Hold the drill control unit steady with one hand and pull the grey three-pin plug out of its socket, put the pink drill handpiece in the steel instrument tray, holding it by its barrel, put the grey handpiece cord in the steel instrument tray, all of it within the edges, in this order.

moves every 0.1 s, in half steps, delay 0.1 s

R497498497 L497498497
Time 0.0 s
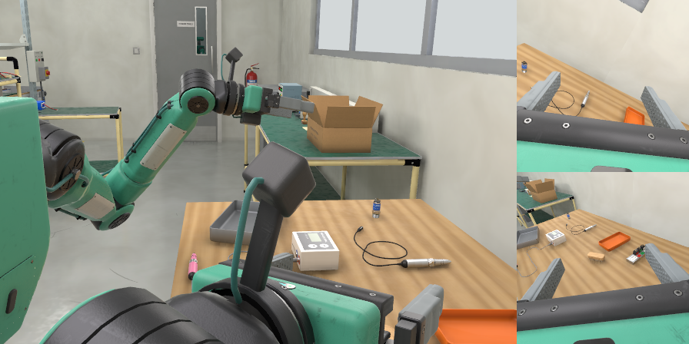C516 R522542334554519582584494446110e460618281 L525531495595519525529477407110e415588508

Re497496473
Re492488433
R497498497e489478406 L497496497
Re487470399
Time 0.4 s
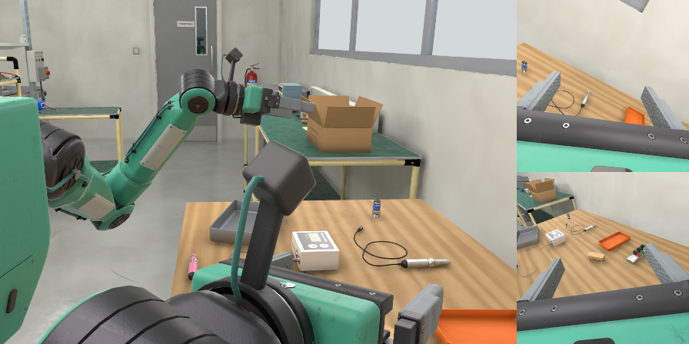C516 R522542334555519582584494445110e459615268 L525531495595519525529477407110e415588508

Re484464402
Re484458405
Re486452409
R496500499e487448415
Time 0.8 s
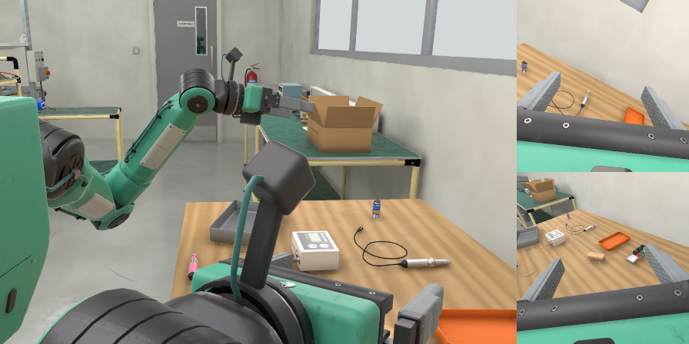C516 R522542334555519581584494445110e456606248 L525531495595519525529477407110e415588508

Re485442419
Re486438424
Re486436430
Re487432436
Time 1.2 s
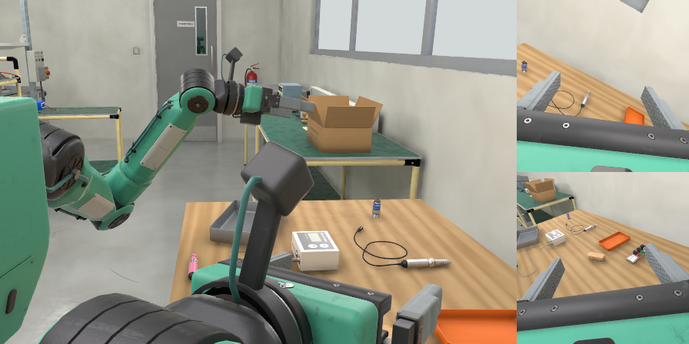C516 R522542334555519581583494445110e453593231 L525531495595519525529477407110e415588508

R497500497e488442450
Re492470475
hold
hold
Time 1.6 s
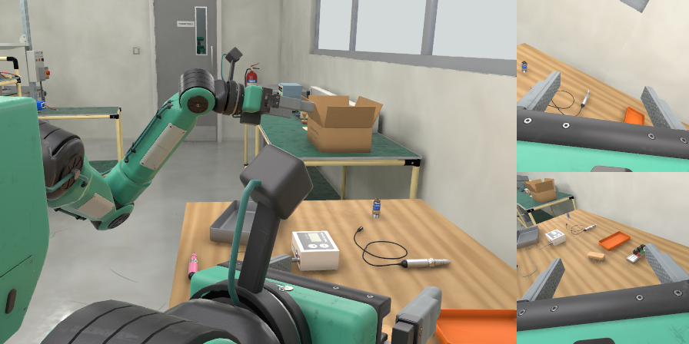C516 R522543334555519581583494445110e452585225 L525531495595519525529477407110e415588508

R498498499
B499502500
B497507500
B495512500
B493517500
B490522500
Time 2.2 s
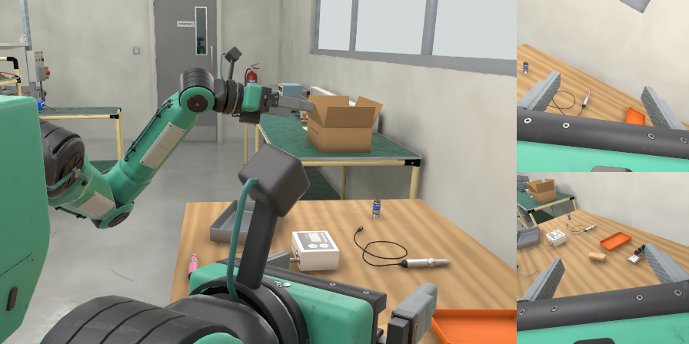C516 R521543337555519582584494445110e451585230 L524531498595519525529477407110e413588513

B488527500
B486532500
B484537500
B482541500
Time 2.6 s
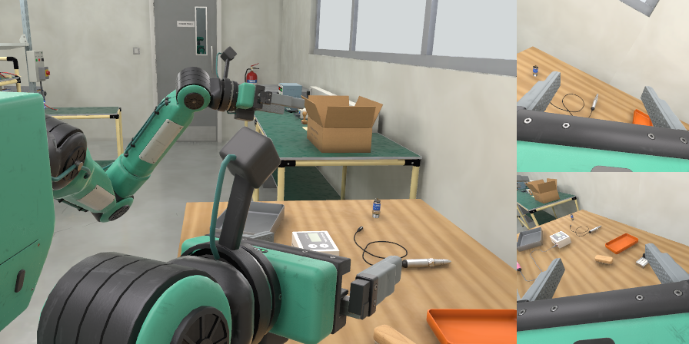C516 R518543350555519582584494445110e447585244 L520531511595519525529477407110e409588527

B481545500
B479549500
B478552500
B476556500
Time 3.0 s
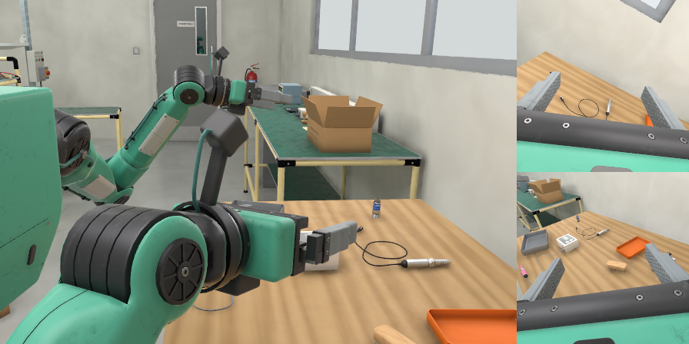C516 R513543368555519582584494445110e442585260 L516531529595519525529477407110e405588543

B475559500
B473561500
B472563500
B472565499
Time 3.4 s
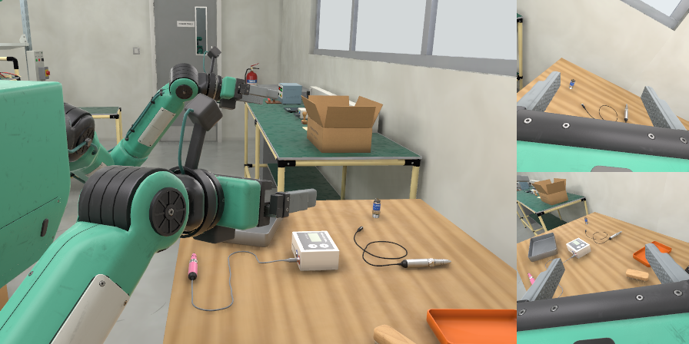C516 R505543398555519581584494445110e433585293 L507531559595519525529477407110e396588577

B472567499
B471568500
B470569500
B470569500
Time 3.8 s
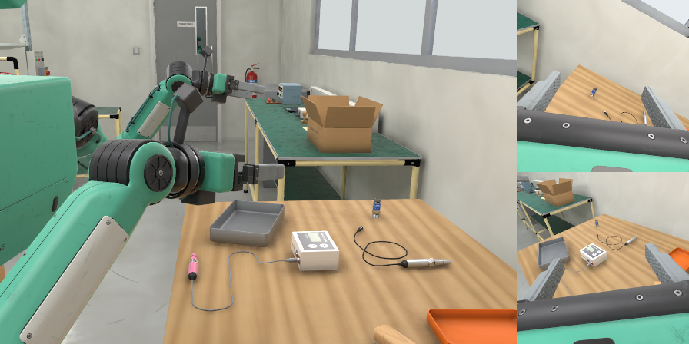C516 R497543428555519581583494445110e425585324 L500531590595519525529477407110e388588607

B470569500
B470568500
B471567500
B472566500
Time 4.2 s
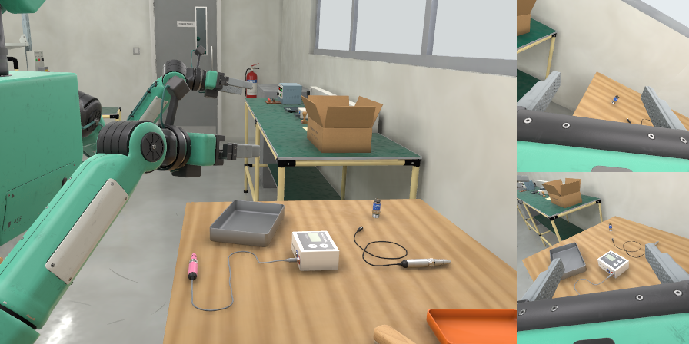C516 R488542459555519581583494445110e416585355 L491531621595519524529477407110e380588638

B472565500
B473563500
B474560500
B475557500
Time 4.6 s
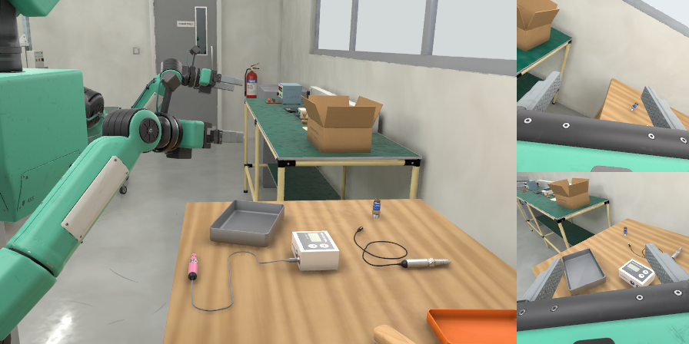C516 R480542489555519581583494445110e409585383 L483531650595519524529477407110e372588667

B477554500
B479550500
B480546500
B481543500
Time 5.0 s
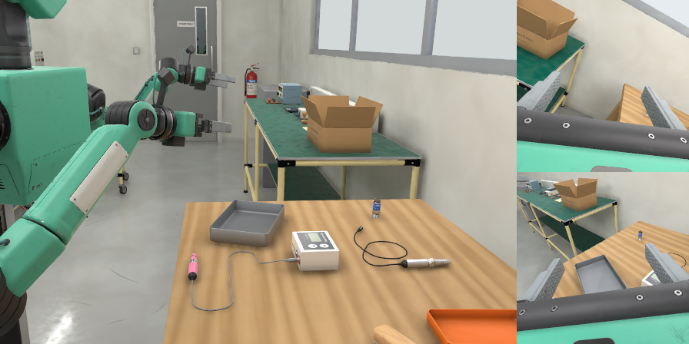C516 R474542512555519581583494445110e403585406 L477531674595519524529477407110e366588690

B483539499
B485534499
B487529500
B490524500
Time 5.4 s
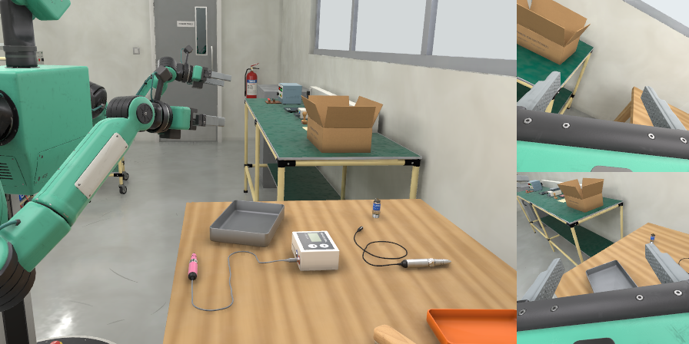C516 R469542529555519581583494445110e398585422 L472531690595519524528477407110e362588706

B492519500
B494514500
B496509500
B498504500
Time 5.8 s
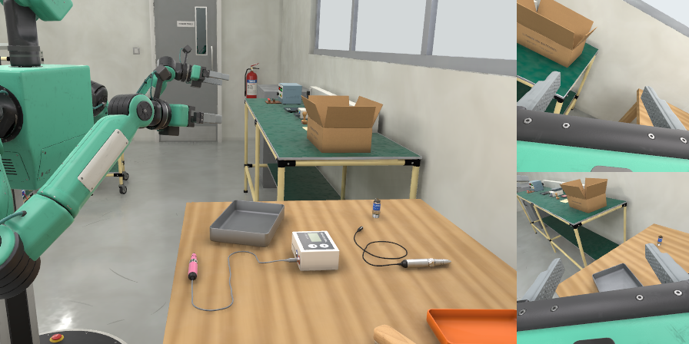C516 R467542537555519581583494445110e396585429 L470531698595519524528477407110e360588712

hold
hold
hold
hold
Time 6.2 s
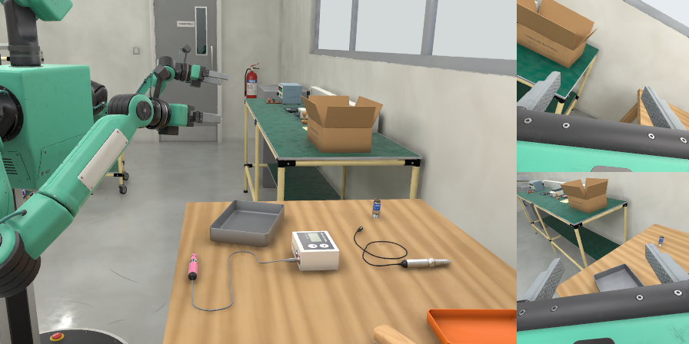C516 R467543537555519581583494445110e396585429 L470531698595519524528477407110e360588713

R507508492497504503497 L508502499504502495500
R518522482496510507489 L521504497511502491500
R533538471494516513500 L536510494516504485500
R544552464492522519492 L549514492521506479500
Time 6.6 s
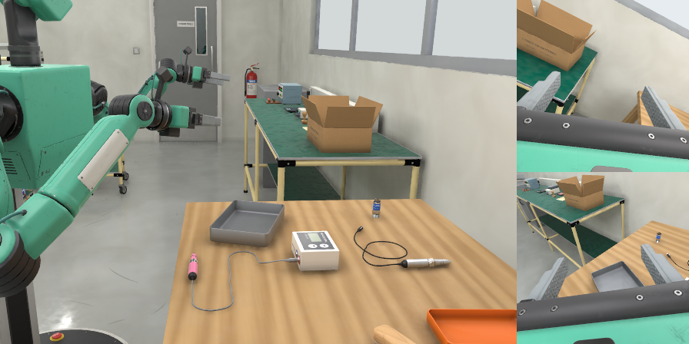C516 R470546535558523578581496441099e395585429 L474532698596513524526480406110e359590712

R551560459490526521500 L555518492524508476500
R553562456490526521492 L554518489527510475500
R555562455489526522500 L551518486527512475500
R552564455489528522492 L548518484527514475500
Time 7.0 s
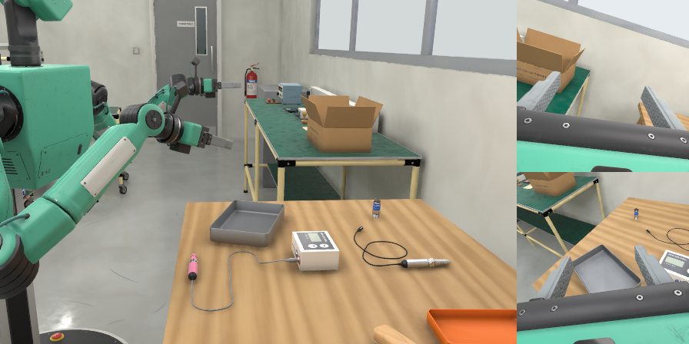C516 R480557528566536566571502429083e395586429 L484535697598496519519492402110e359594709

R552562455487528521500 L546520484525516477500
R552562455487526521492 L543518481525518477500
R552562455489526522500 L538518477524520478500
R550562454489528522492 L535520475524520478500
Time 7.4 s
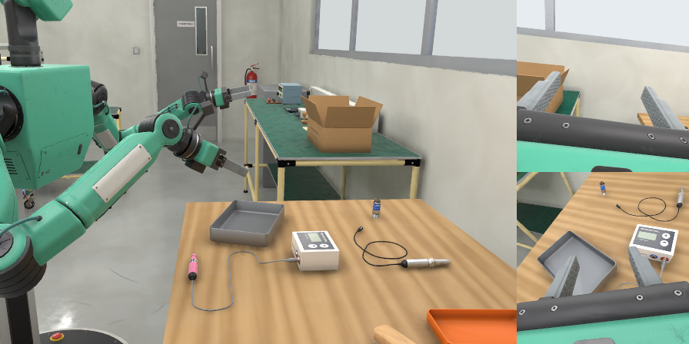C516 R493573517570554547553506415067e399586432 L496540693597474503506511401110e362598706

R549560455489528522500 L532520472524520478500
R549562455489528522492 L530522471524522481500
R549562455487526521500 L527522468523522483500
R548560454487526521492 L524524466523524483500
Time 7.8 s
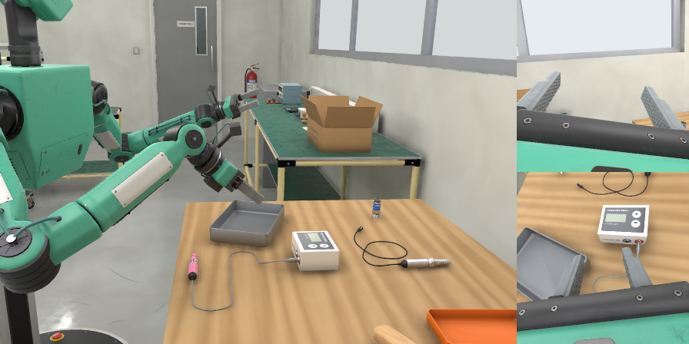C516 R503585509568567530536506407051e404586436 L503545688592463485495526404110e366598706

R543558456490526521500 L521524460524524484500
R541552459490524518497 L520524459525526487500
R532540469493520515500 L518524455523526488500
R522526477494514510500 L515524455525526490500
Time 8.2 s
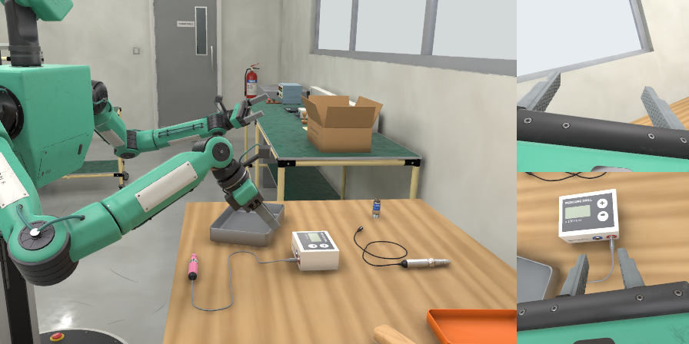C516 R514600499560580511516501401040e411586442 L509552680581457459481546413110e374593709

R509512487 L512526452525526492500e541456520
R500502494 L512526449527526497500e543450521
L509524447528526498500e544452517
L507524446528526501500
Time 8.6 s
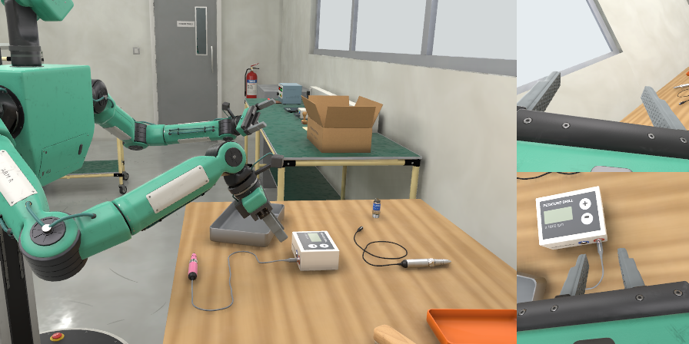C516 R516602497557582506511500401040e412585443 L513558669569464437468562428110e383584713

L506526447529524504500
L504528446529522504500
L503526442529522506500
L503524439531520510500
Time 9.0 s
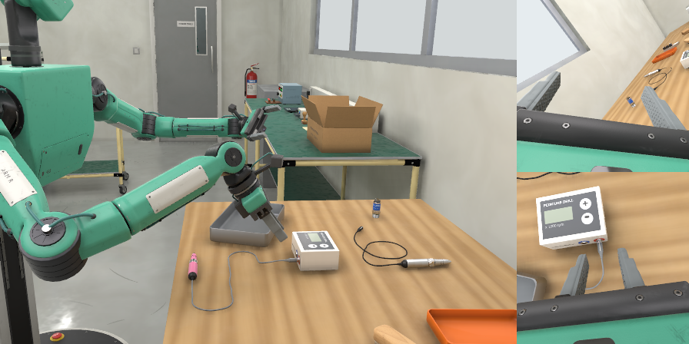C516 R516602497557582506511500401040e412585443 L514564658557480420455574449110e392576714

L503524439532518512500
L502526436532516512500
L502526433531514513500
L502526430532512515500
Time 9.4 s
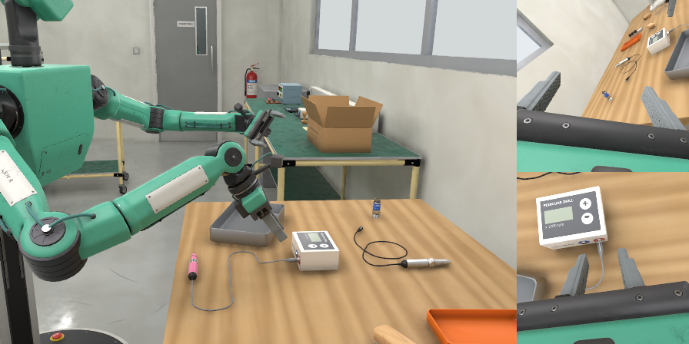C516 R516602497557582506511500401040e412585443 L516571645546504411443578474110e400569713

L503526426534510516500
L504526419533508517500
L506526413531506519500
L509526407531502519500
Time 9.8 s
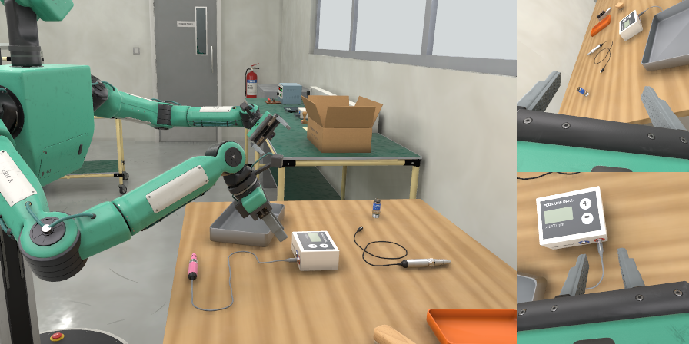C516 R516602497557582506511500401040e412585443 L517576631539527412434575494110e408566711

L510526403530500520500
L512526400527498521500
L514526398524494521500
L514524398521492521500e576486436
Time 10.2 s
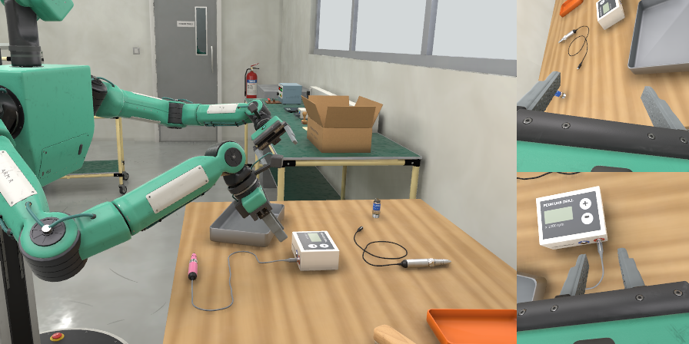C516 R516602497557582506511500401040e412585443 L520583608531553421422562510110e427564699

L514522398519490521500e576482431
L514520398516490522500
L514520398513490522500
L515520397510488522500
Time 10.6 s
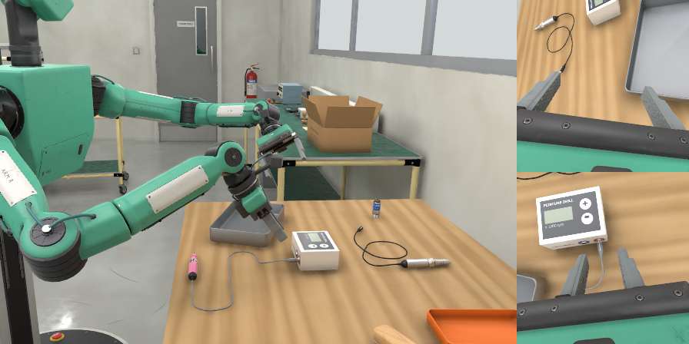C516 R516602497557582506511500401040e412585443 L524589586526567431412546512110e442561684

L515520397507486522500
L515518397507486522500
L514518398506488524500
L515518397503488524500
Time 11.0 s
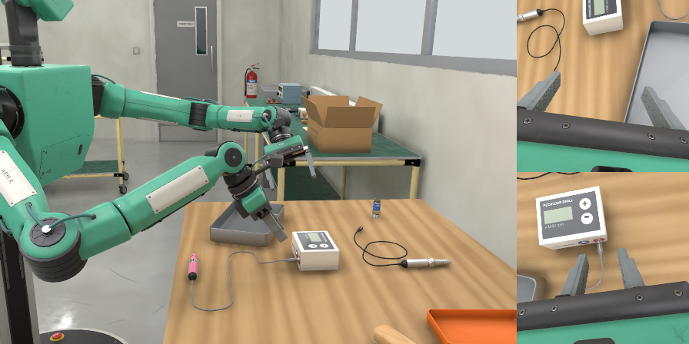C516 R516602497557582506511500401040e412585443 L528593564520575437405530505110e454559663

L515518397502486523500
L512516397502486523500
L512516400500486524500
L511514407500486521500
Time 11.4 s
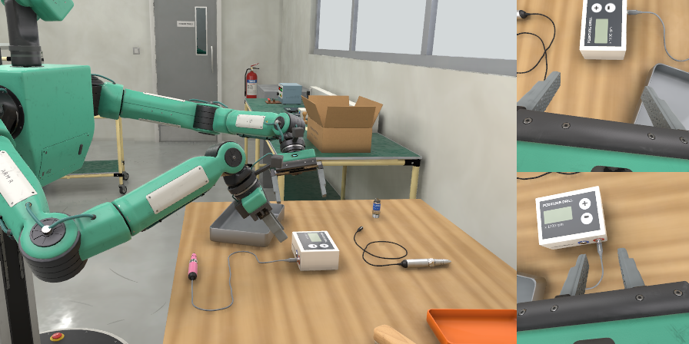C516 R516602497557582506511500401040e412585443 L532598542512579440401512496110e461559638

L509510428500490516500
L505506451500494513500
L501502477
L500498494500498500500
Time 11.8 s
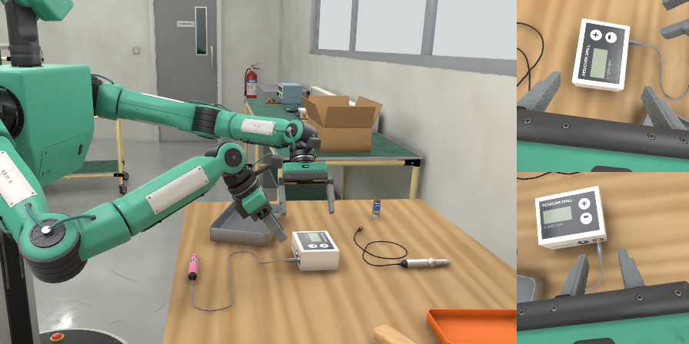C516 R516602497557582507511500401040e412585443 L535600527506580440401499490110e462558623

L499498504
L497498503
hold
hold
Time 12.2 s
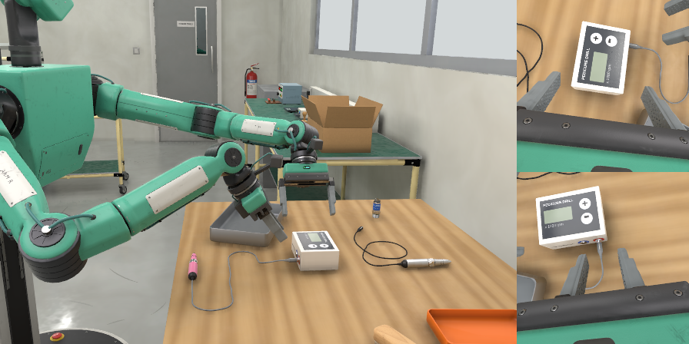C516 R516602497557582507511500401040e412585443 L535600527506580440401500489110e462558623

L497496503
R497496503 L496496505
hold
hold
hold
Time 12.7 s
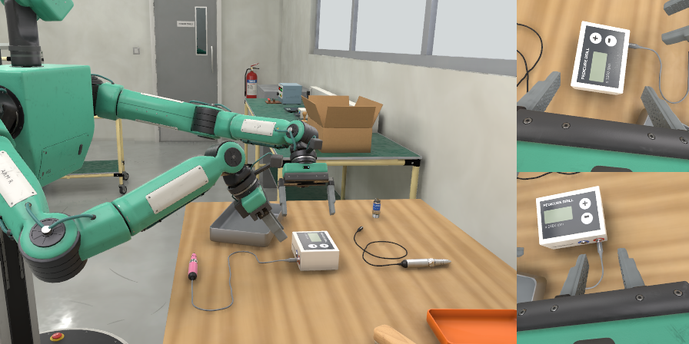C516 R516602497557582507511500401040e412585443 L534600528506580440401500489110e462558624

R505514504500502500497 L500510494
R512532508 L502524489
R518552513499502502496 L504540483
R522560514500500500495 L505550478500498500500
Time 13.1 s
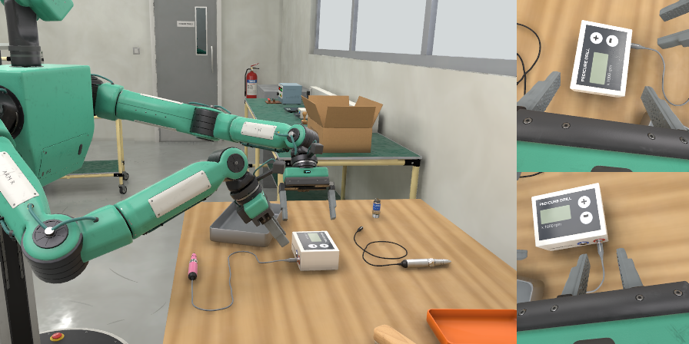C516 R519609498557582506510500401033e413587446 L535605525506580440401500489110e461560619

R519554511500500500500 L503554481
R515542507 L500550487
R512534505 L498542493
R509528502 L498530496
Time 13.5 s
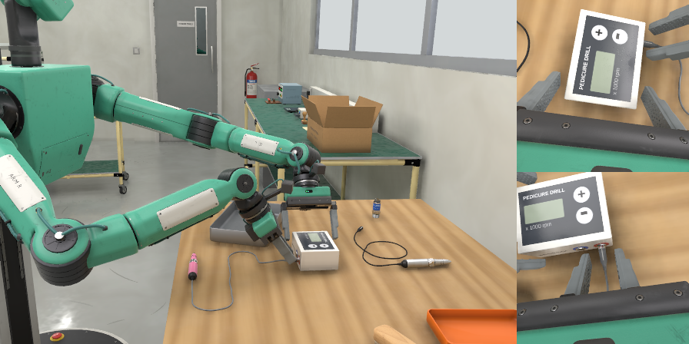C516 R523619500557582506510500401032e413591450 L537617522507580440401500488110e460564613

R503514503 L497516497
R500504503
R499498502
L497496503500500500460
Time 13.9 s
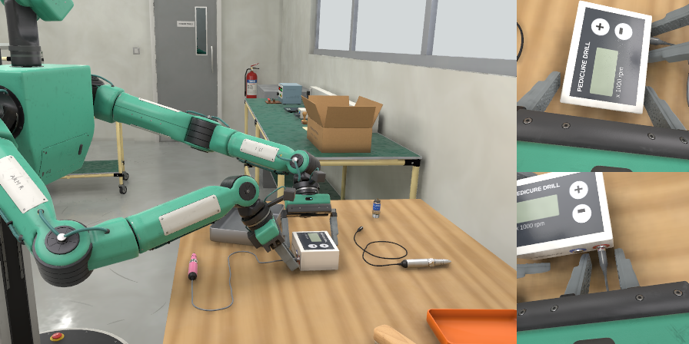C516 R523622500557582506510500401032e414591450 L536619521507580440401500488110e459565611

hold
hold
hold
R499498502500500500468
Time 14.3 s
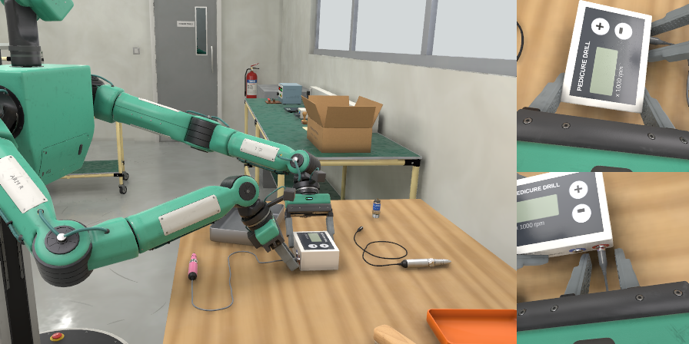C516 R523622500557582506510500401032e413591450 L537619521507580440401500488090e459565611

hold
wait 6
L496496502
hold
hold
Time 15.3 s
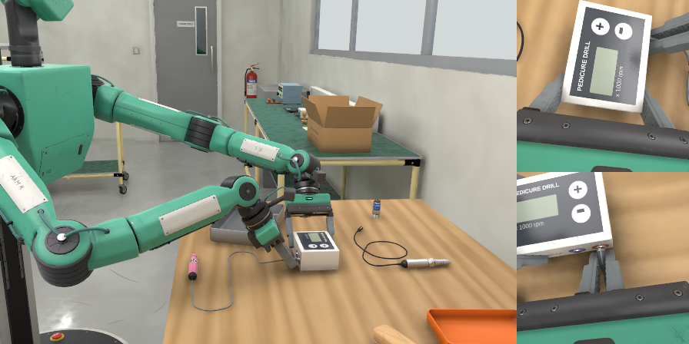C516 R524622500557582506510500401008e414591450 L537619521507580440401500488090e459565611

R490496502
R482496500
R472496499
R466496497
R463498497
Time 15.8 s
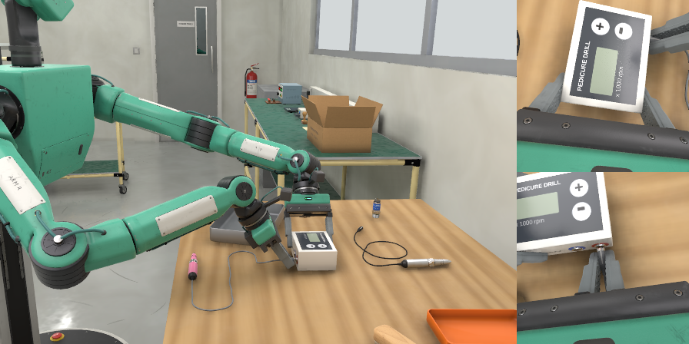C516 R520622500557582506510500401008e410592448 L536619521506580440401499490090e459565611

R469498497 L497496503
R482500500
hold
R497498503
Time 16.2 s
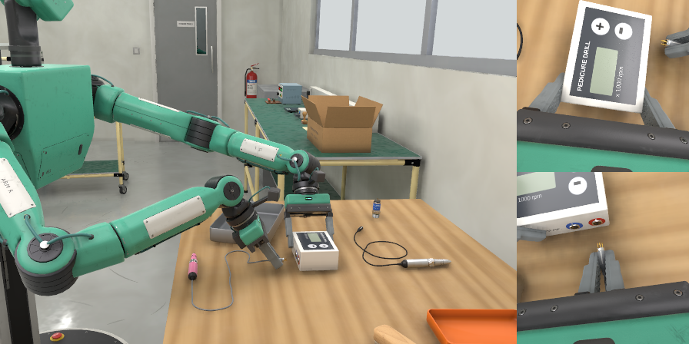C516 R515622499557582506510500401008e408593445 L536619521507580440401500488090e459565611

hold
L497496503500500500520
hold
hold
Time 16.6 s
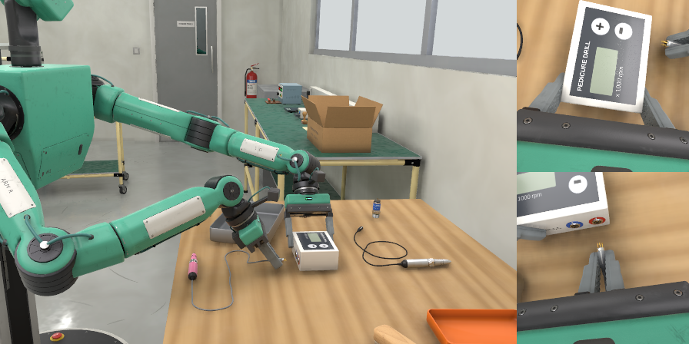C516 R515622499557582506510500401008e408593445 L536619521506580440401499489107e459565611

hold
R498494499 L497496503
R497480495 L497480510
R495462490 L494460519
R492438485 L489438528
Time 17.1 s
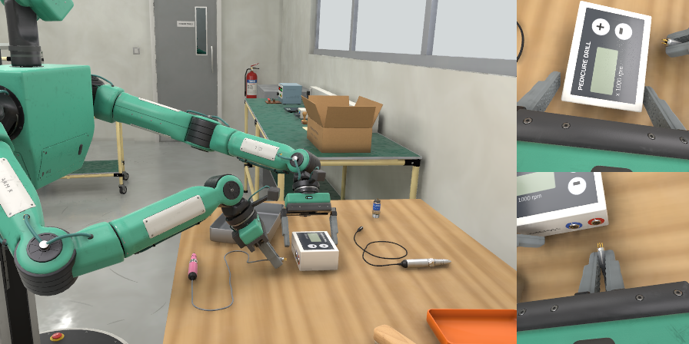C516 R515619498557582506510500401008e408591444 L536616522507580440401500488110e460564615

R491418474 L480428530498500499493
R496408459 L456440515500500500500
R502412452498500499500 L430466495502500501490
R511416441500500497500 L410486476504502501500
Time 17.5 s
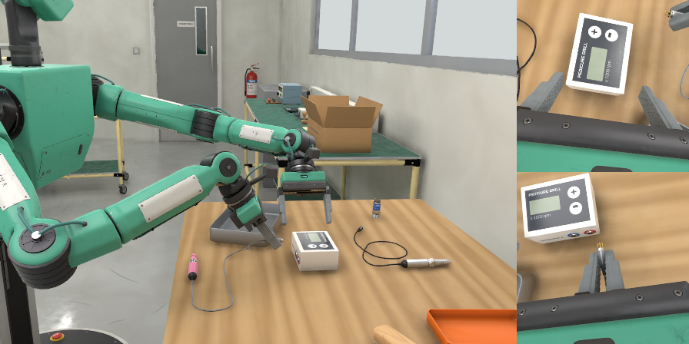C516 R514602491557582506510500401008e409584439 L530604526507580441401500488094e461560628

R515418434 L400500466504502501491
R517418431500500497500 L394504461
R516420432 L394506464503500500491
R516424435500500497500 L392506466
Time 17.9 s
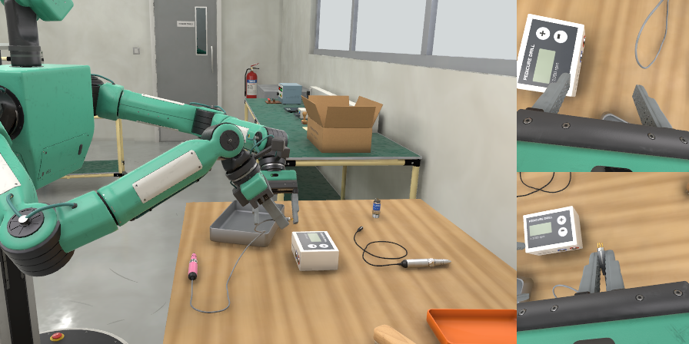C516 R518585477558581506511500401008e410574434 L508604519507582443401500489076e461560633

R515430439500500497500 L394504464504502501491
R511444454500500497500 L394506464504502501500
R506460468500500497500 L394504464504500501492
R502478486 L397504467
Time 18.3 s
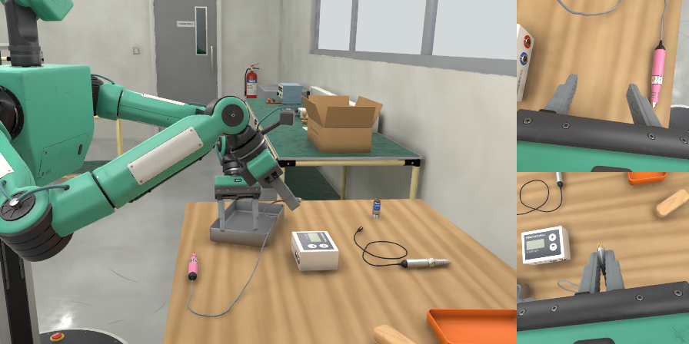C516 R521572465560580507511500401008e410568431 L486606510507583445401501489059e461560630

L404504467503502500496
L424504474
L446502483502500501500e501496477
L473500495502500501500
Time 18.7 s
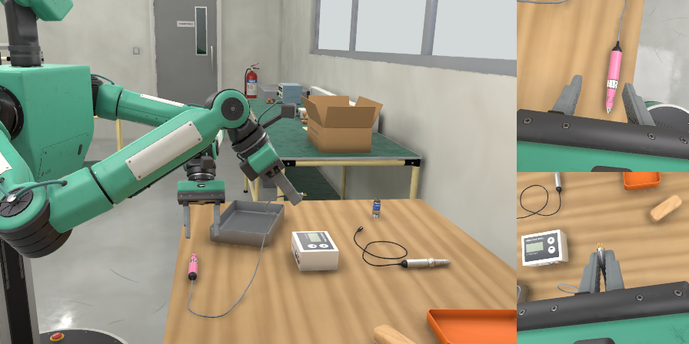C516 R521570464560580506511500401008e410567431 L468607504506584447401501489055e461560625

L490498499
hold
L499498502
hold
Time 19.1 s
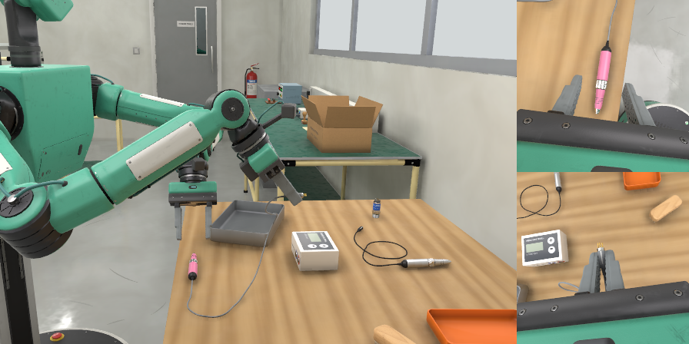C516 R521571464560580506511500401008e410568431 L466607503506585447401500489055e462560625

hold
hold
L500498503
hold
hold
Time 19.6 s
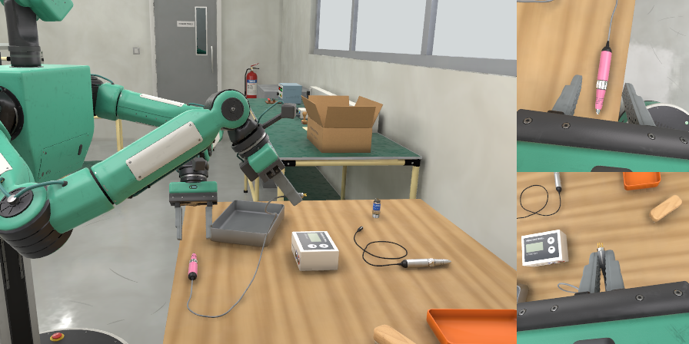C516 R521571464560580506511500401008e410568431 L466607503506585447401500489055e462560625

hold
L498512493500500500497
L499526483500500500494
R499498502 L498538475
L498544472500498500500
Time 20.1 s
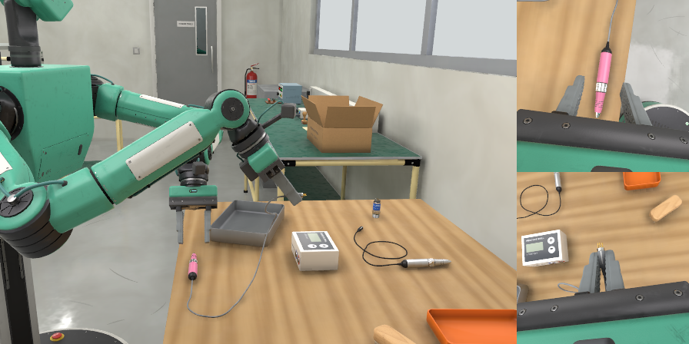C516 R521571464560580506511500401008e410568431 L466611500506585447401500489049e461563621

L498542477
L499532486
L499526492
L497524495
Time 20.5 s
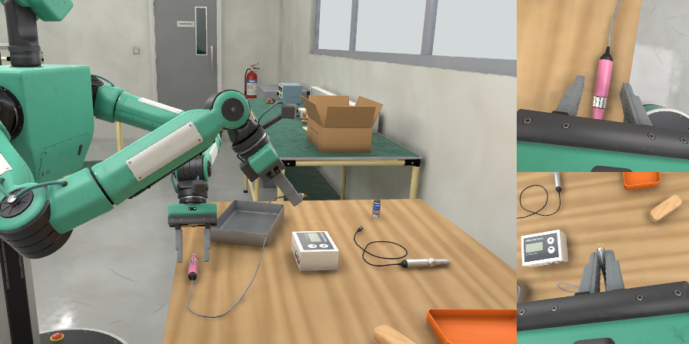C516 R521571464560580506511500401008e410568431 L466620495506585447401500489049e459567617

L497514497
hold
hold
L499496502500500500460
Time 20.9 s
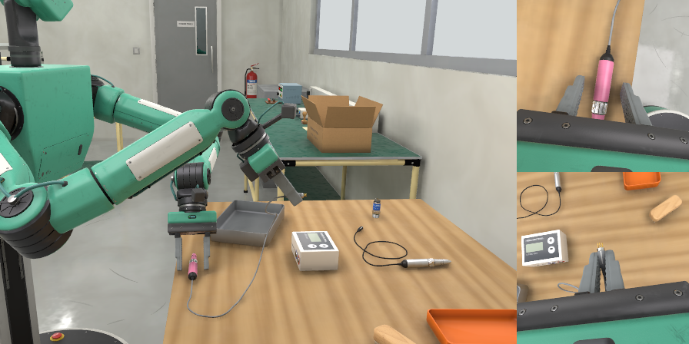C516 R521571464560580506511500401008e410568431 L466623495506585447401500489049e459568616

L499498502500500500460
L499498502498500499460
L499498502498500499472
L499498502500500500500
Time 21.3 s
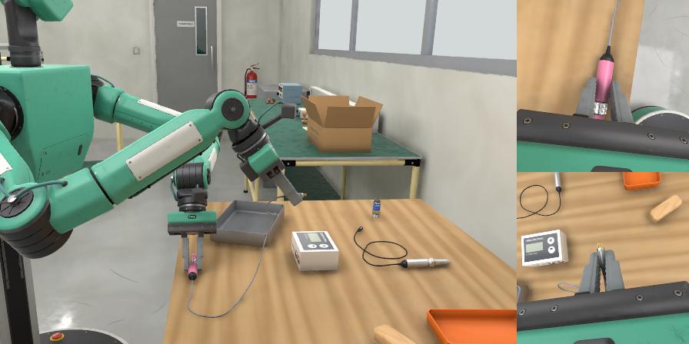C516 R521571464560580506511500401008e410568431 L466623495506585447401500489018e459568616

hold
hold
hold
R494486516 L499480507
R491474532 L502458513
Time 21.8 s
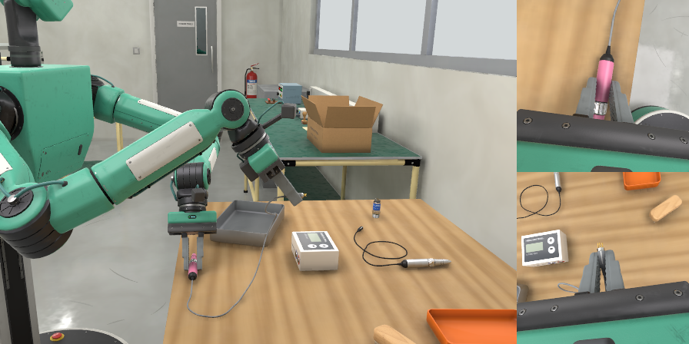C516 R521571464560580506511500401008e411567431 L466622495506585448401500489018e459568616

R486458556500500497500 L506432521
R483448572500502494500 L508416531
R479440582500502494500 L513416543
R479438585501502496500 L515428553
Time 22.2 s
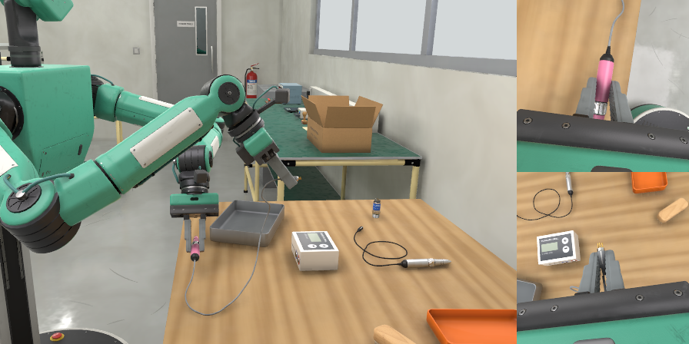C516 R518562476562578506510500400008e415564435 L468608499506585447401500489018e462559623

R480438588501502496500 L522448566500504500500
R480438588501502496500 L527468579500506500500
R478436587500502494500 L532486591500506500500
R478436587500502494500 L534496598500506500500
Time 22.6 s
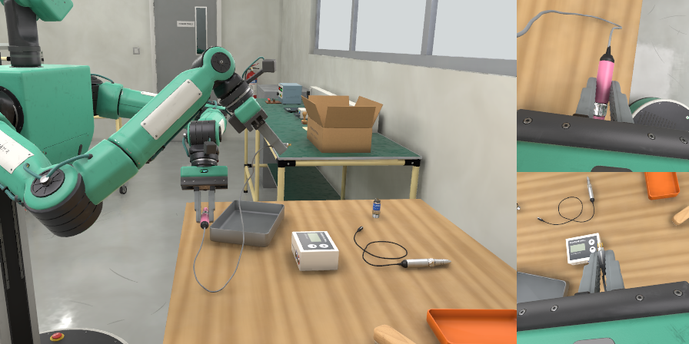C516 R514549494565576505508500400008e423559442 L473598514505585447400500491018e461556638

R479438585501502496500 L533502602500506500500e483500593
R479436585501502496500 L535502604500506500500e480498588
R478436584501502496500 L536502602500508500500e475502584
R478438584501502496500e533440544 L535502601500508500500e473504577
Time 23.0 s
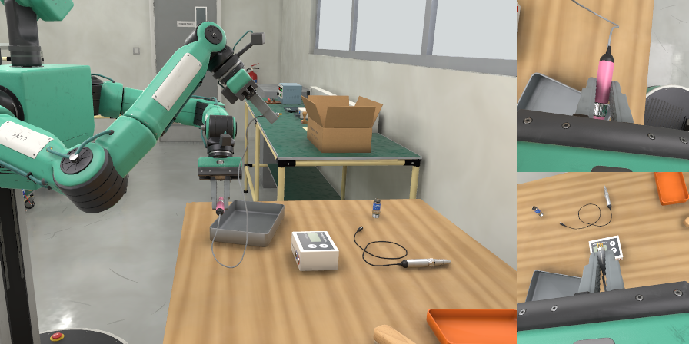C516 R510535512568574504506500400008e432551453 L481599536503585447400500496018e457556658

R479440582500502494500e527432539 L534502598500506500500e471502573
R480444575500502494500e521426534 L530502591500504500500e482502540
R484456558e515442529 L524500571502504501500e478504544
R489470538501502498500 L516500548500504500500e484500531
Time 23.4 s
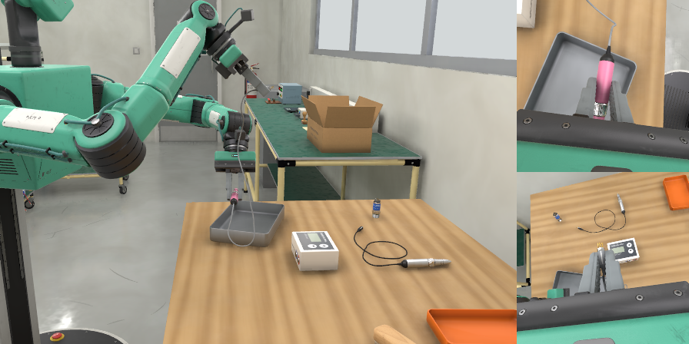C516 R507525528570571503505499400008e436539459 L487600555500585447400500500018e452556669

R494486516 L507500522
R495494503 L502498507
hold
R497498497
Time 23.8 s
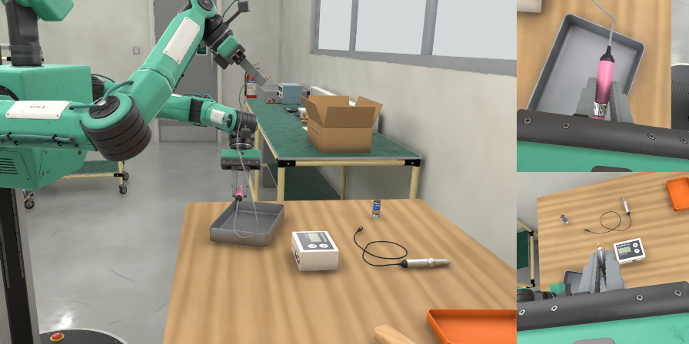C516 R505521533570571503504500400008e437534462 L490600561499585447400500502018e449556674

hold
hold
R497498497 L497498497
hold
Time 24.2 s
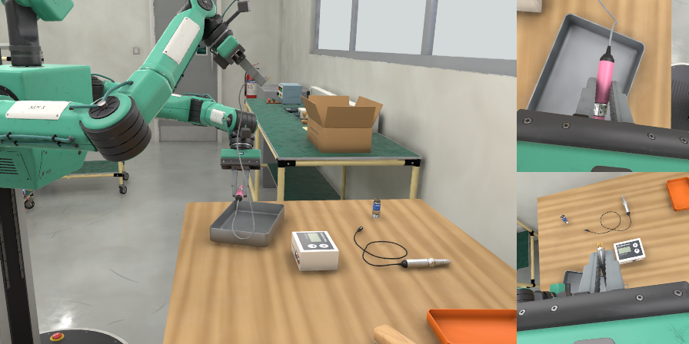C516 R505521533570571503504500400008e437534462 L490600561499585447400500502018e449556674

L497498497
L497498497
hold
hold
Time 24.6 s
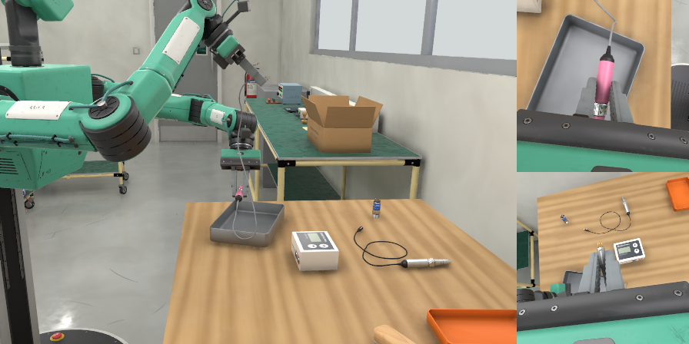C516 R505521533570571503504500400008e437534462 L490600561499585447400500502018e450556674

hold
L499512504
L499530510
L500552516
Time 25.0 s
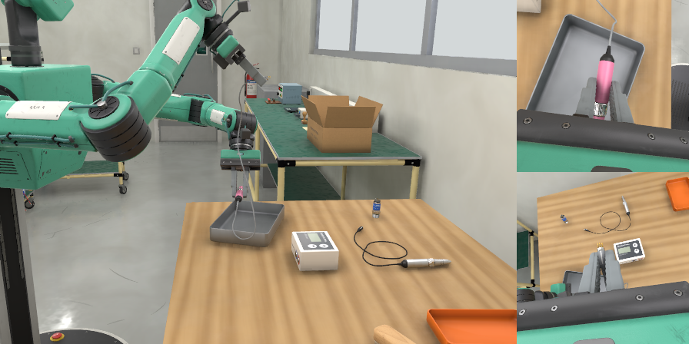C516 R505521533570571503504500400008e437534462 L490602562499585447400500502018e449557674

L500564518500498500500
L500558518
L500544516
R496498499 L501532514
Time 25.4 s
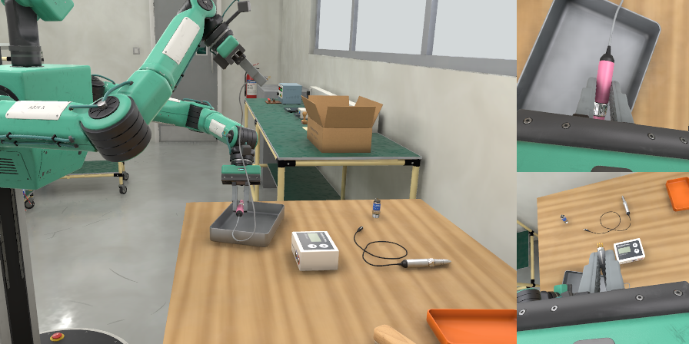C516 R505521533570571503504500400008e437534462 L490615565499585447400500501018e446563677

L501524514
L501520514
L501516514
L501508508
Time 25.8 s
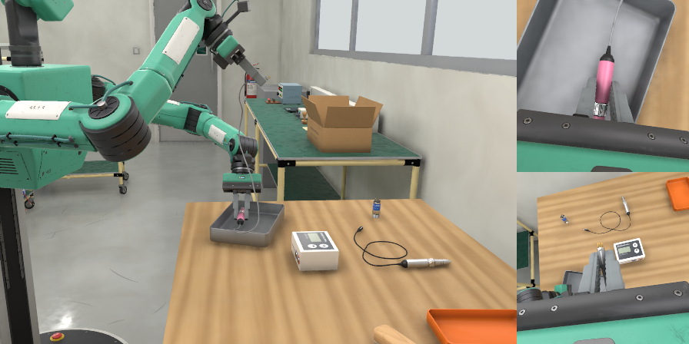C516 R505521533570571503504500400008e437534462 L491621568499585447400500501018e445565678

hold
hold
hold
hold
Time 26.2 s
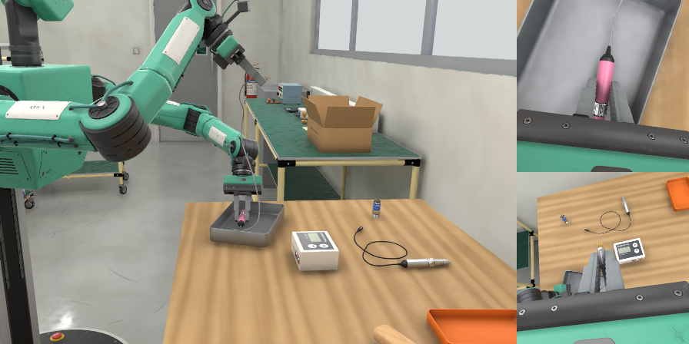C516 R505521533570571503504500400008e437534462 L491621569500585447400500501018e444565678

hold
hold
L498498499500500500518
hold
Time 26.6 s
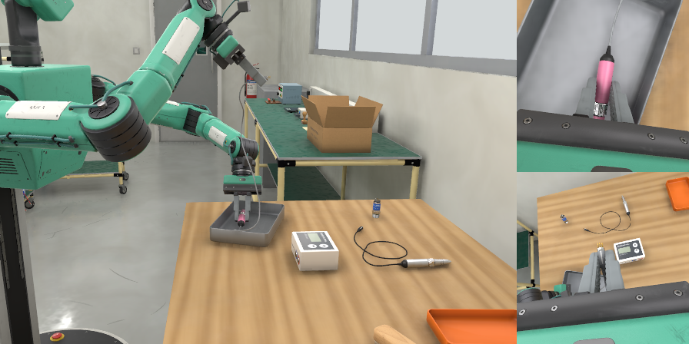C516 R505521533570571503504500400008e437534462 L491621569499585447400500501018e444565678

hold
hold
L497490503
L499474507
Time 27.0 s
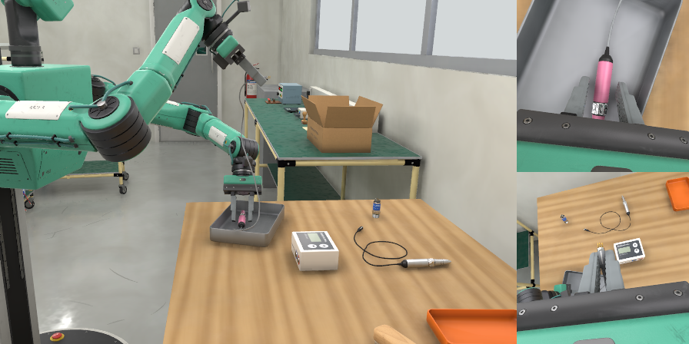C516 R505521533570571503504500400008e437535462 L491621569499585447400500501036e444565678

L501450517
L502428525
R499504507 L499420538500498500503
R503512521500498500500 L494426553500496500500
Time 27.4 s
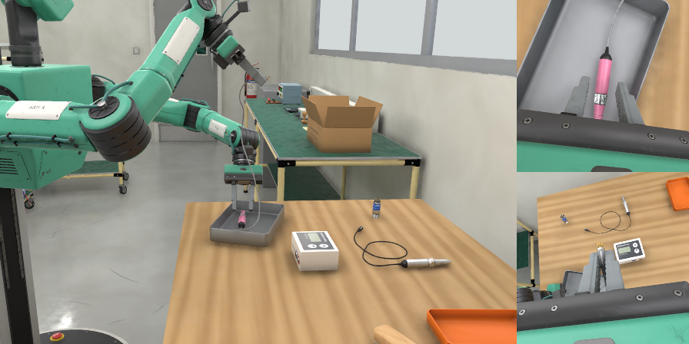C516 R505521533570571503504500400008e437535462 L491610574500585447400500501036e443559683

R509526542499496502500 L488444572500494500509e466464555
R513540561500494503500 L481458587497492500500
R516550577500494503500 L476468595497492500506
R518554584499494504500 L475472597497490500500
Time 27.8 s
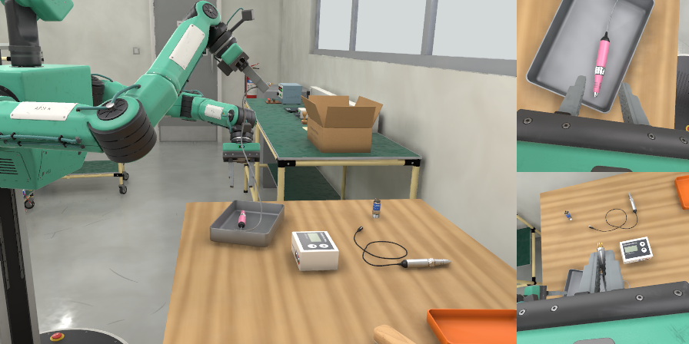C516 R508528543569572505507500400008e441538470 L488599590503584446400500495051e431553698

R518554587499494504500 L475472597497490500505
R519554585500494503500 L475472597497490500500
R519554585500492503500 L475472597497490500506
R518554584502492504500 L475472597497490500500
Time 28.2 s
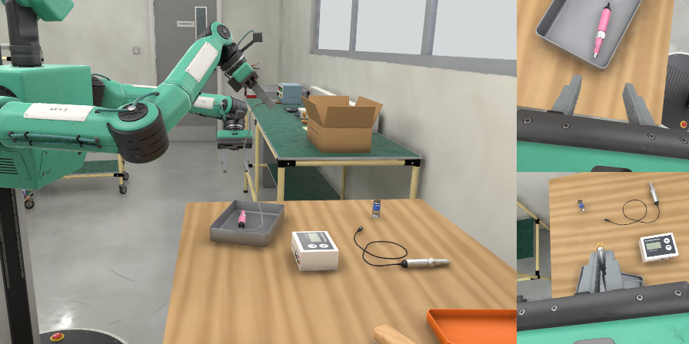C516 R513540562566575507511499401008e444541484 L483593611507583444401500487062e414548712

R518554584502494504500 L474472594497492500505
R519556585500494503500 L474474591500492500500
R519556585500494503500 L479476577500492500503
R519554582499492504500 L484482555499494502500
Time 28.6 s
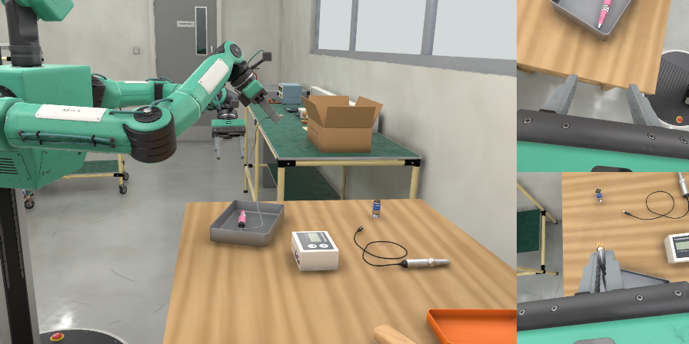C516 R517553581563577510516500401008e445545500 L478588632512582444402501481070e397543720

R517552570499492504500 L491490532
R509554550500494503500 L495494512500498500500
R501554520502498504500
R495550488500506503500e496538502
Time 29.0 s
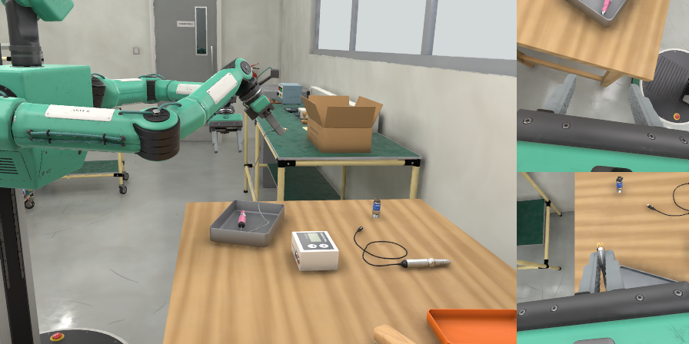C516 R520565595560579512520500402008e445548509 L477586638512581443402500478070e393542721

R488548456502512501500e497542473
R478550431500514503500 L498498499
R474550414500514503500
R473550408500514503500
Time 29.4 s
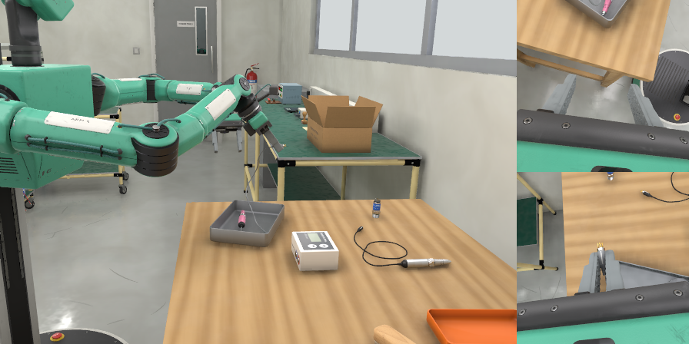C516 R517576585560580507512500401008e444558498 L477586638513581443402500478070e393542721

R472550407500516503500
R472552407499516504500
R473552408499514504500
R475550410500514503500
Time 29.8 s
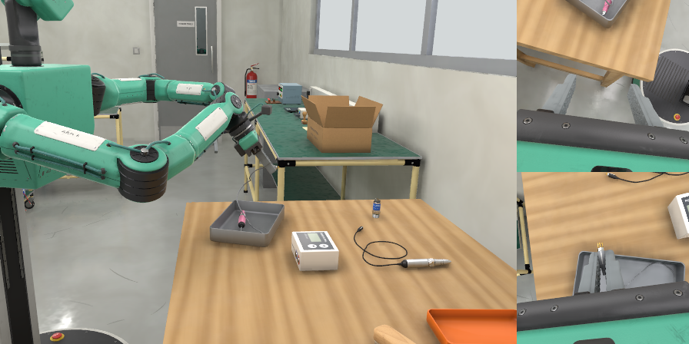C516 R512588565558581501501500400008e440566482 L477586638513581443402500478070e393542721

R474558423500514503500
R477570444500510506500
R482580469500506506500
R484586491500502506500
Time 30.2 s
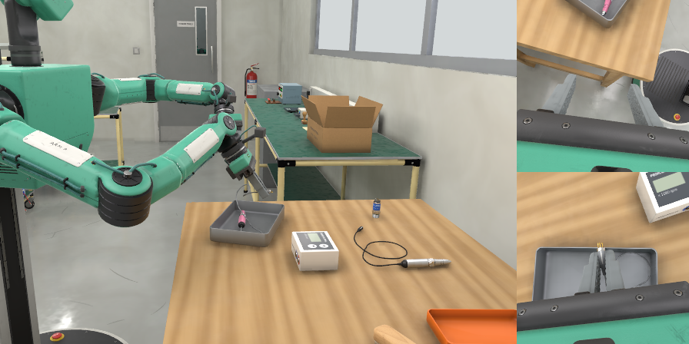C516 R507602551556583496493500400008e434574472 L477586638513581443402500478070e393542721

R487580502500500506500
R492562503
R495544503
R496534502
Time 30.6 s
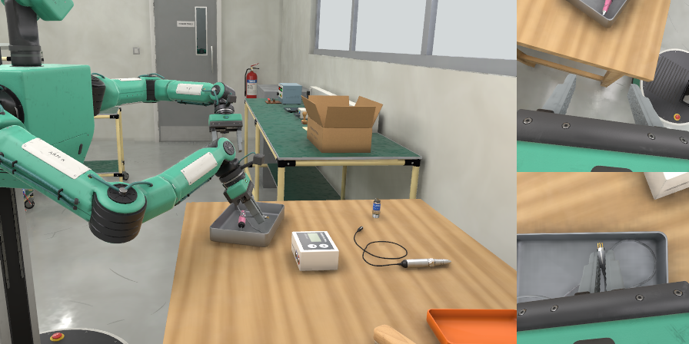C516 R505618551553585496492500400008e431581472 L477586638512581443402500478070e393542721

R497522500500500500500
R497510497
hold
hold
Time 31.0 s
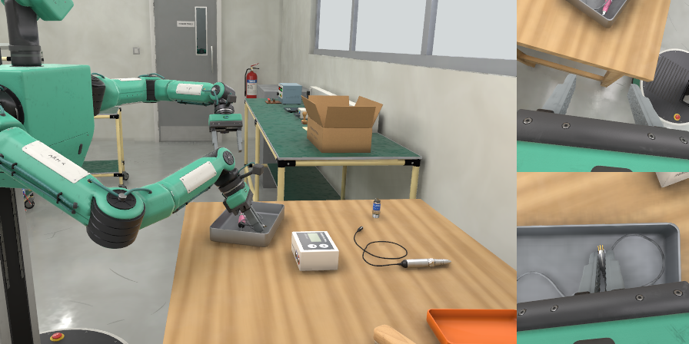C516 R505622551553585496492500400008e431583473 L477586638512581443402500478070e393542721

hold
R498498499
R498498499500500500518
hold
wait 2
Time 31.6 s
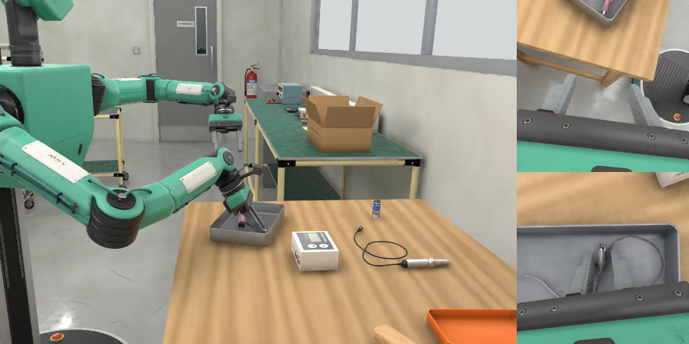C516 R505622551553585496492500400026e431582473 L477586638513581443402500478070e393542721

R497494500
R494480500
R489460501500500500505
R478434505
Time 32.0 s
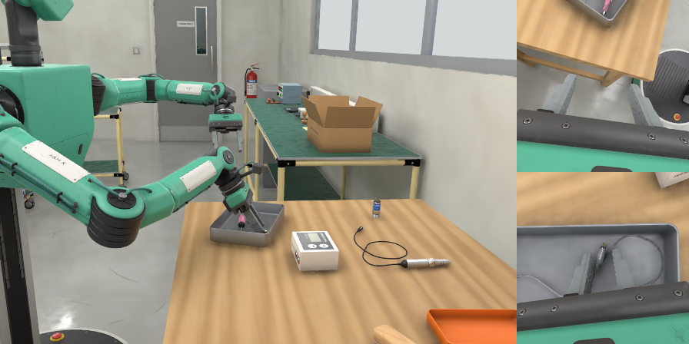C516 R505619551553585496492500400026e431581472 L477586638512581443402500478070e393542721

R467416514501500498539
R455410525501500496500
R446414532500500494540e522458511
R440420536498500496531e531430510
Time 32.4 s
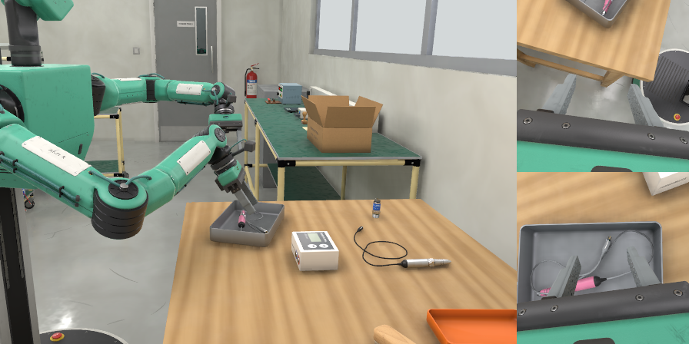C516 R497602555555584496492500400076e435574473 L477586638512581443402500478070e393542721

R442426534500500497523e531420510
R452442528500500497500e523428510
R467460519e518438510
R482480508e509466505
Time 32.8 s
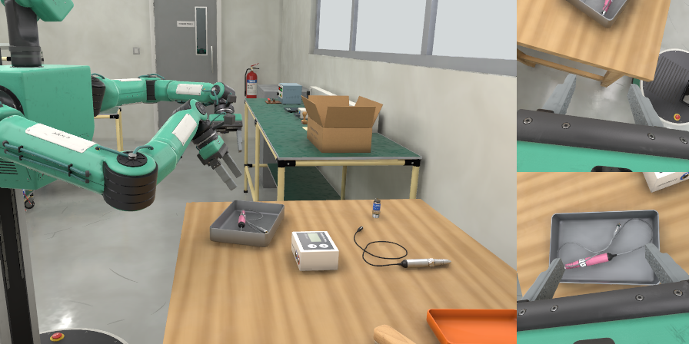C516 R486588562557582496492500400110e440558475 L477586638513581443402500478070e393542721

Re503490503
hold
R498498499
R498496499501500498500
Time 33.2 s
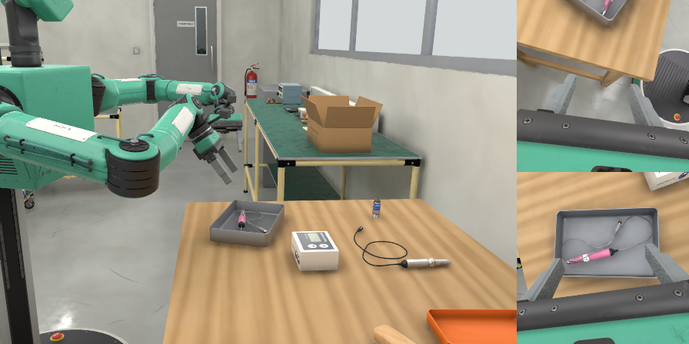C516 R485587563557582496492500400110e440557475 L477586638512581443402500478070e393542721

hold
hold
hold
hold
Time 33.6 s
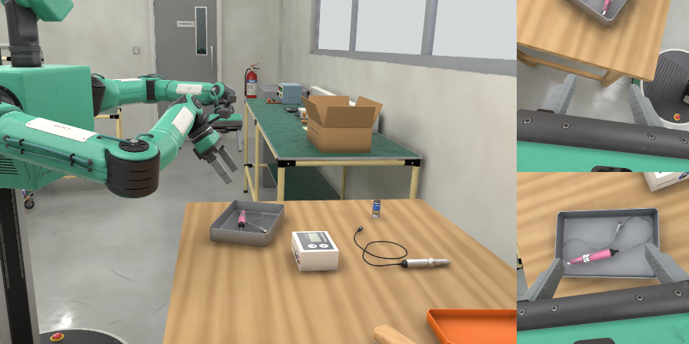C516 R485586563557582496492500400110e440557475 L477586638513581443402500478070e393542721

hold
hold
hold
hold
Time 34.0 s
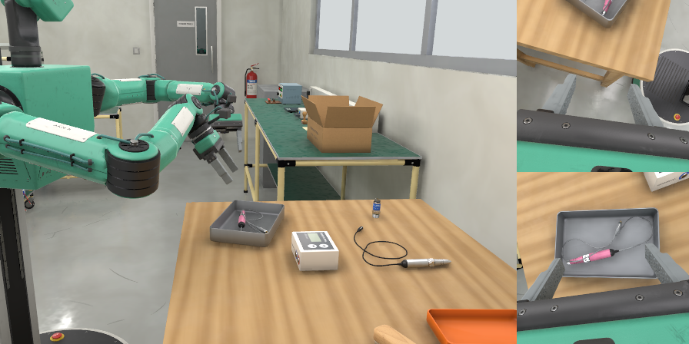C516 R485586563557582496492500400110e440557475 L477586638513581443402500478070e393542721

hold
hold
hold
hold
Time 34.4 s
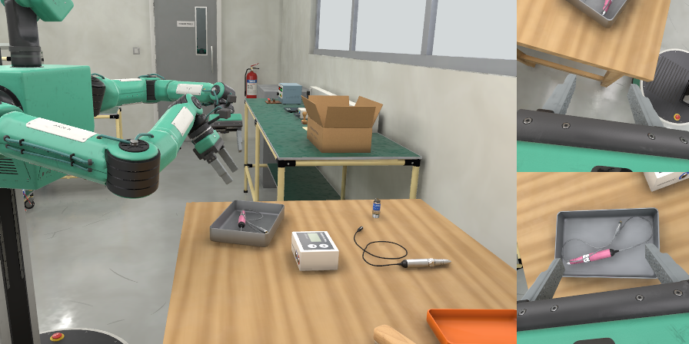C516 R485586563557582496492500400110e440557475 L477586638513581443402500478070e393542721

done
